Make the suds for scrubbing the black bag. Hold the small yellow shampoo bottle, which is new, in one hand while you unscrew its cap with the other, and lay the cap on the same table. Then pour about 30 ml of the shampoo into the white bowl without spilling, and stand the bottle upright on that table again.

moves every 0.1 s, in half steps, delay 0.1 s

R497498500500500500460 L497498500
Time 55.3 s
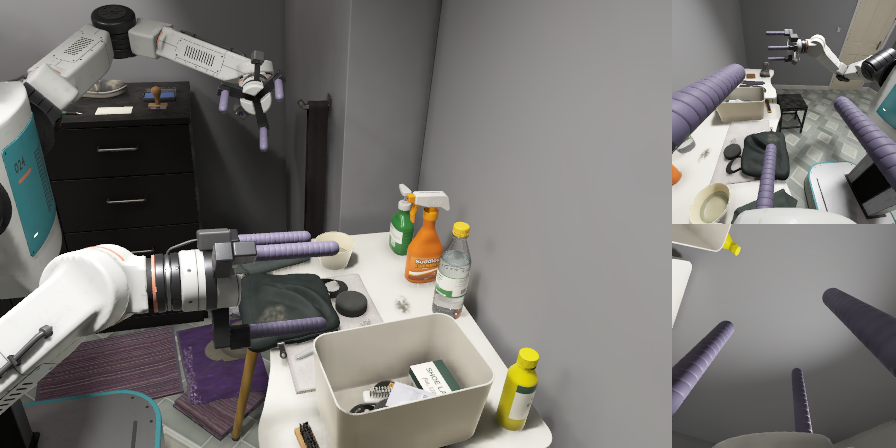C530 R496594386596507528472491596116e362633318 L460592513511507401405470488116e362571608

R511506503497502508460
R529518509493506519460
R542524514491508529500
R544526514490508533470e586414482
R543528515490508533500
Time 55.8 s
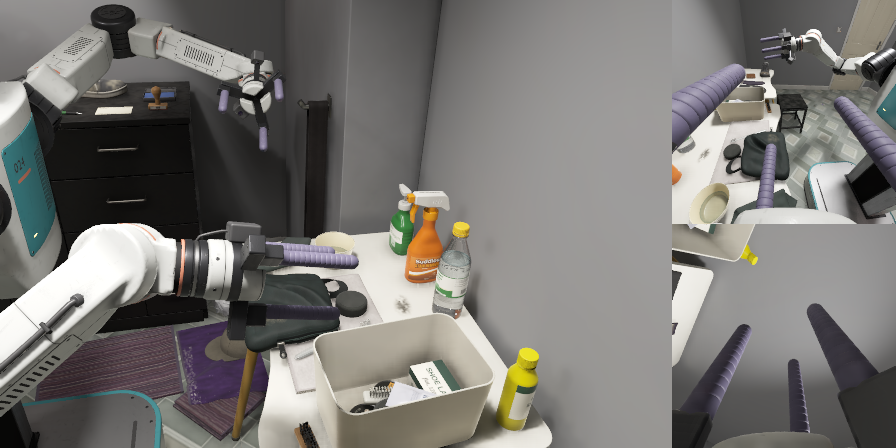C530 R504599389593528523479492597064e377618314 L460592513511507401405470488116e362571608

R544528514488510532500
R546528515490510531500
R546528515491508532500
R544526514494510532500
R547526517512524532500
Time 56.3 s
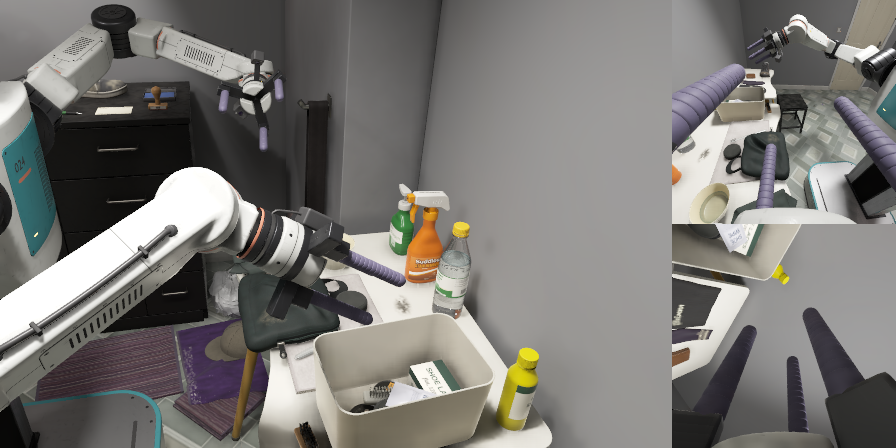C530 R518608393582556511489495599065e398591316 L460592513511507401405470488116e362571608

R551528519531538532500e581420546
R553528520541548531500e576434550
R553530520548556527500
R553526517551562521500
R550524517553566517500
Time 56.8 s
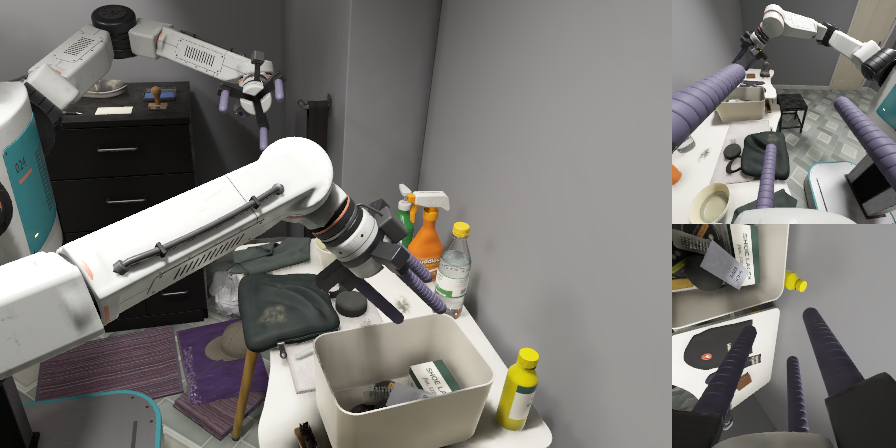C530 R534616398567575503541461583065e418574330 L460592513511507401405470488116e362571608

R548522518552566513500
R547522517552568510500
R547524514552570510500
R550524514550570509500
R551524516551572506500
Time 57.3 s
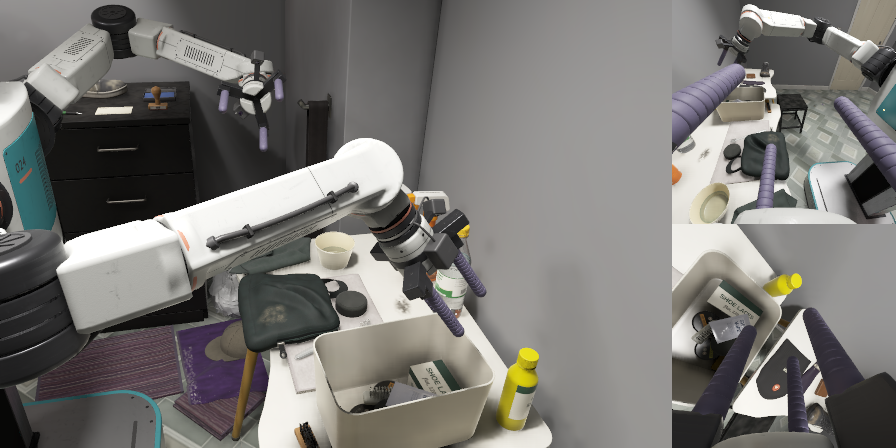C530 R548624403558581500581443514065e433572342 L460592513511507401405470488116e361571608

R551528516551576506500
R554532513552578507500
R557534513551576506500
R556536512547570504500
R550536509540560502500
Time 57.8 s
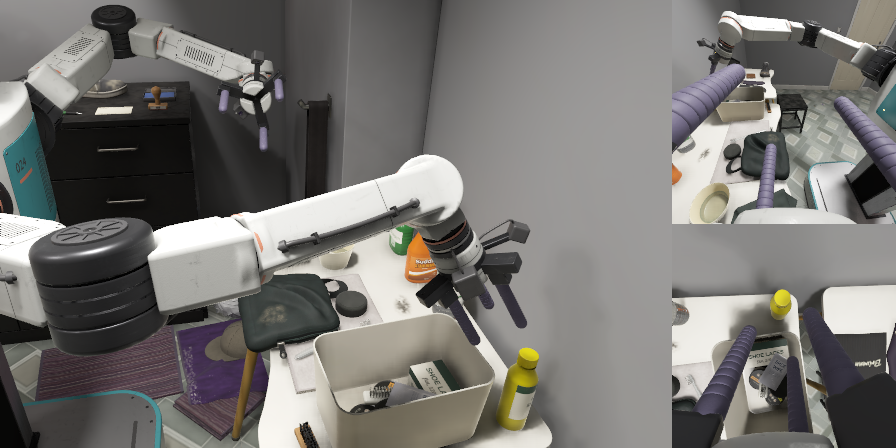C530 R564633407552585500564461433065e445578357 L460592513511507401405470488116e361571608

R544532504530548500500
R531522502518532500500
R513508499510514499500
hold
hold
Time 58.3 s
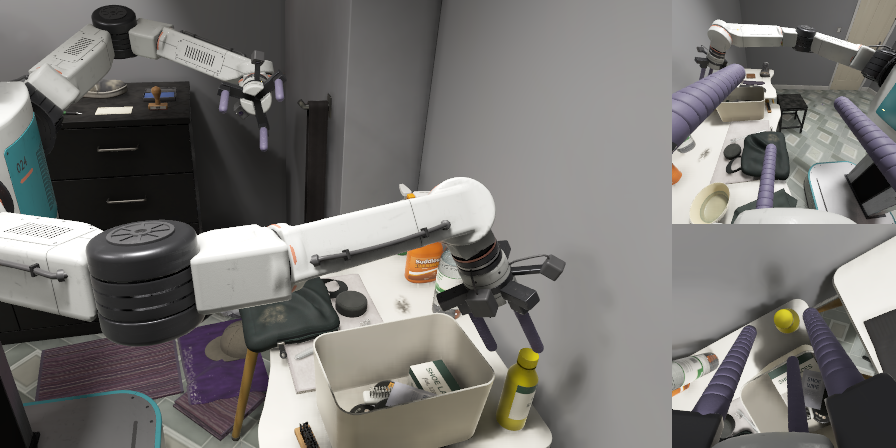C530 R571639407551586501544475414065e450582363 L460592513511507401405470488116e361571608

hold
hold
hold
R496496501
R496494501
hold
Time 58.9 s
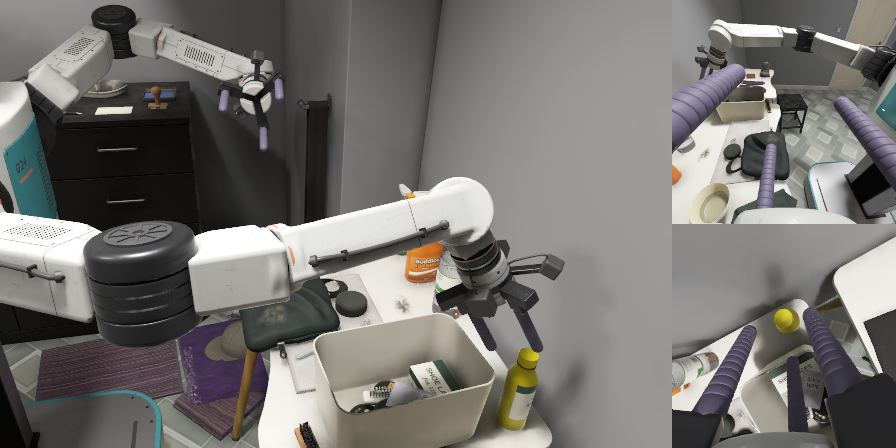C530 R571639408551586501545475414065e450582363 L460592513511507401405470488116e361571608

hold
hold
R507512499
R516524500
R520532498
R520534498
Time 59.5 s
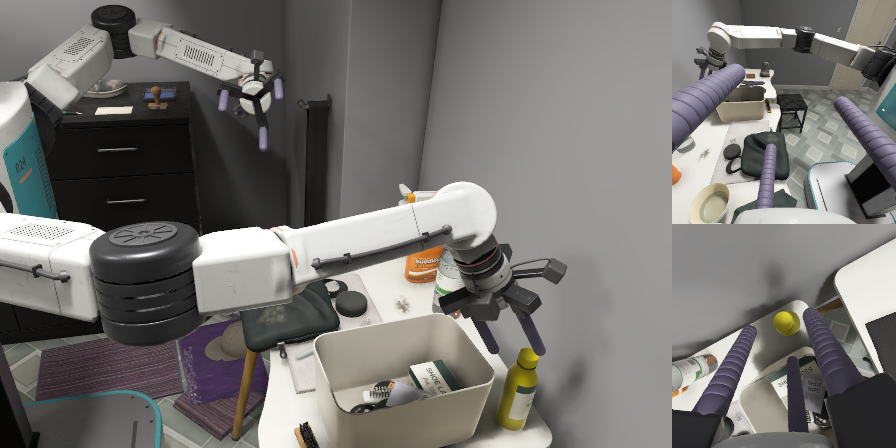C530 R573642408551586501545475414065e451585366 L460592513511507401405470488116e361571608

R518532500
R516526500
R511520501
R506514500
R501506499
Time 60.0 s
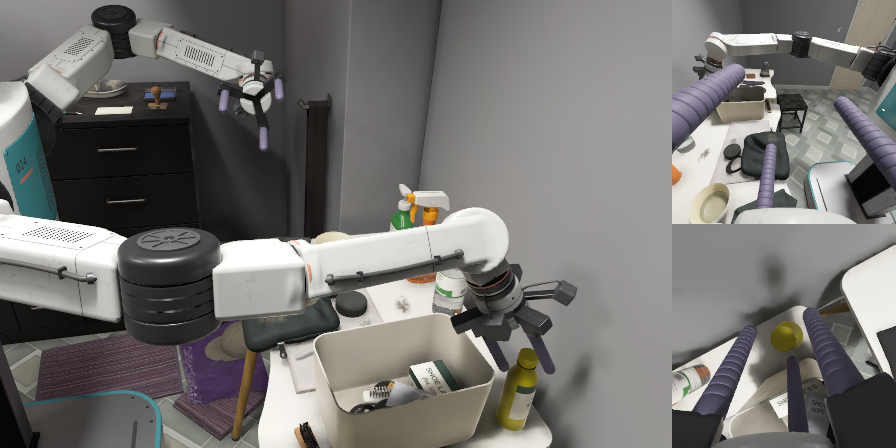C530 R578651408551586501545475414065e454589371 L460592513511507401405470488116e361571608

hold
hold
R497498500500500500460
R499498499500500500460
R499498499500500500460
R497496500500500500464
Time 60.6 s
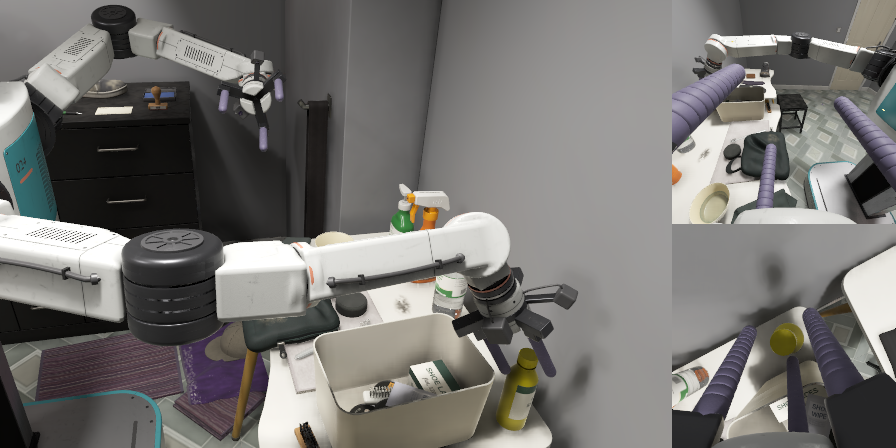C530 R579651408551586501545475414032e454589371 L460592513511507401405470488116e361571608

hold
hold
hold
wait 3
R496496498
hold
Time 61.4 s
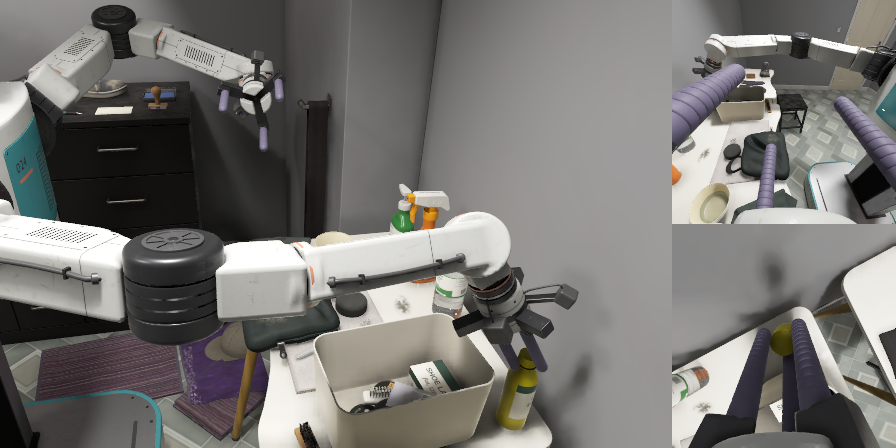C530 R579651408551586501545475414030e454589371 L460592513511507401405470488116e361571608

hold
hold
R496470498 L505510493498500507482
R494440500 L512522487498498515500
R494414500 L518532481497498527500
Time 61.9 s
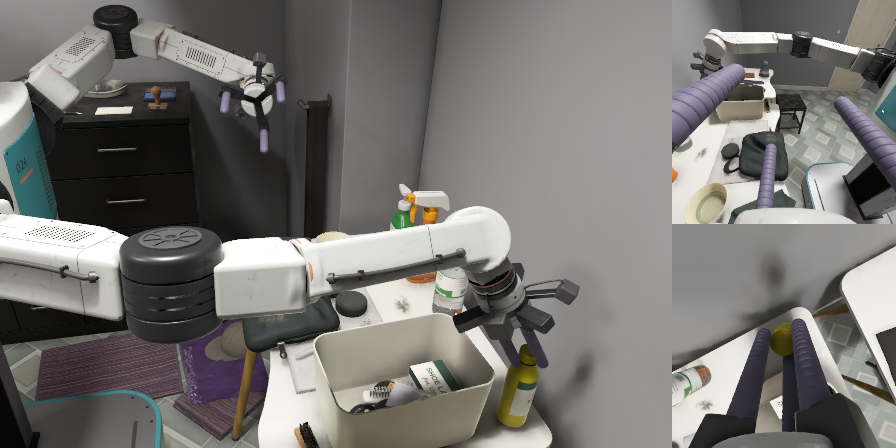C530 R578645407551586501545475414030e454586371 L462595511511507401407465488115e364570607

R494398500 L523538477496498535500
R497388500 L527546473496496547500
R496388501 L529550469494494553500
R494386500 L530550471495490552500
R493386501499500499500 L531548475498484549500
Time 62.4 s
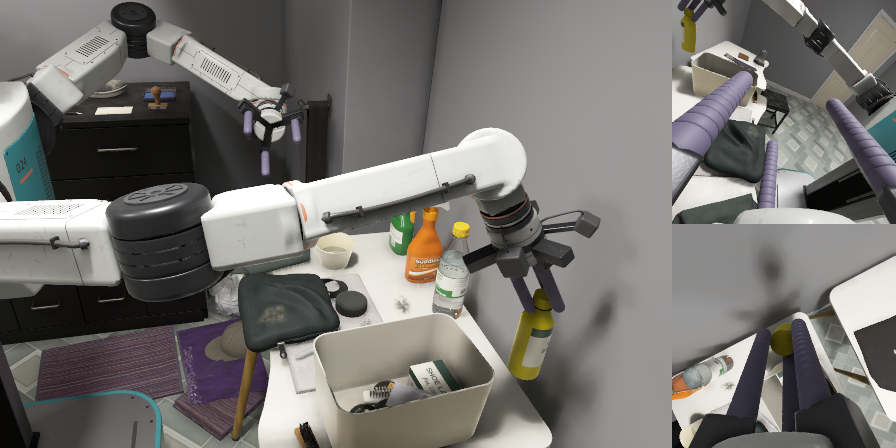C530 R578613407551586501545475414030e452573375 L471610503513508401436424486098e377568602

R482392513496494498500 L528542478500474540500
R470404527496490498500 L525534483503470527500
R455442545496488498500 L522526489506470516500
R445482559494486500500 L519520491507470507500
R441510566494484500500 L519520491508470503500
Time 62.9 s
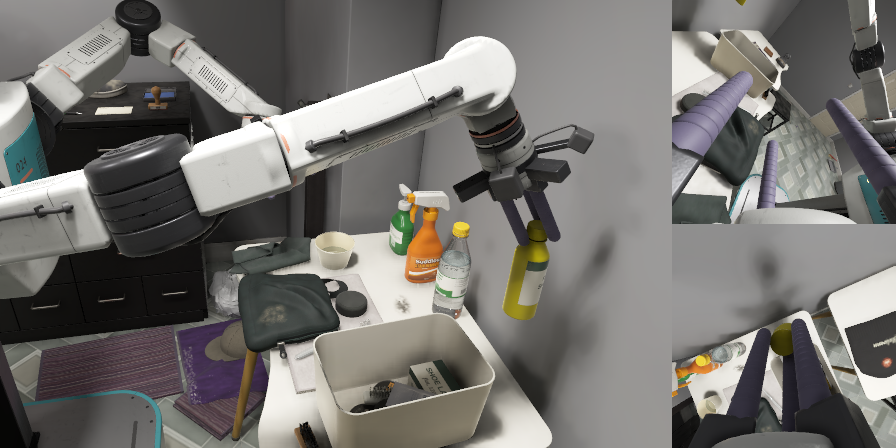C530 R569597417552585502552471420030e449563374 L477618499534515407458414471098e377567601

R436526573497480500500 L520520493511468501500
R431534579497476500500 L520520493511466498500
R430536581499474499500 L519518494511466498500
R441530569499478499500 L514516495510472499500
R460520546500484500500 L507512496506482500500
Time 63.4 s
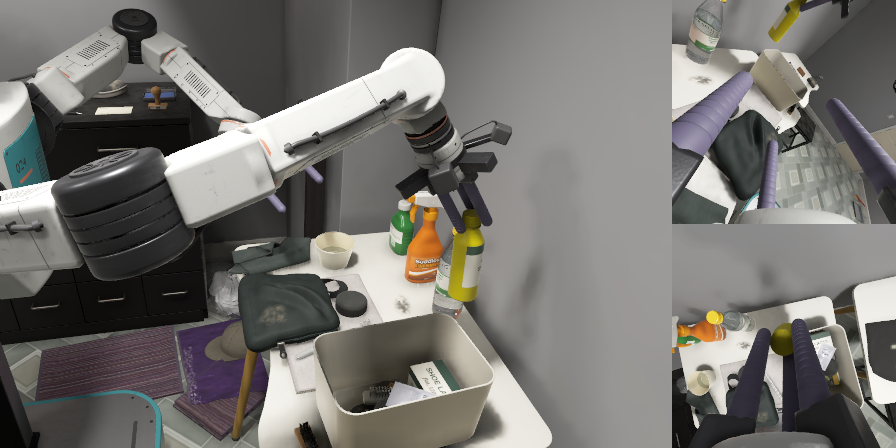C530 R552605438552585510567467433030e446565366 L483623497560523423469418452098e374576605

R474512528500488500500 L504508499504488499500
R479510524501490499500 L504504499504490499500
R477508523501492499500 L503504495503492500500
R477508523499492499500 L503504495503492500500
R477510526499490499500 L504506499504490499500
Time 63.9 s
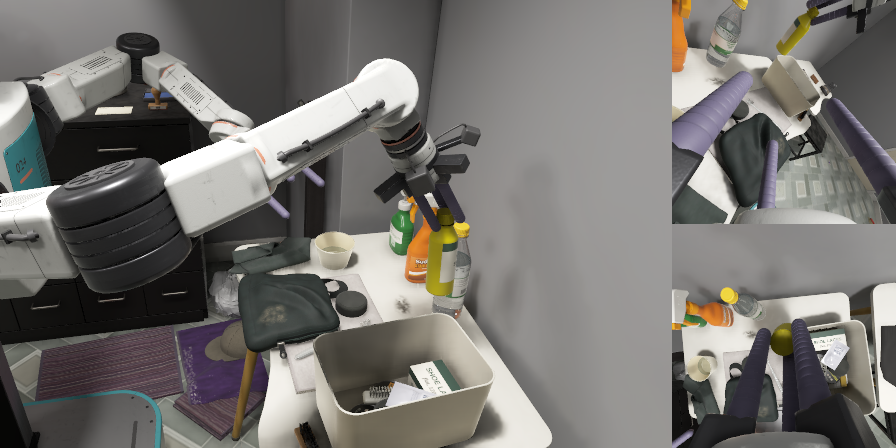C530 R546609445552584515573466440030e446566364 L485626496566526430474420446098e373589608

R473512532501488499500 L506508500504486499500
R467516538501486499500 L508510501504484499500
R462518539502486496500 L510510499506482498500
R461518543502484496500 L510510496506482498500
R448524559503478495500 L516518494507476499500
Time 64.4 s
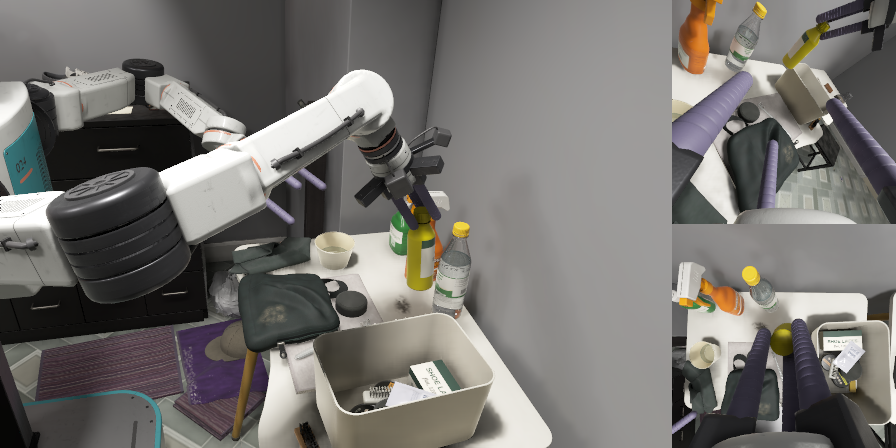C530 R536615458551582524580464451030e446569362 L488629496578529444483424437098e375604607

R436532576505474493500 L525524492510472499500
R431536582507472493500 L529530488509474498500
R433532581507472493500 L531532483507478499500
R436530573507476493500 L528530483
R444526563510480494500 L526526485501496499500
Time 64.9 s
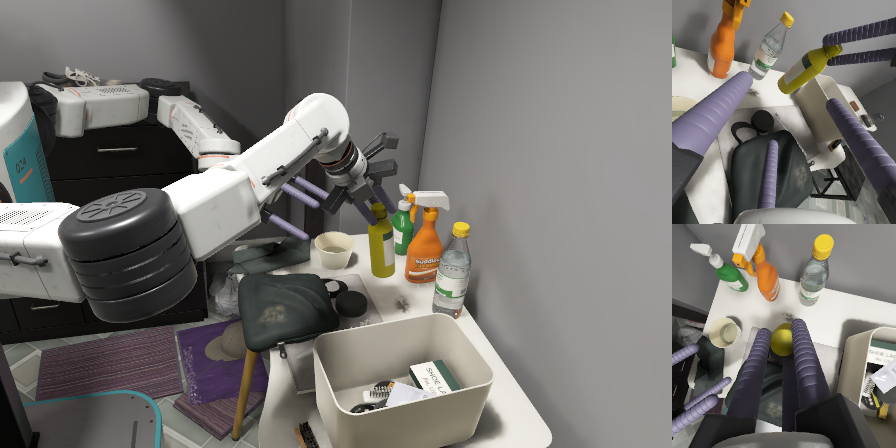C530 R520624478549578540587461468030e448574363 L496637493586532461495428431098e387614600

R454520551509484495500 L521522487
R467514538506490498500 L515516490
R480504520503494497500 L509508495
R493500507501498499500
hold
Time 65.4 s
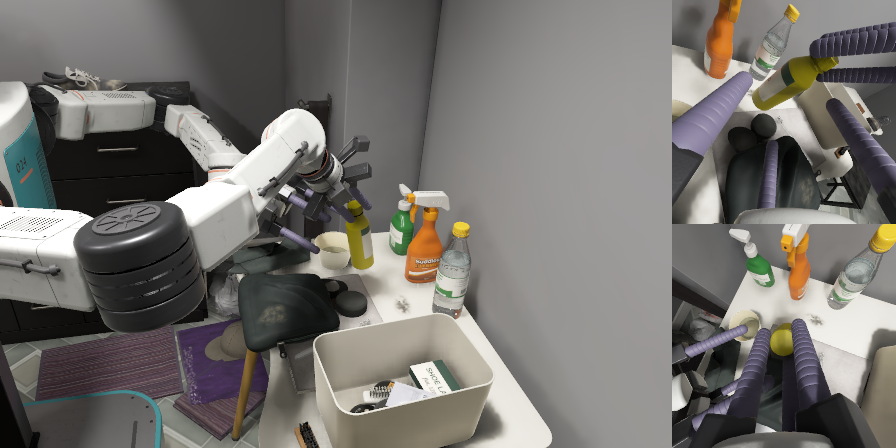C530 R513628486548574547588460474030e449578363 L500641491587531461495428431098e390617597

hold
hold
hold
L497496500
R499498499 L497494500
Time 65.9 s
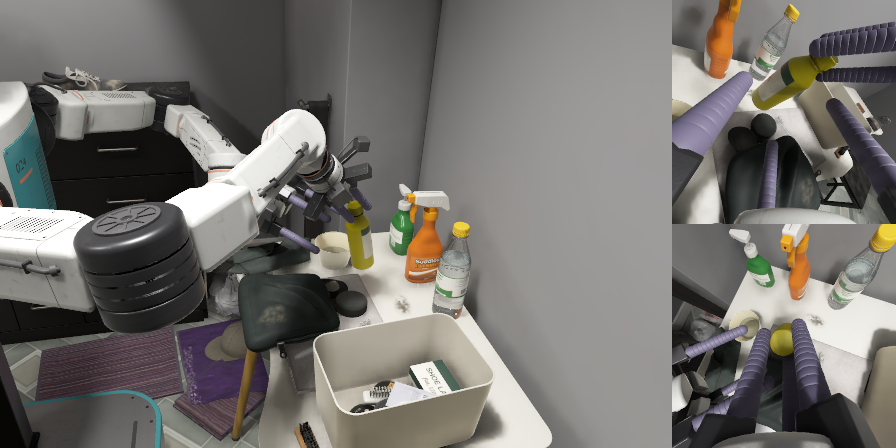C530 R513628486548574547588460474030e449578363 L500641491587531461495428431098e390616597

hold
L497498500
hold
hold
L512502492
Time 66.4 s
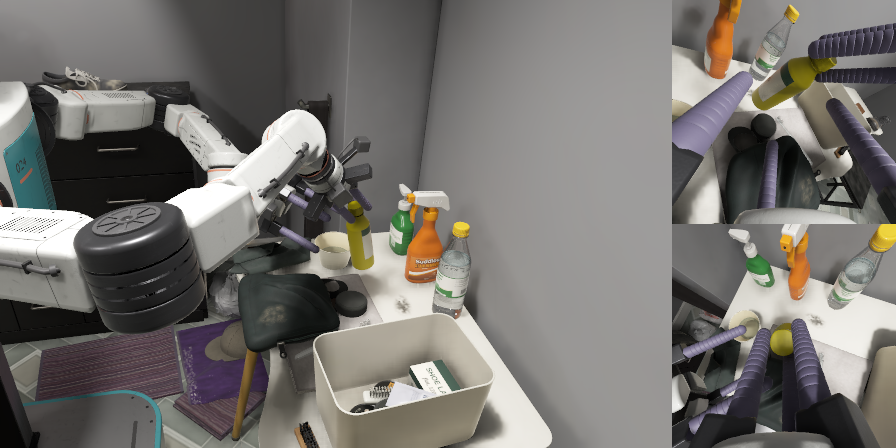C530 R513628486548574547588460474030e449578363 L500641491587531461495428431098e390616597

L529508485
L544514477
L551518473503500500500
L550518475
L547514477
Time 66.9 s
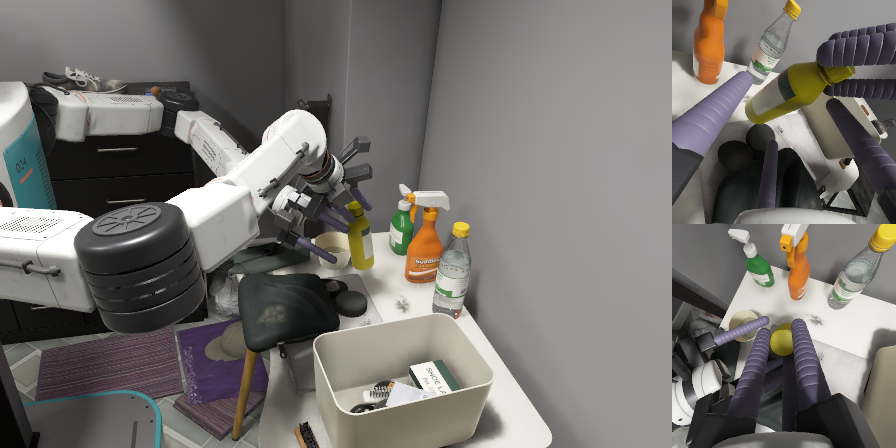C530 R513628486548574547588460474030e449578363 L512645485587532461495429430098e400619590

L539512481
L532508485
L525506489
L517504493
hold
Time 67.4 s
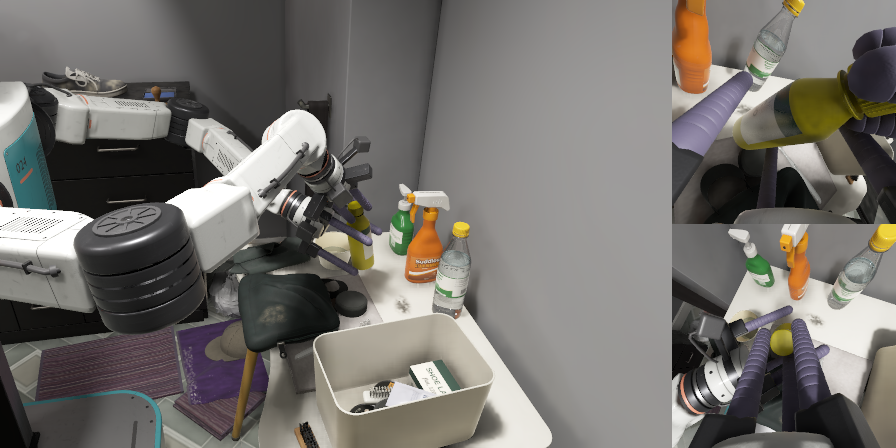C530 R513628486548574547588460474030e449578363 L521648481587532461495429430098e406620583

L500498500
hold
hold
L497498500500500500464
hold
hold
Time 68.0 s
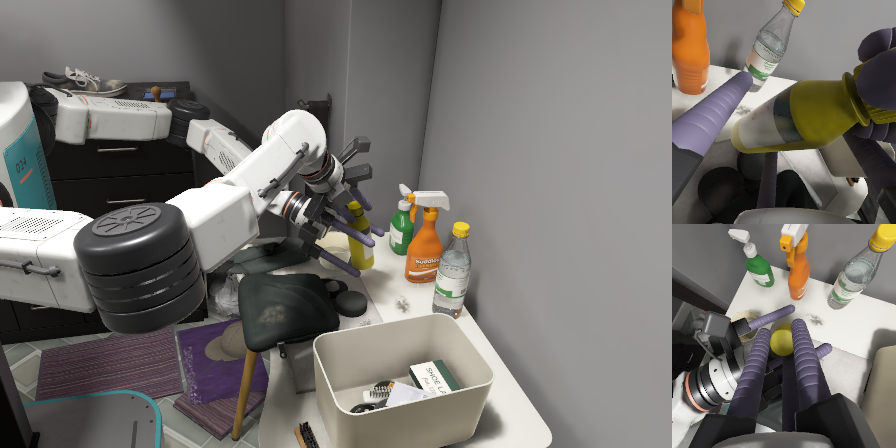C530 R513628486548574547588460474030e449578363 L521649481587532461495429430097e406620583

hold
hold
hold
hold
L497496500499500499492
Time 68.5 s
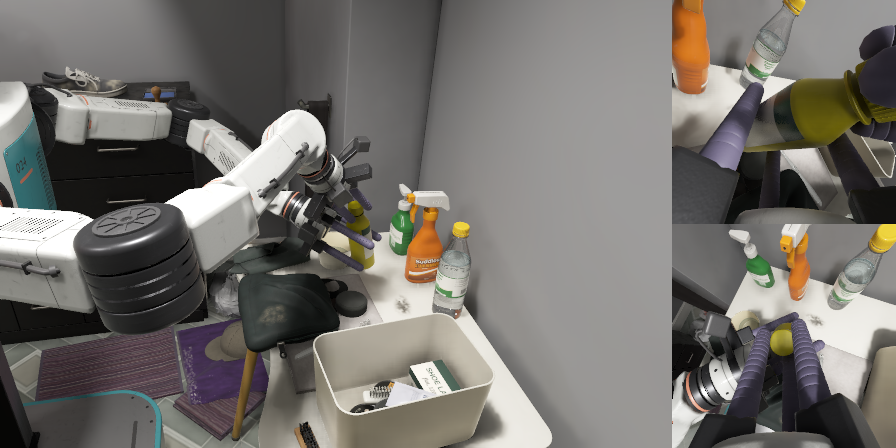C530 R513628486548574548588460474030e449578363 L521649481587532461495429430068e406620583

hold
hold
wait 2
R497500500500500500515
hold
hold
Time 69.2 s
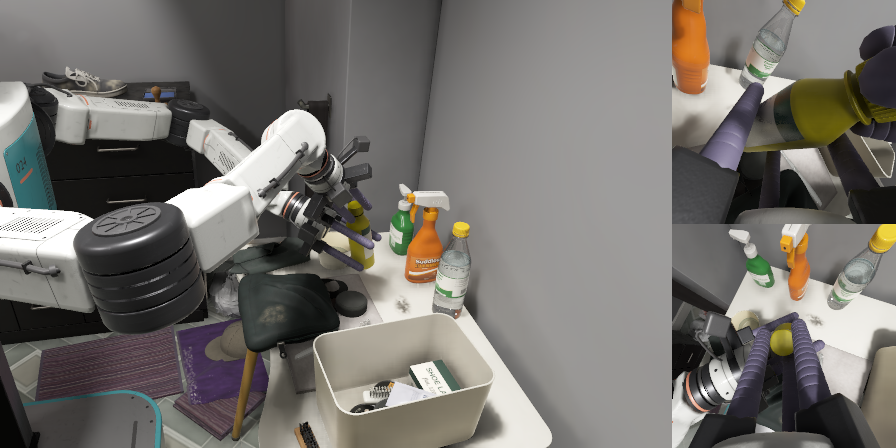C530 R513628486548574547588460474033e449578363 L521649481587531461495428430068e406621583

hold
hold
hold
R497496500497500503500
R496496498491502508500
R496498498484502515500
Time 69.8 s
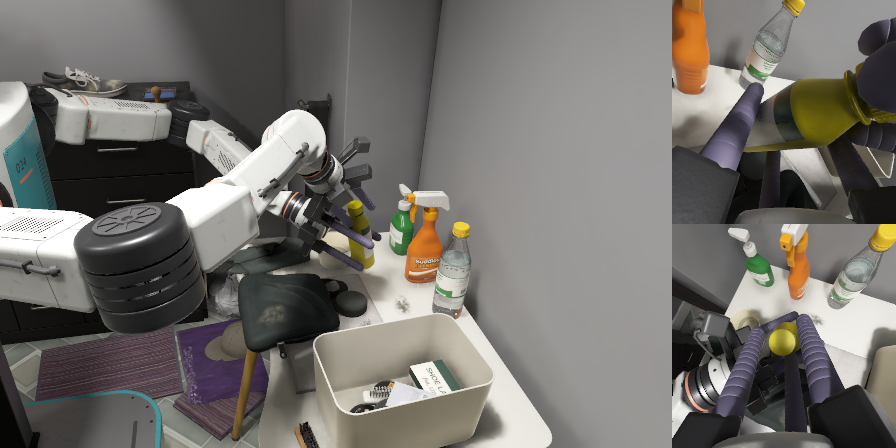C530 R513628486546576546589461474046e449576365 L521649481587531461495428430068e406621583

R497498497476502521500
R495496497472502522500
R493496495470502524500
R493494495473502524500
R495494497478502520500
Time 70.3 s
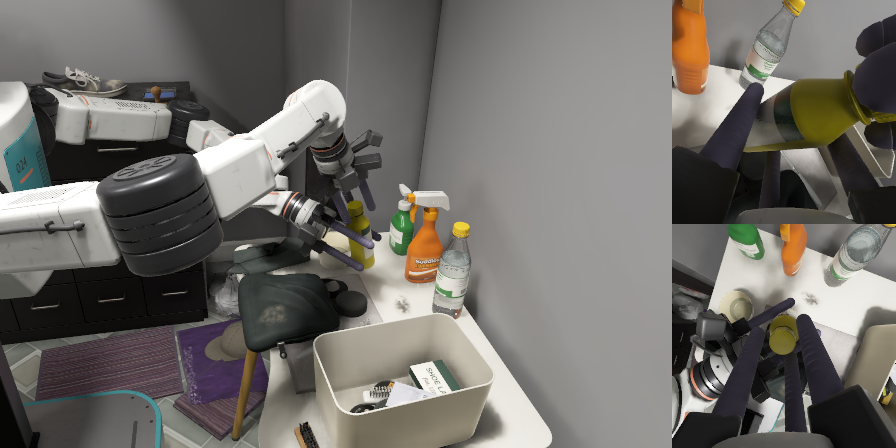C530 R512628485528593523595477481046e452567381 L521649481587531461495428430068e406621583

R496496498479502516500
R499498499484502512500
R497498500491502508500
L499498499
R497498497
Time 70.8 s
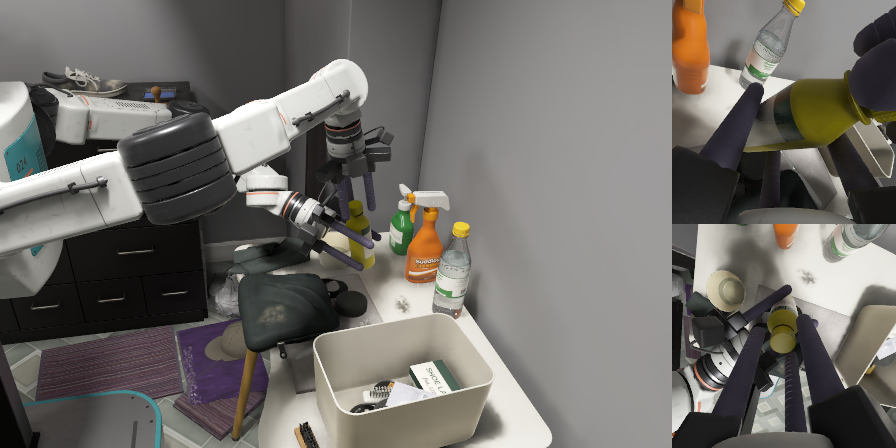C530 R512627485518598511597484482046e453563391 L521649481587531461495428431068e406621583

R500498497499500499500
R499498499
hold
R497498500500500500475
hold
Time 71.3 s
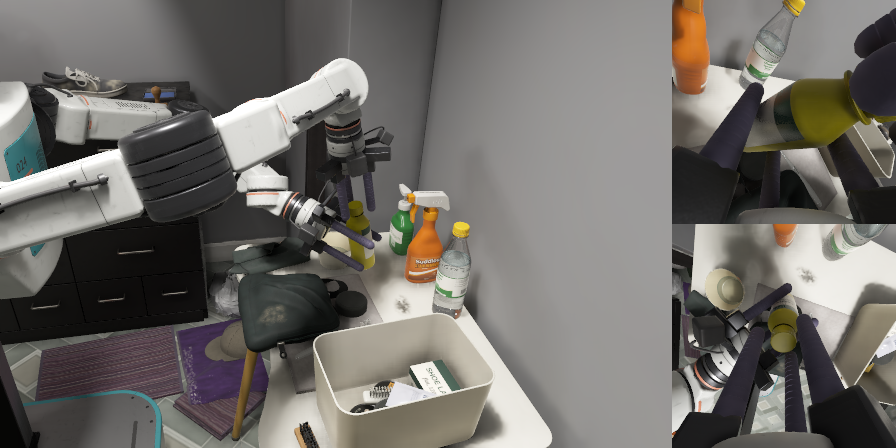C530 R512627485518598511597484482046e453563391 L521649481587531461495428430068e406621583

R499498499
hold
hold
hold
hold
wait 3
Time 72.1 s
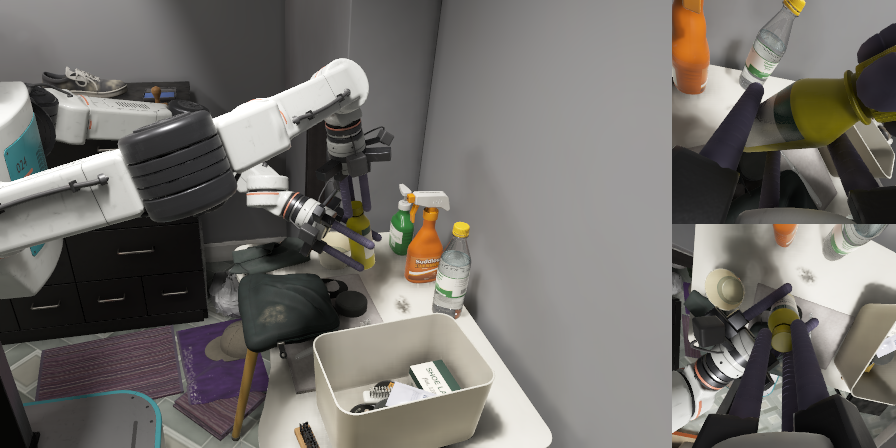C530 R512628485518598511597484482028e453563391 L521649481587532461495428430068e406621583

hold
R499498499500500500490
hold
hold
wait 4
R497498500497484497500
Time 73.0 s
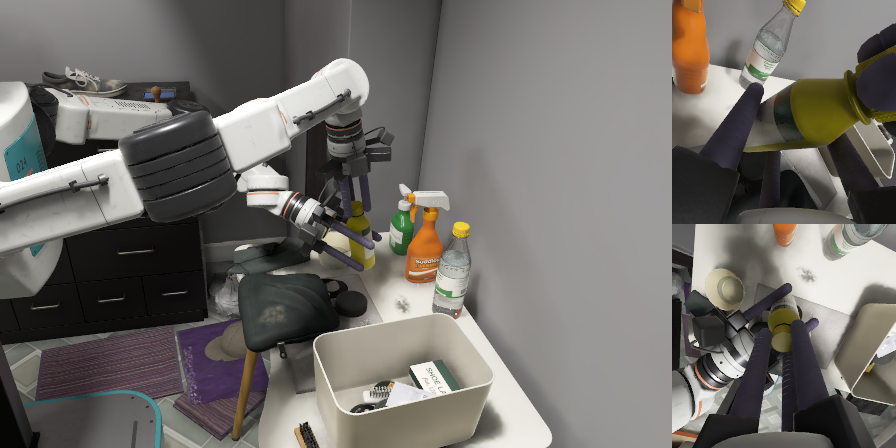C530 R512628485518598511597484482028e453563391 L521649481587532461495428430068e406621583

R497498500493464495500
R499498499489444494500 L496498498500502500500
R499498499486428491500
R499498499485420489500e494482508
R497498500485418489500
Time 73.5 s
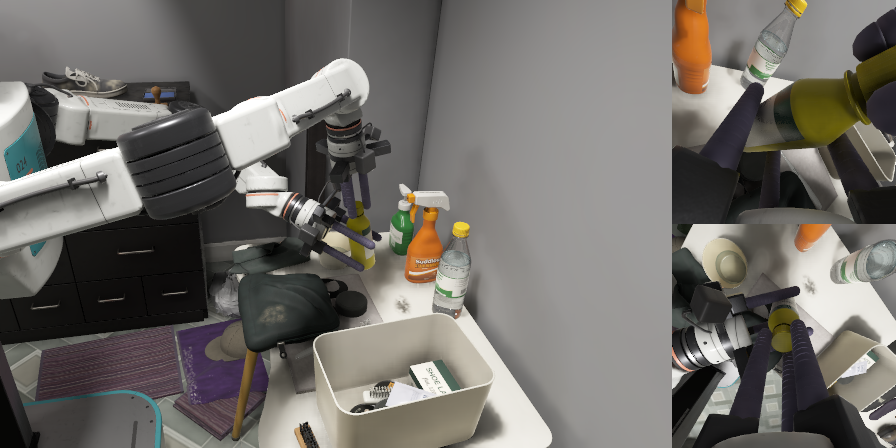C530 R512628485518598511591479535028e452560391 L522649481587531462496428430068e406621583

R497496500485420489500
R499498499485420489500 L497498500
R500498500486420491500
R500498500486422491500
R497498500485422489500
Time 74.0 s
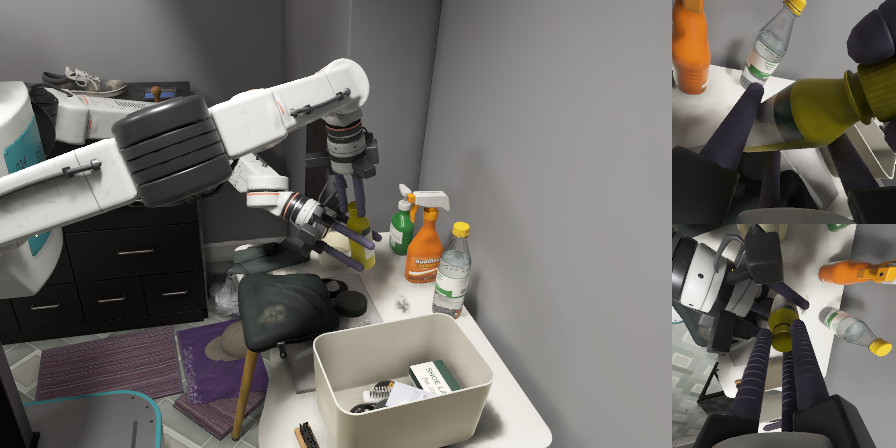C530 R512628485518598511539483591028e451559392 L522649481587532462495429430068e406621583

R497498500485422489500
R497498500486422491500
R499498499486420491500
R499498499486420491500 L499498499
R499498499486422491500
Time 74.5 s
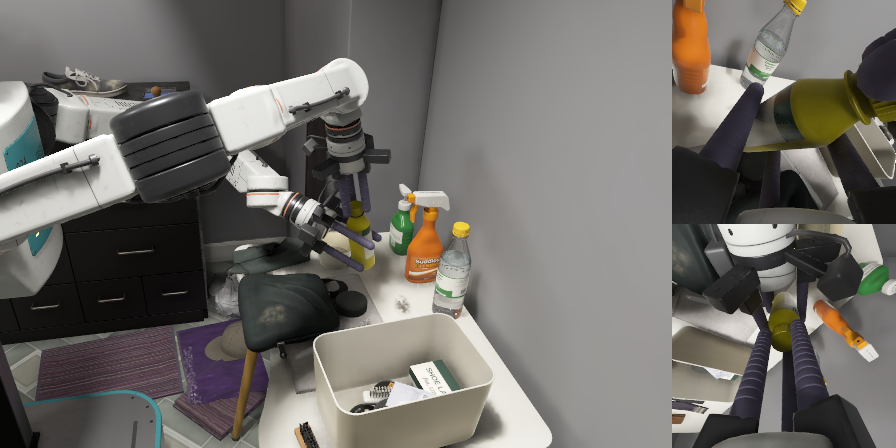C530 R512628485518598511457498590028e451558392 L522649481587532462495429430068e406621583

R497498500486422491500
R497498500486420491500
R497498500486420491500
R497498500486422491500 L497498500
R497498500486422491500
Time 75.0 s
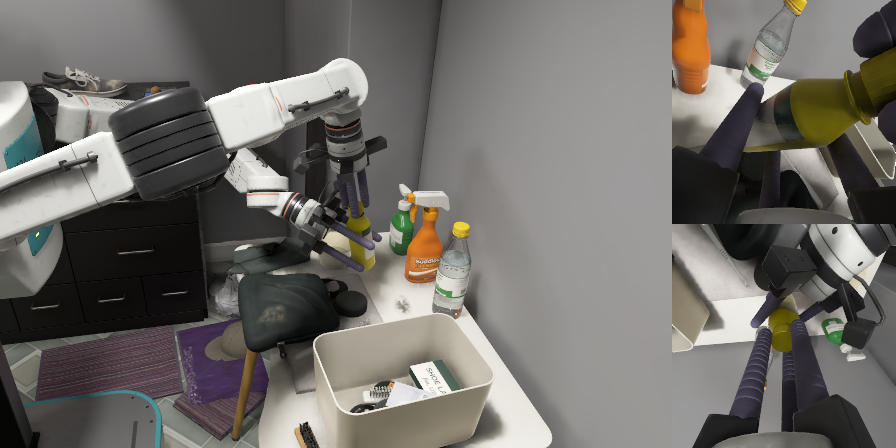C530 R512627485519598511410513542028e451557392 L522649481587532462495429430068e406621583

R497498500485422492500
R499498499485420492500
R499498499488420492500
R499498499488422492500
R499498499486422491500 L499498499
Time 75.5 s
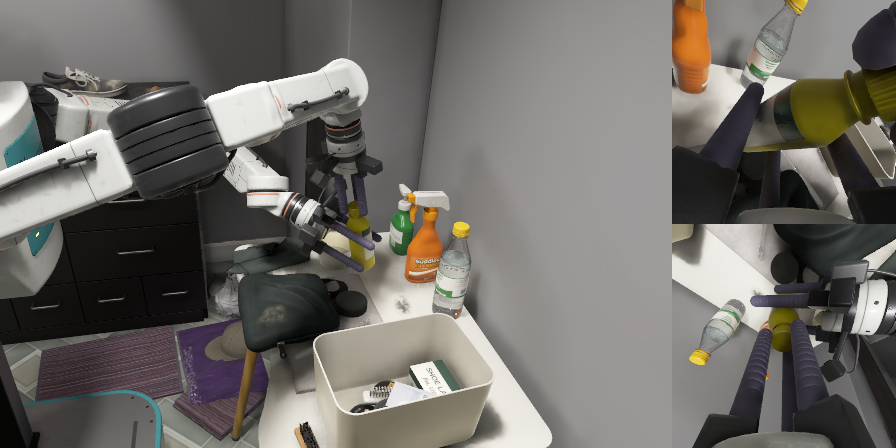C530 R512628485518598511408521467028e450557393 L521649481587532462496429430068e406621583

R497498500485422492500
R497496500485422492500
R497496500486420491500
R497496500486420491500
R499498499485422492500 L499500499
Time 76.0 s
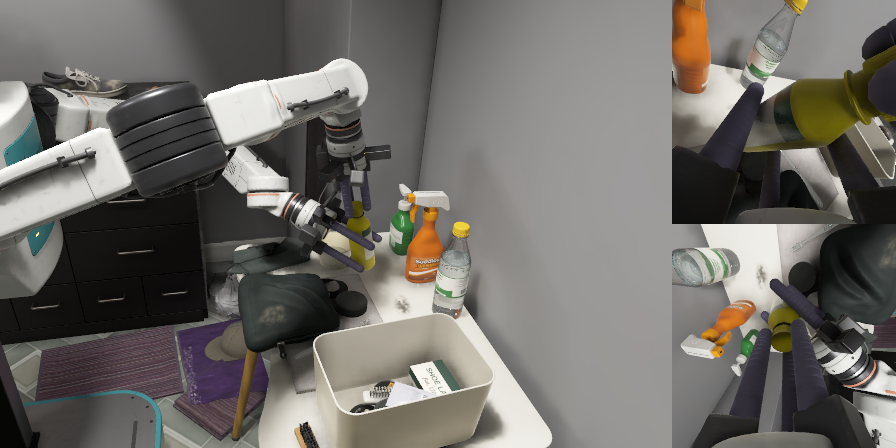C530 R512627485519598511459518411028e450556393 L522649481587532462495428430068e406621583

R497498500485422492500 L499502499
R497496500486424494500 L499504501
R497496500488430492500 L499504501
R499498499491448492500 L500502500
R497498497495474497500
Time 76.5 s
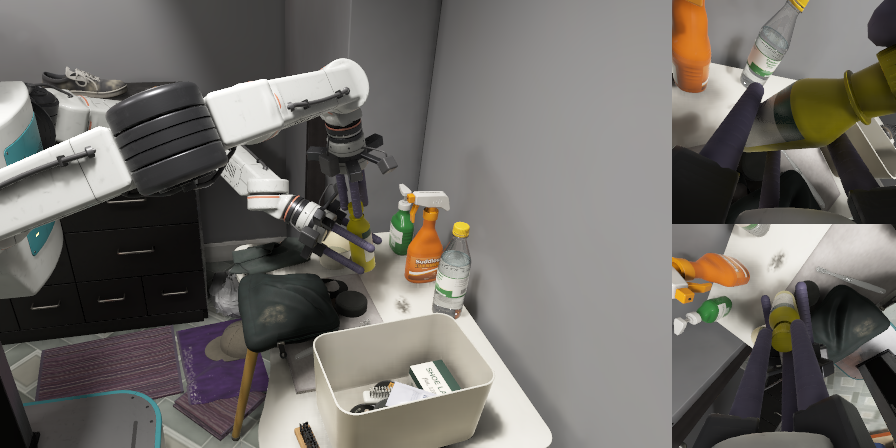C530 R512628485518598511524507403028e450556393 L522651481587531461495428430068e406622583

hold
hold
R502476493 L493500519
R509460484500504500500 L486500542
R537486470501522504500 L478490565500500500500
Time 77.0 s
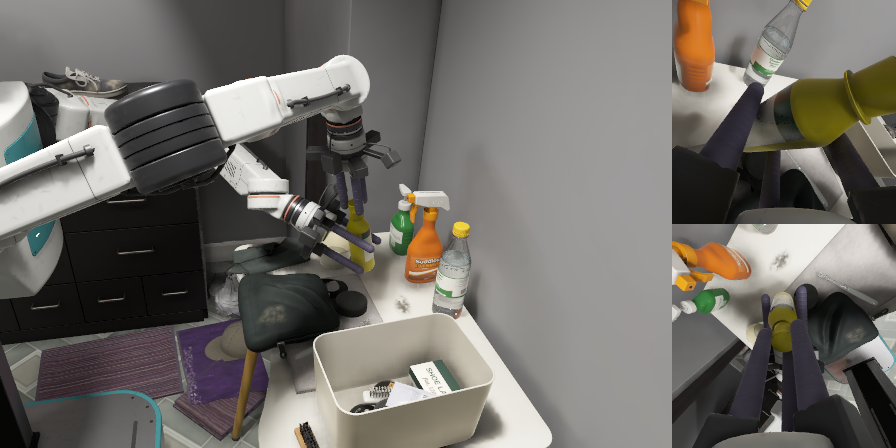C530 R513623483518598511526506404028e449554392 L521651486587532462495429430068e403622586

R559532467504540510500 L470480575
R569564466502556514500 L471478585502500506500
R566578469500564516500 L469482586505500509500
R556586472499570517500 L468486587506498510500
R546592473496570517500 L465494587508498512500
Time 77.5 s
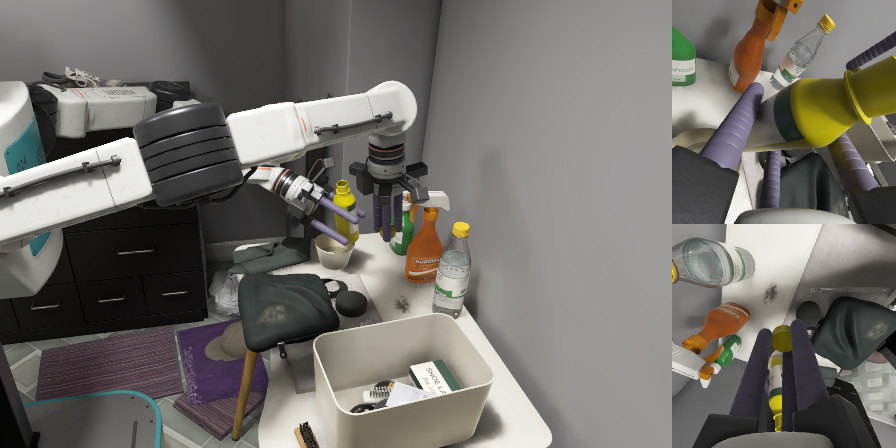C530 R532643474506600504465506406028e455567402 L512647511585539464501431427068e388610600

R532596479495566512500 L465502587508498515500
R522600486495558510500 L466508589507498517500
R516598491497538505500 L468512579510498518500
R509592492499518501500 L473514566510498518500
R503580495 L480510553508498515500
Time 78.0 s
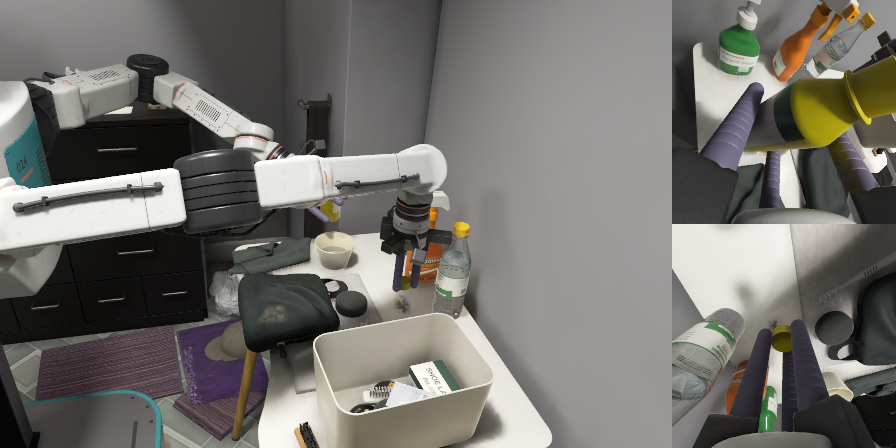C530 R537667471499600500433499426028e459585413 L504650531579552469511437423068e375597607

R500568497 L484506539506498510500
R497556500 L490504519504500507500
R496546498501500499500
R497536497 L499498499
R497526497
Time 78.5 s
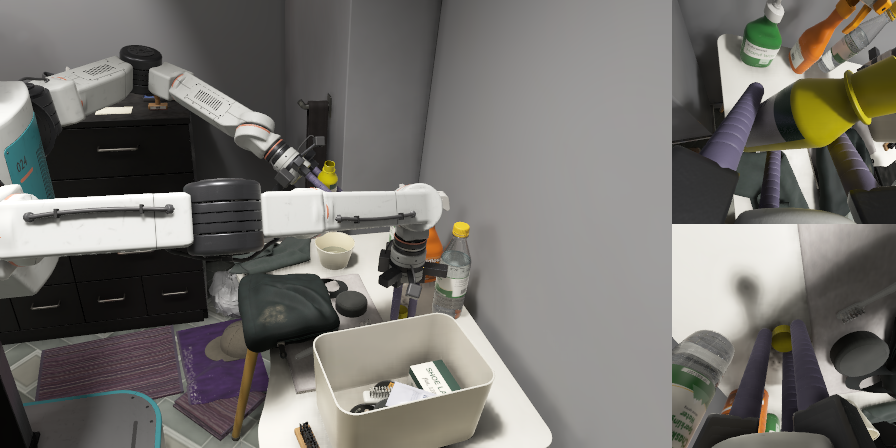C530 R537683471499600500433500426028e460594414 L502652537576558470515440421068e373594608

R496510498
hold
hold
hold
hold
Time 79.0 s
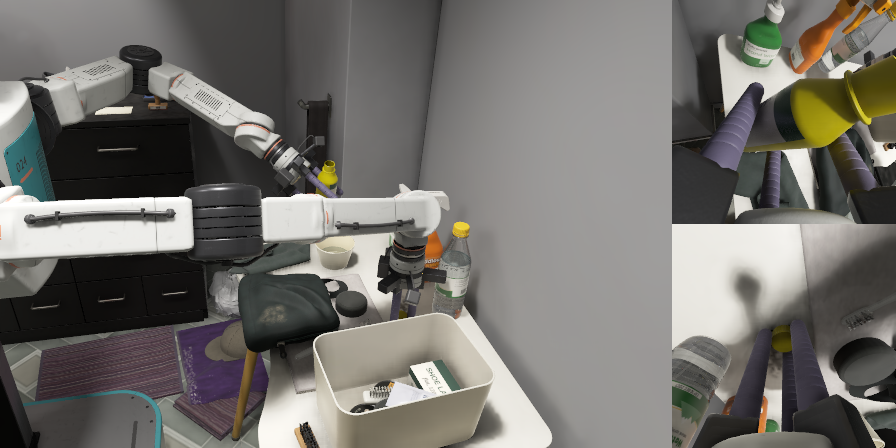C530 R537684471500600500433500426028e460595414 L502652537576558470515440421068e373594608

L499498496
hold
L499496496
hold
hold
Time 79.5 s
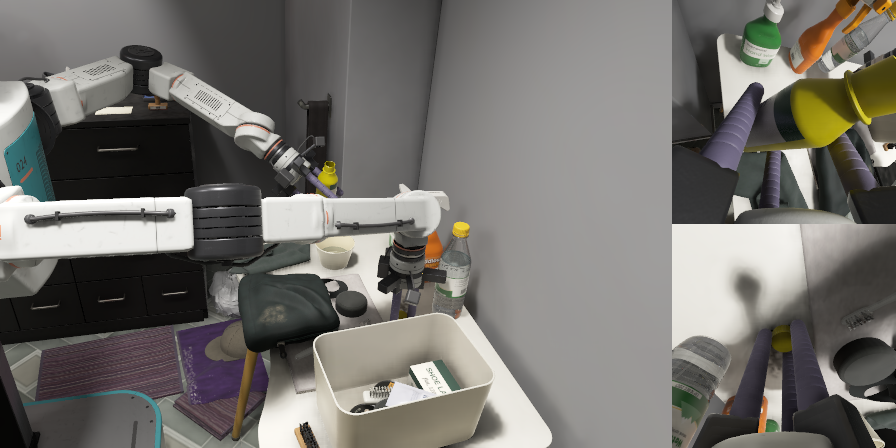C530 R537684471500600500433500426028e460595414 L502652537576558470515440421068e373594608

hold
R497500497500500500514
hold
hold
hold
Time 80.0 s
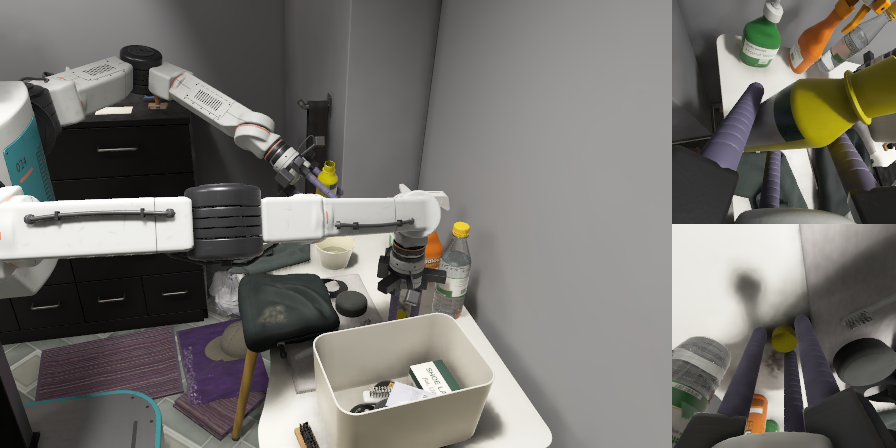C530 R537684471500600500433500426042e460595414 L502652537576558470515440421068e373594608

L499498499
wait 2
R499472499 L499504501507498502500
R501440501500502500500 L497512505514498504500
R505408506501512499500 L494516508521500506500
R508390509502522496500 L492518509525500507500
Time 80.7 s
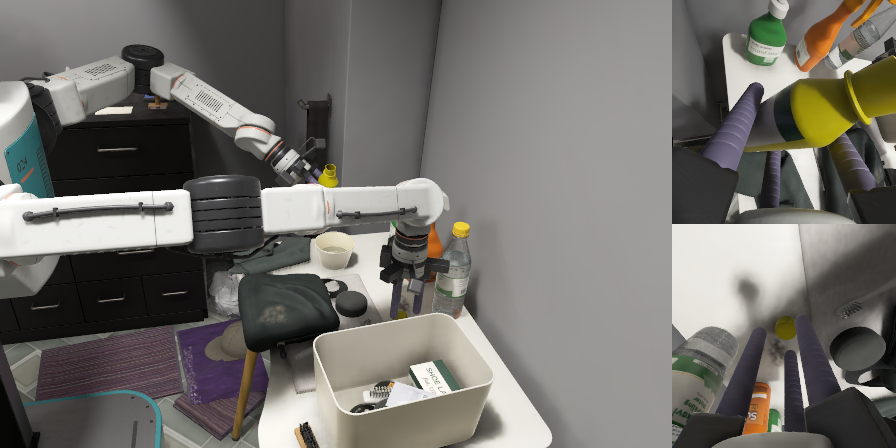C530 R539670472501600501428501430042e459589414 L502655539574563478517450415068e375593607

R518380514505532490500 L494520511526500509500
R526380520508540488500 L494520511528500510500
R535382525514546482500 L494518511529500509500
R539384529518548476500 L494518511529500509500
R541384528524548470500 L495516510526500509500
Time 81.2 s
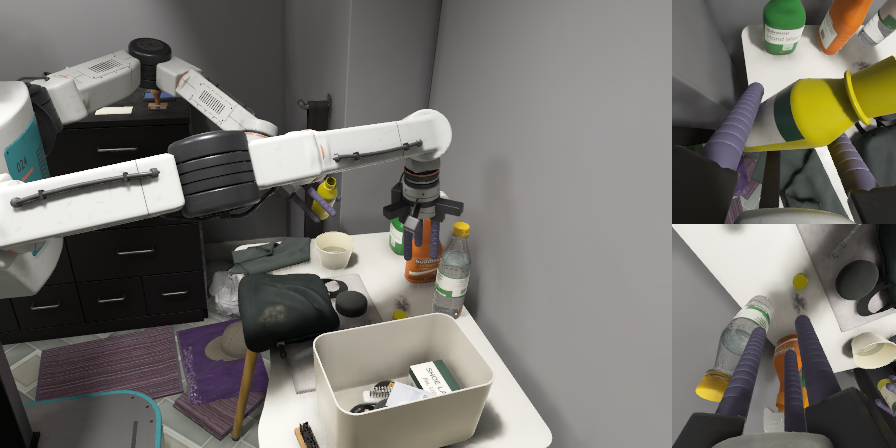C530 R547640478517598507410518461042e457574414 L501661542569572494520473406068e382588604

R539384529529544466500e490448477 L494512508526498509500
R537394526530536468500e489458472 L494510511529498509500
R533408525529528469500 L494506514529500509500
R526428517523520474500 L492506515528500510500
R518446514517512480500 L492504515526500509500
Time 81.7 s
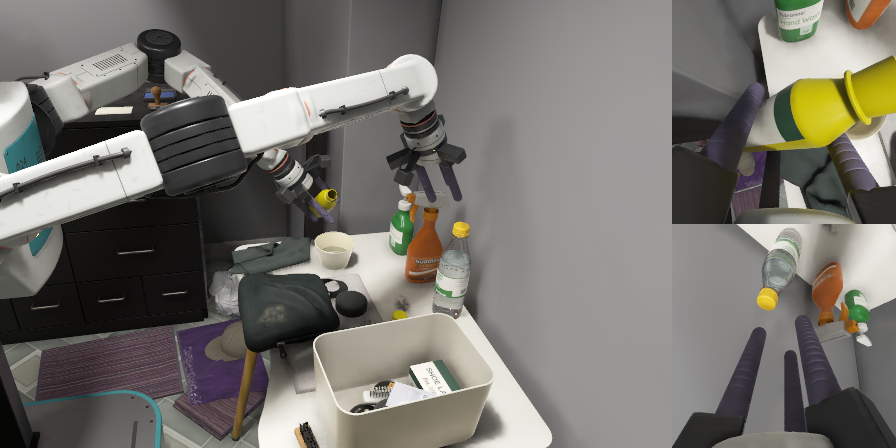C530 R557612486549584522414550501042e454562405 L499665546562577516521503402068e390581598

R508470506509506489500 L494502514526500509500
R500490500 L495500512526500509500
R499498499501500499500 L494500511525498507500
L494498508522498507500
L496496504518500505500
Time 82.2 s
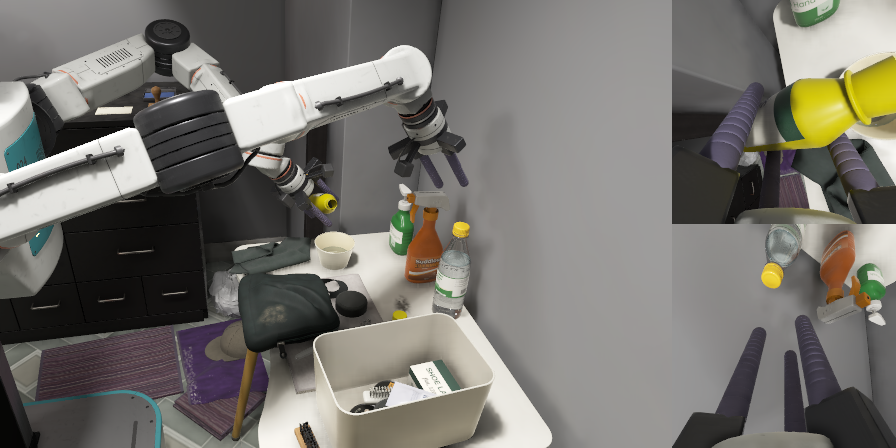C530 R558610487552582523415553504042e453561404 L498665549557576532520525405068e398575591

L497496503514500504500
hold
L497498500
hold
hold
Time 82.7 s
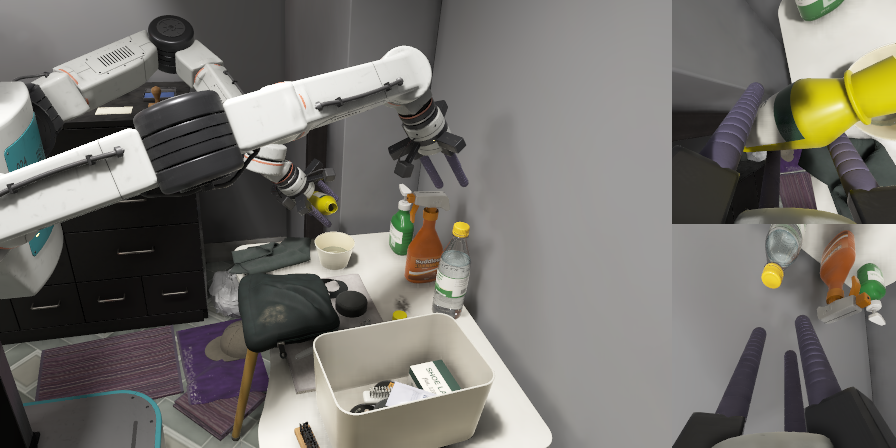C530 R558610487552582523415553504042e453561404 L498665550556575537520531407068e400573589

hold
hold
R497498497
hold
R497498497
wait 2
L499498501507500502500
L499498501515500505500
R497498497 L500496500519500507500
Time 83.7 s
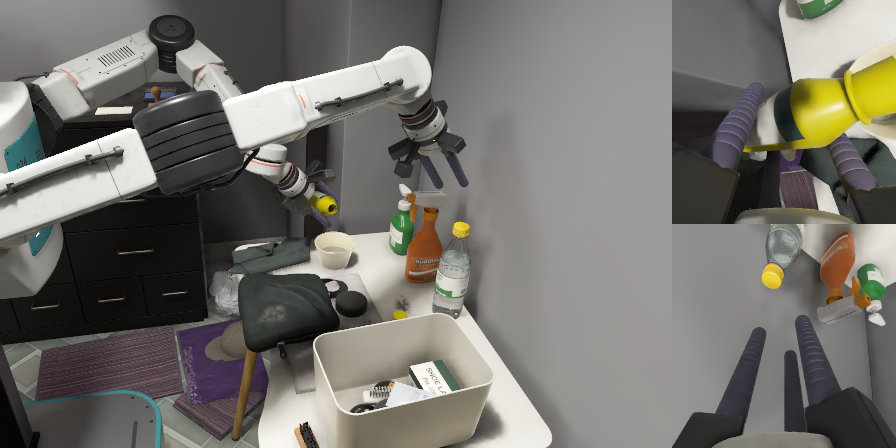C530 R558610487552582523415553504042e453561403 L498666550554574540519536409068e402572586

L501494499521500506500
L500492500521500506500
L497490500522500507500
L496490501525500507500
L497488500525500507500
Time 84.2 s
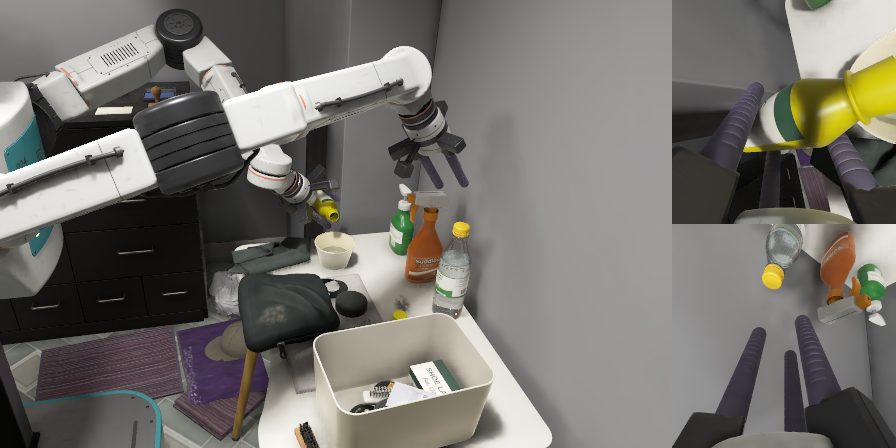C530 R558610486552582523415553504042e453561403 L498664551550567555516556418068e410566575

L499490499515498505500
hold
hold
hold
L497498500
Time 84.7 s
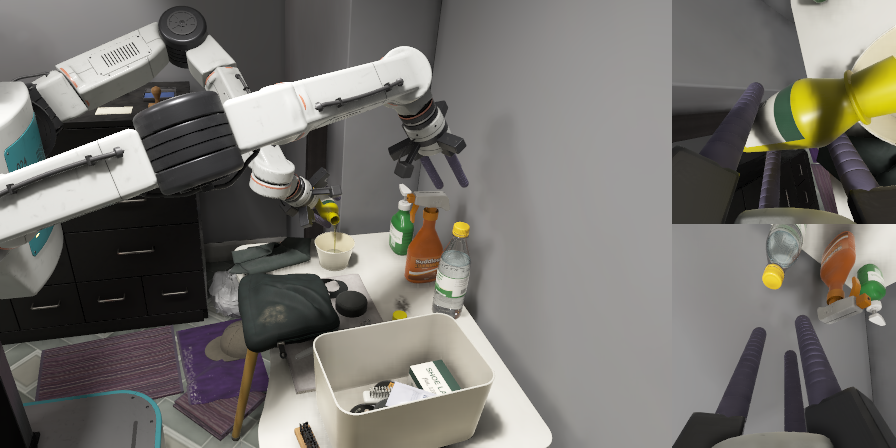C530 R558610486552582523415553504042e453561403 L498664551548564560515561422068e413565571

hold
L497498500
hold
L499498501
hold
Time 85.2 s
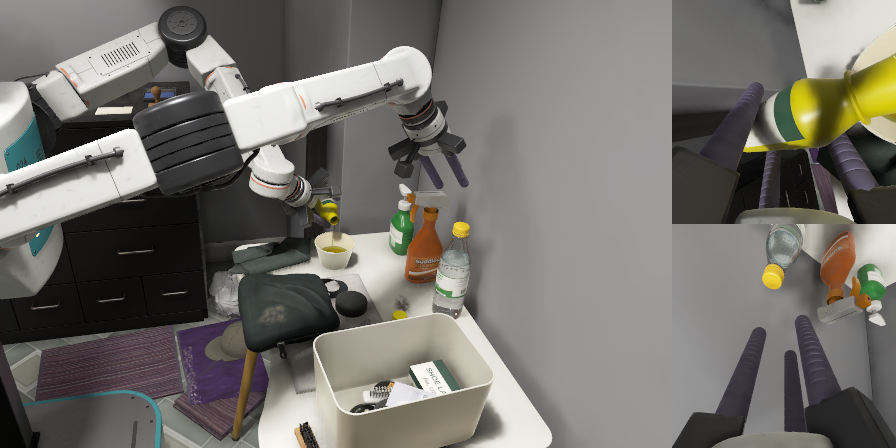C530 R558610486552582523415553504042e453561403 L498664551548564560515561422068e413565571

L497498500
hold
hold
hold
hold
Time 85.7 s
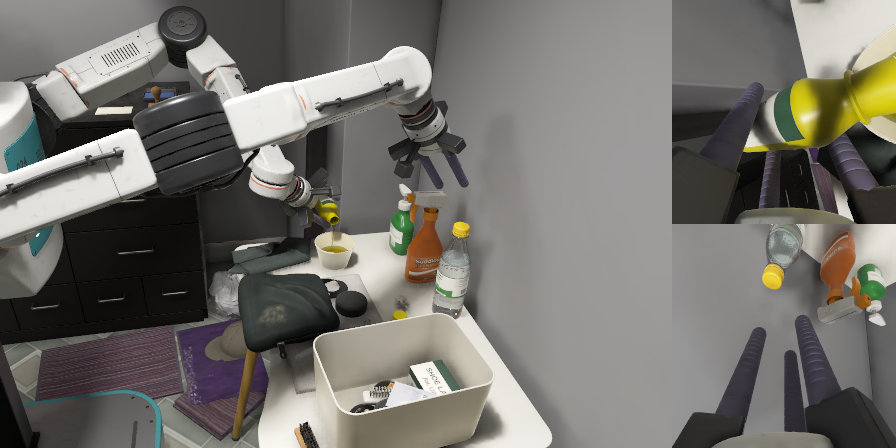C530 R558610486552582523415553504042e453561403 L498664551548564560515561422068e413565571

hold
hold
hold
L499500499488500495500
L499504499476500492500
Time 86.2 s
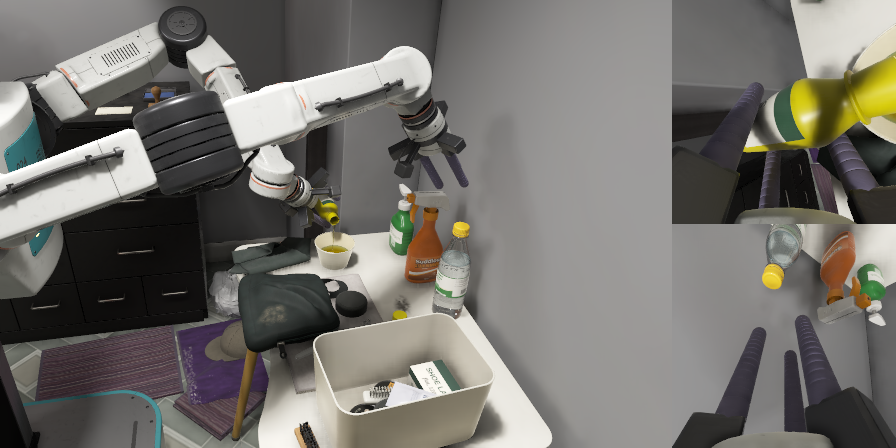C530 R558610486552582523415553504042e453561403 L498664551549566558516558420068e411566573

L497506500471502491500
L499504496471502491500
L500502494471500491500
L499498493474500491500
L499496496483500493500
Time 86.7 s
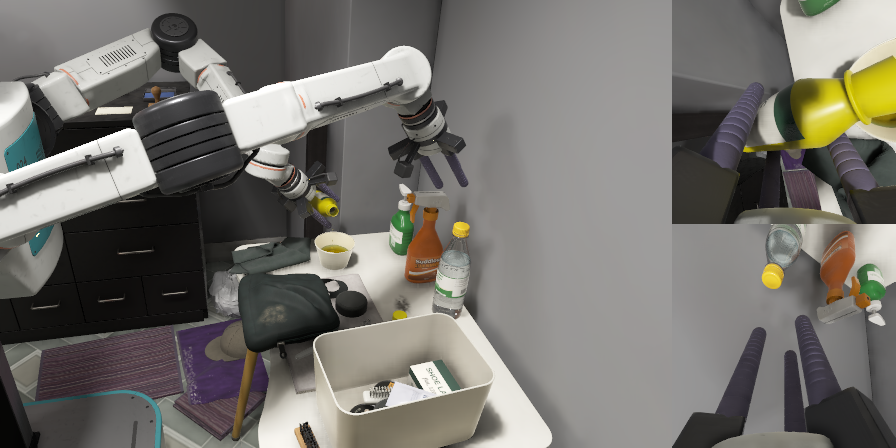C530 R558610486552582523415553504042e453561403 L498666550555574538519533408068e401572587

hold
hold
hold
L499498499
hold
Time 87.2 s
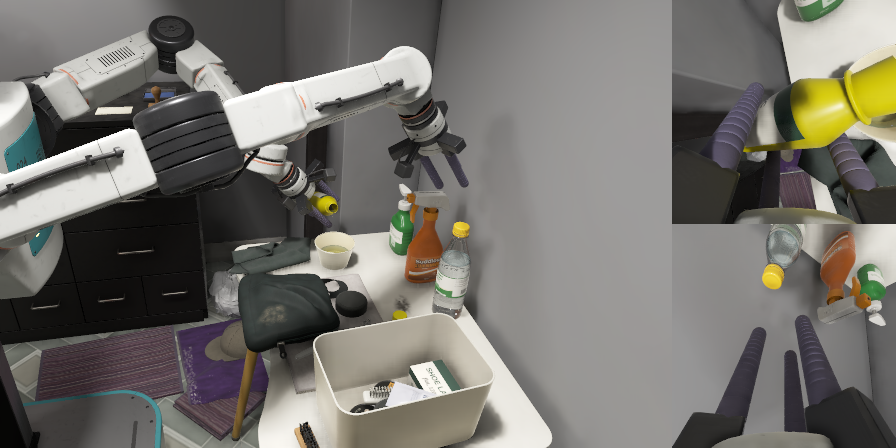C530 R558610486552582523415553504042e453561403 L499666550556575536520531407068e400573588

hold
hold
hold
hold
hold
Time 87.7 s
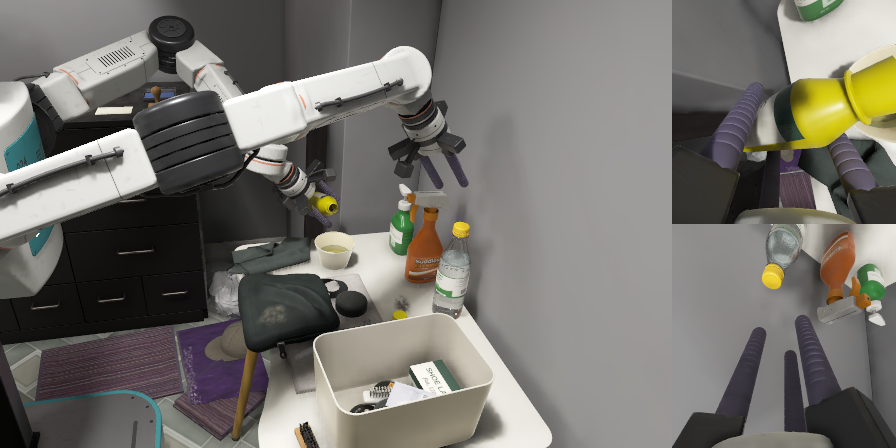C530 R558610486552582523415553504042e453561403 L499666550556575537520531407068e401573588

L497496500507500502500
L497496503515500505500
L497496503519500507500
L499496501522500507500
L497494503524500506500e532490461
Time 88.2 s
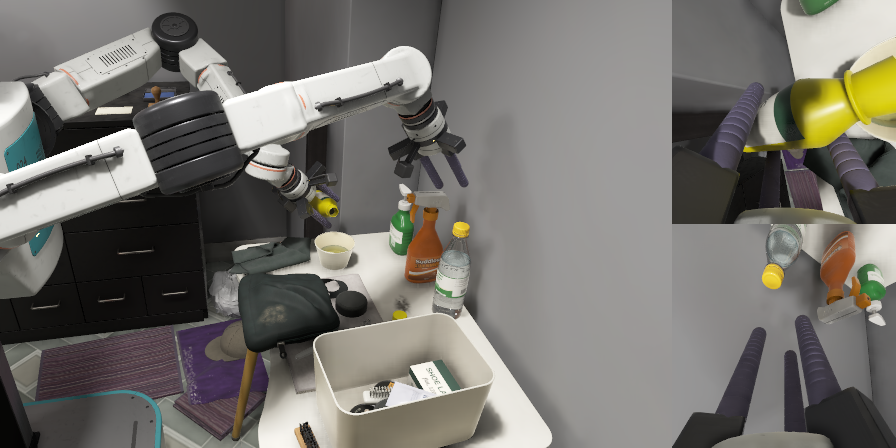C530 R558610486552582523415553504042e453561403 L498665551552571548517546413068e406570582

L496490501525500507500
L496488501526500509500
L499486499525500507500
L499492499515498505500
hold
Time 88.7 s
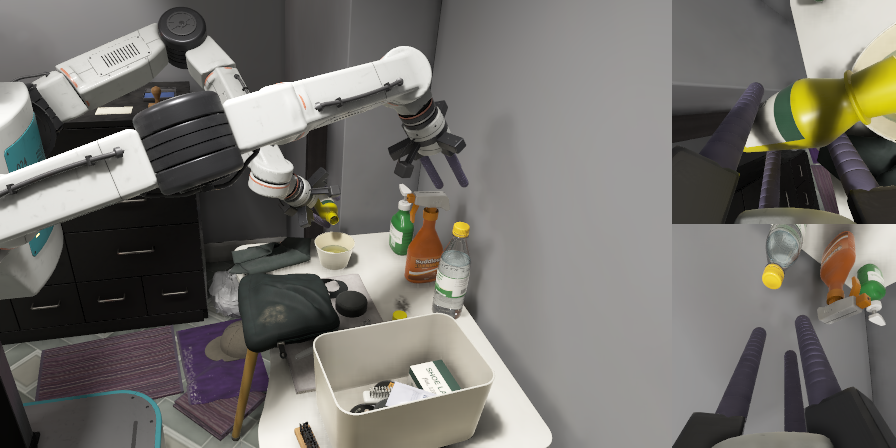C530 R558610486552582523415553504042e453561403 L498664551548563561514563423068e413565571

L496498501500500500500
L497496500
hold
hold
L499498499
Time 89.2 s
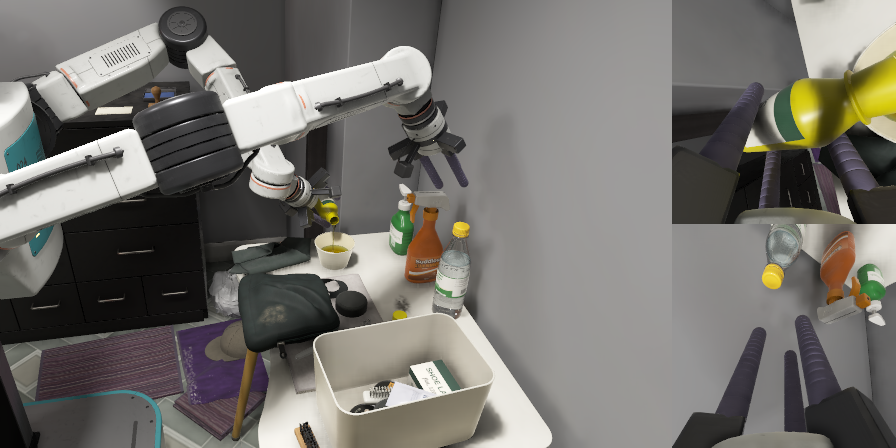C530 R558610486552582523415553504042e453561403 L498663551548563561514563423068e413565571

hold
hold
hold
hold
hold
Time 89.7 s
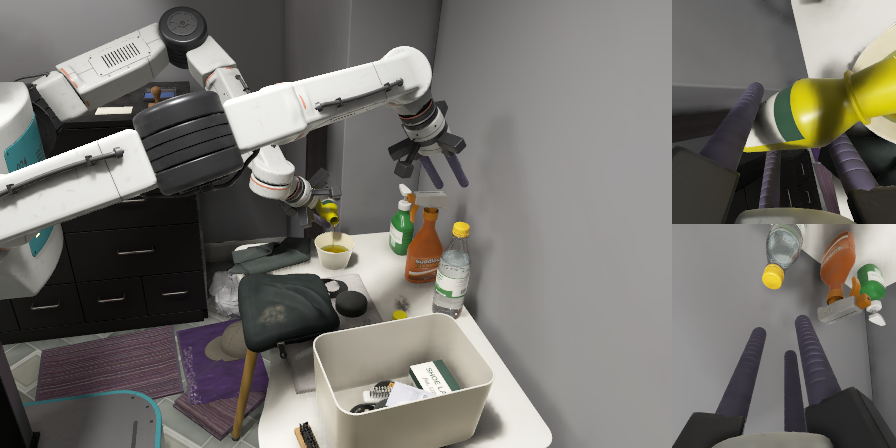C530 R558610486552582523415553504042e453561403 L498664551548563561514563423068e413565571

hold
hold
hold
L499502499488500495500
L500506497475500490500
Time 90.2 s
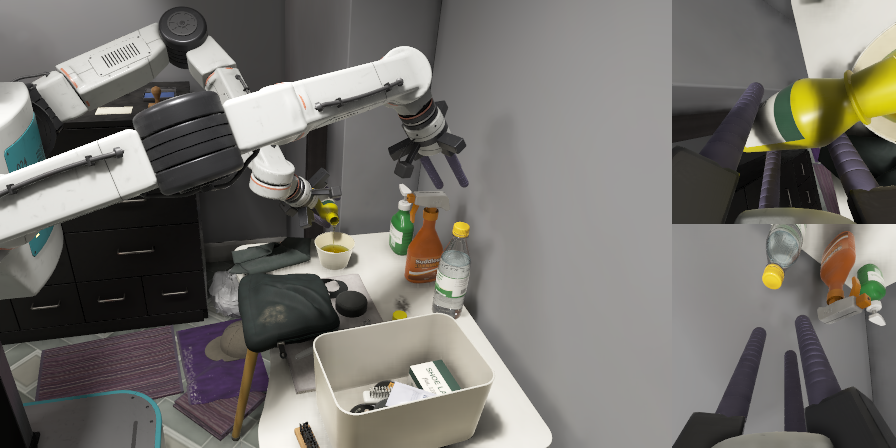C530 R558610486552582523415553504042e453561403 L498664551548565559515560421068e412566573

L499506499469500490500
L499504496467502490500
L501502492464502489500
L502498490464500489500
L502496487465500488500
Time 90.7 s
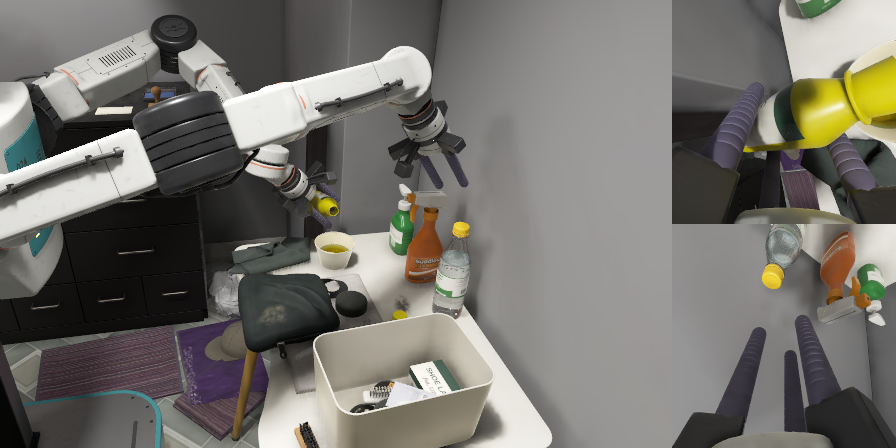C530 R558610486552582523415553504042e453561403 L499665549556576533520527406068e400574589

L504494483465500488500
L504492480465500488500
L506492479465502488500
L504490478465502488500
L504486478465500488500
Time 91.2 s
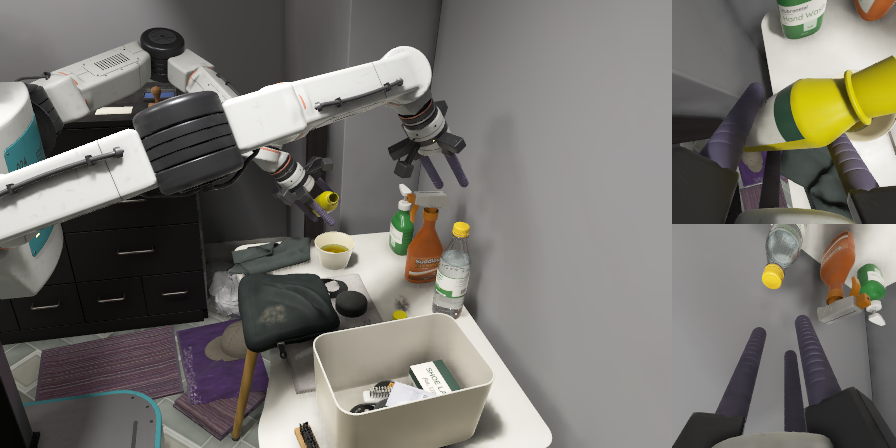C530 R558610486552582523415553504042e453561403 L501664544564576510521495402068e389583599

L507476475468498488500
L513464467474498486500
L524454446481494485500
L535450428488490484500
L542446420490486482500
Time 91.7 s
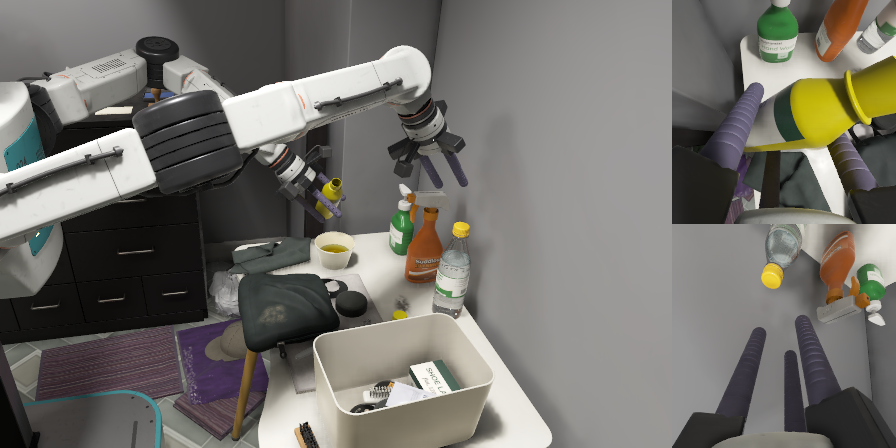C530 R558610487552582523415553503042e453561403 L506654532574568497523470407068e390587599

L543448419488486484500
L540450419485486484500
L540450419484486485500
L542452420482486486500
L540454419482486486500
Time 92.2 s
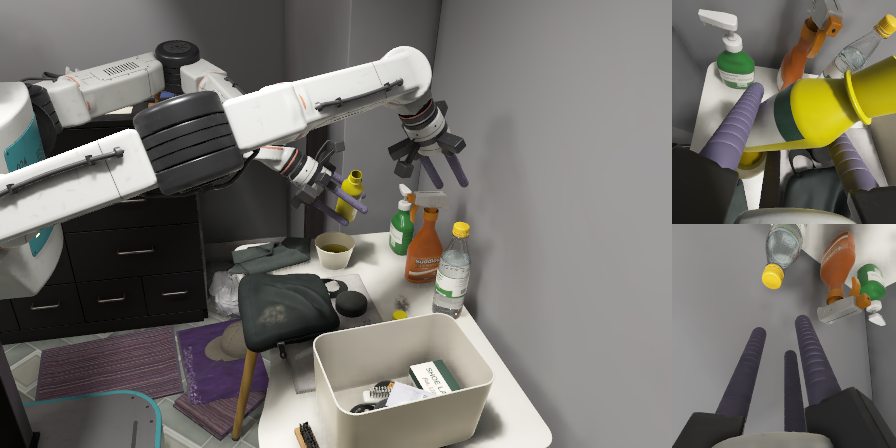C530 R558610486552582523415553504042e453561403 L519641510582557499531453417068e406586587

L540460416482486486500
L542466415481486488500
L543476413479488489500
L545484412481488490500
L545492412481488490500
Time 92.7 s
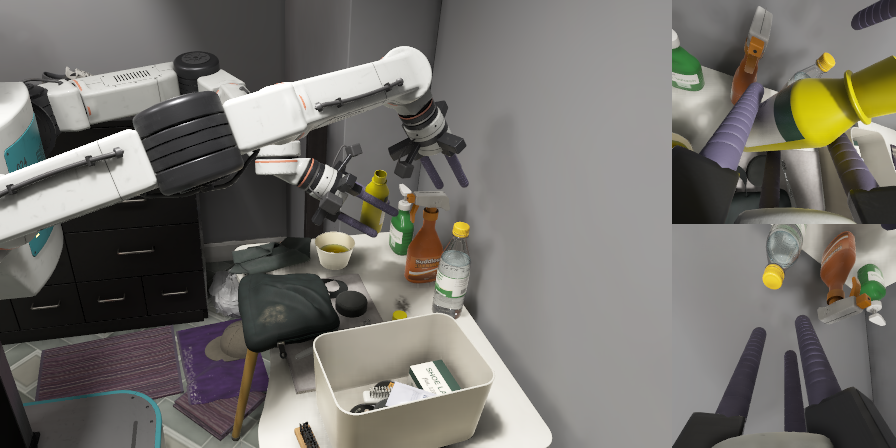C530 R558610486552582523415553504042e453561403 L531634486588548500535436432068e421589567

L542496412482490492500
L541502413483492493500
L541504413483492493500
L542516415485492495500
L539530420487494498500
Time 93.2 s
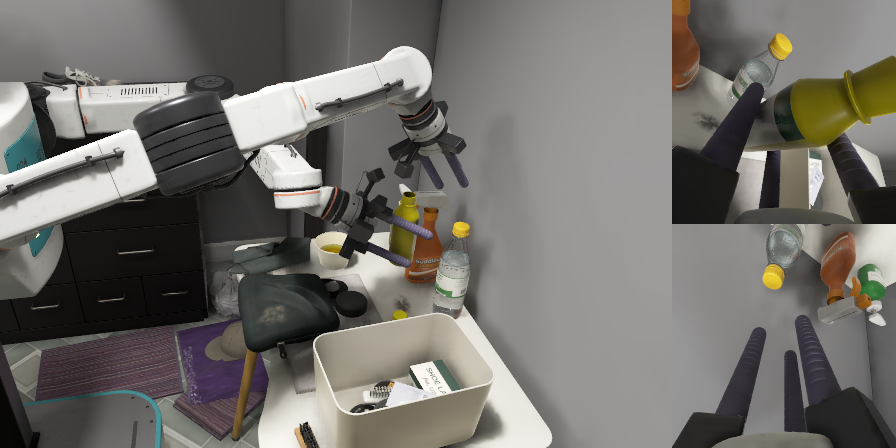C530 R558610486552582523415553504042e453561403 L545637459590543501538423448068e432597542

L529552437493498498500
L520572456497500497500
L510584478
L503586495
L499578501
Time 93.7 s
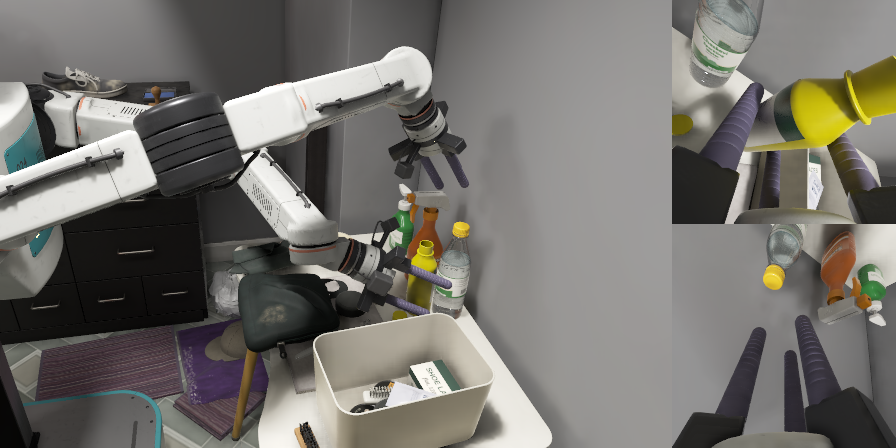C530 R558610486552582523415553504042e453561403 L550656450591542501537421450068e433611527

L497568503
L497556503
L496546501
L496534501
L496524501
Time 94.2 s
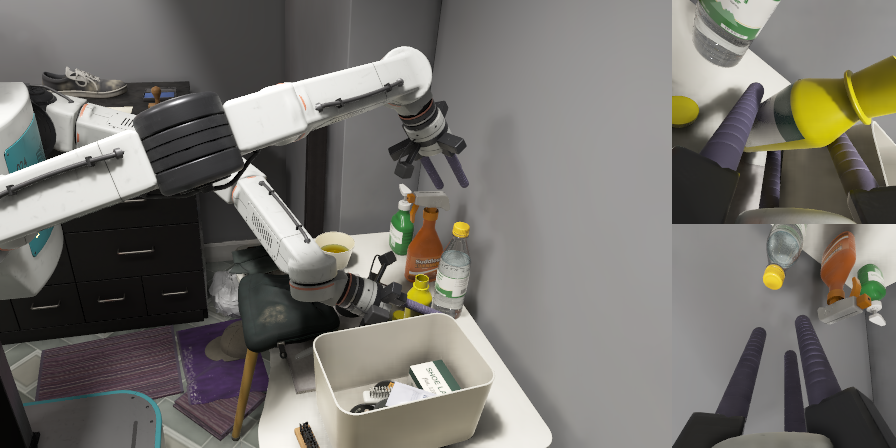C530 R558610486552582523415553504042e453561403 L549671450591542501537422450068e431619524

L497510503
hold
hold
hold
hold
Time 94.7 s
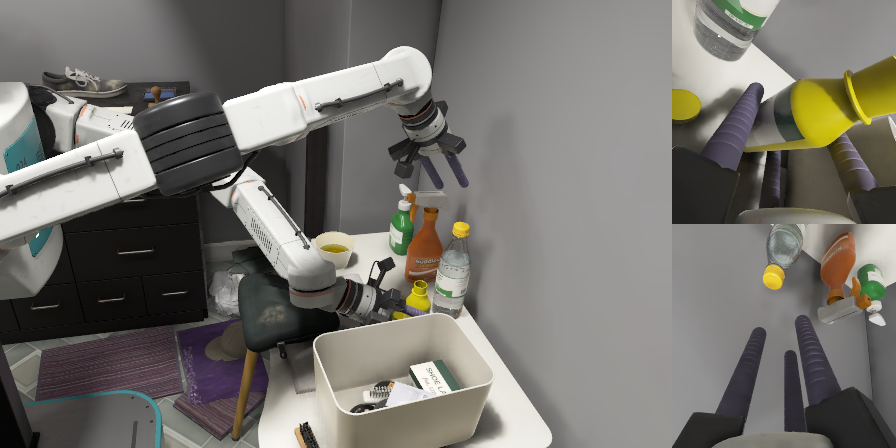C530 R558610486552582523415553504042e453561403 L549673450591542501537422450068e431620523

hold
hold
hold
hold
L497500503500500500518
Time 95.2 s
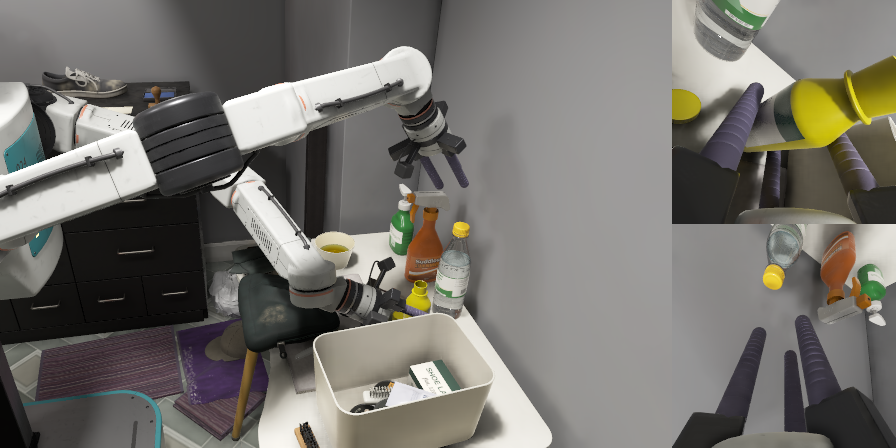C530 R558610486552582523415553504042e453561403 L549673450591542501537422450068e431620523

hold
hold
hold
hold
hold
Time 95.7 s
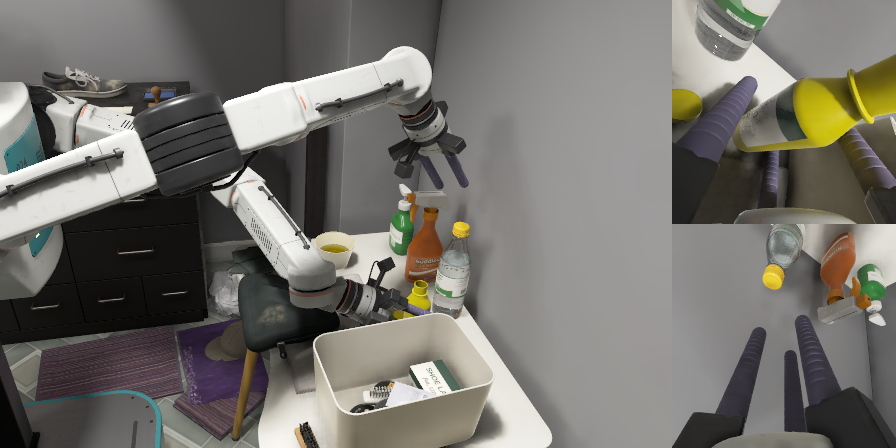C530 R558610486552582523415553504042e453561403 L549673450591542501537422450086e431620523

hold
hold
L498496504
hold
hold
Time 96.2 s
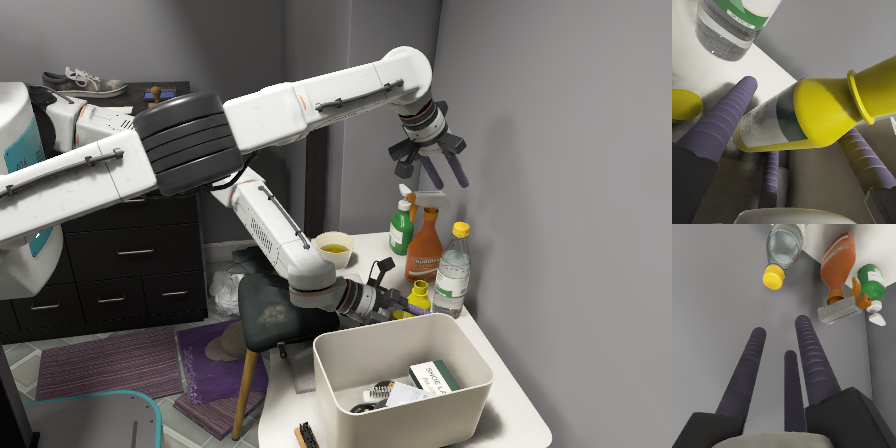C530 R558610486552582523415553504042e453561403 L549673451591542501537422450086e431620524

hold
hold
hold
hold
hold
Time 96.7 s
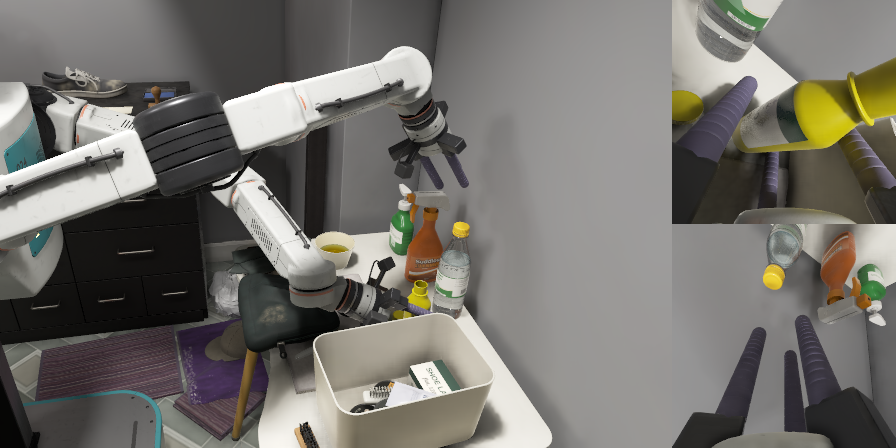C530 R558610486552582523415553504042e453561403 L549673451591542501537422450086e431620524

L477486501
L455472500
L435460502
L422450502
L425438505499500508500
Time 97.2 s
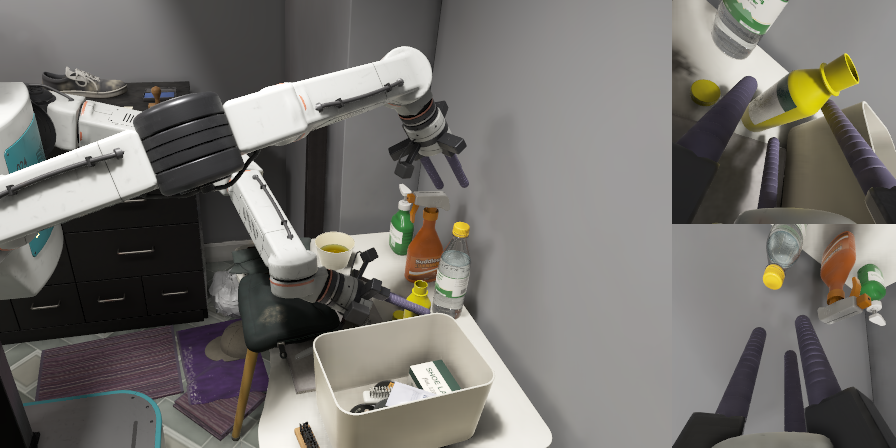C530 R558610486552582523415553504042e453561403 L536665451591542500537421450086e431614534

L433430509499502517500
L447430510498504525500
L458438510498504531500
L467450508497504530500
L471462507497504527500
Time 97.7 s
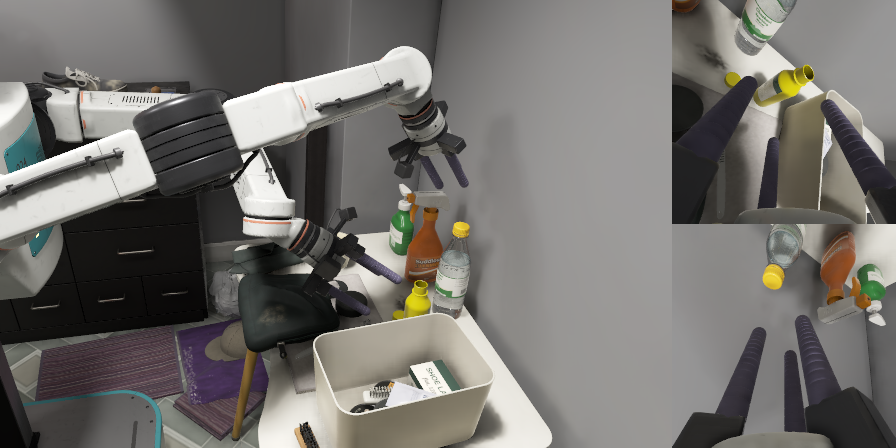C530 R558610486552582523415553504042e453561403 L522648453578563496553432450086e431599544

L477470504499504523500
L484476503499504517500
L490488501498502510500
L496494501
hold
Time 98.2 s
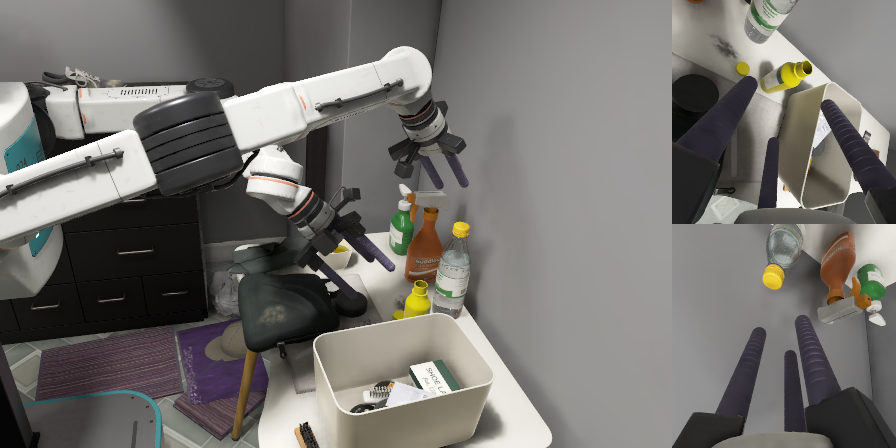C530 R558610486552582523415553504042e453561403 L519644454570571494559437450086e431596545

hold
hold
hold
hold
hold
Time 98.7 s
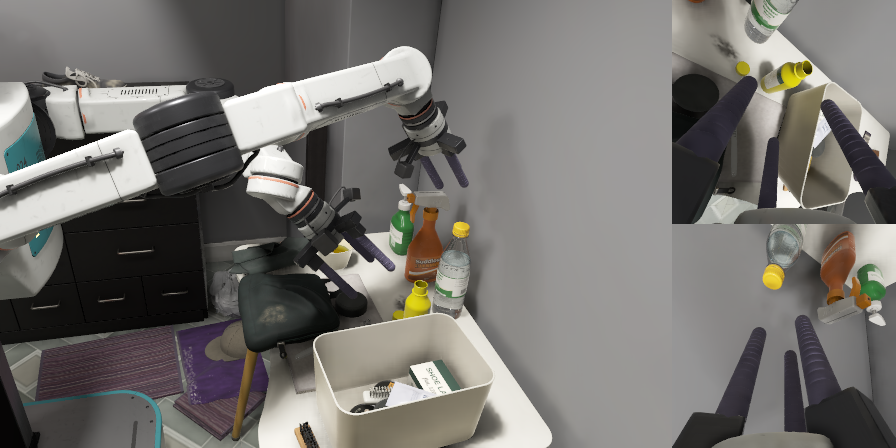C530 R558610486552582523415553504042e453561403 L519644454570571494559437450086e431596545

hold
hold
hold
hold
hold
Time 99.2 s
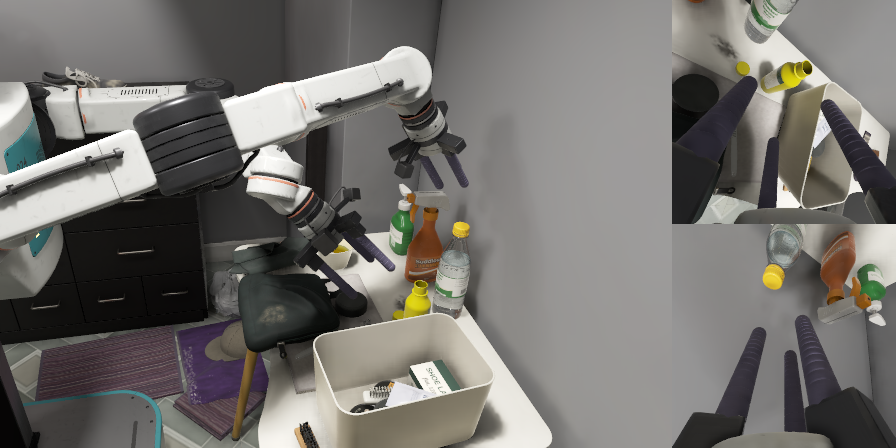C530 R558610486552582523415553504042e453561403 L519644454570571494559437450086e431596545

hold
hold
hold
hold
hold
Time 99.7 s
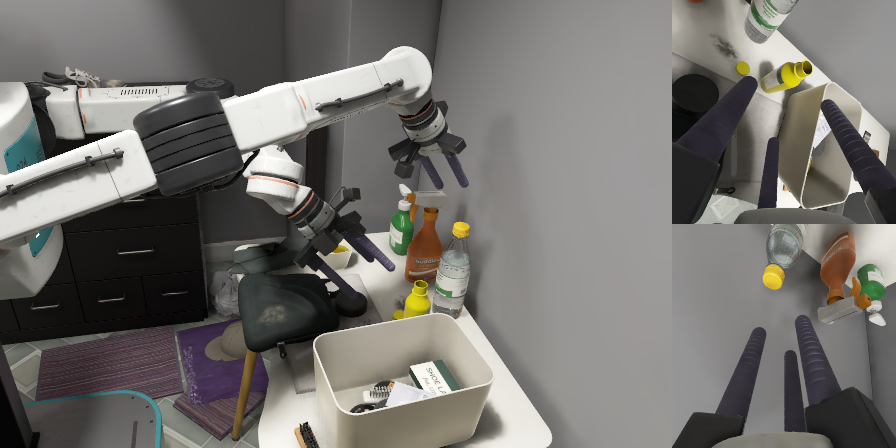C530 R558610486552582523415553504042e453561403 L519644454570571494559437450086e431596545

done
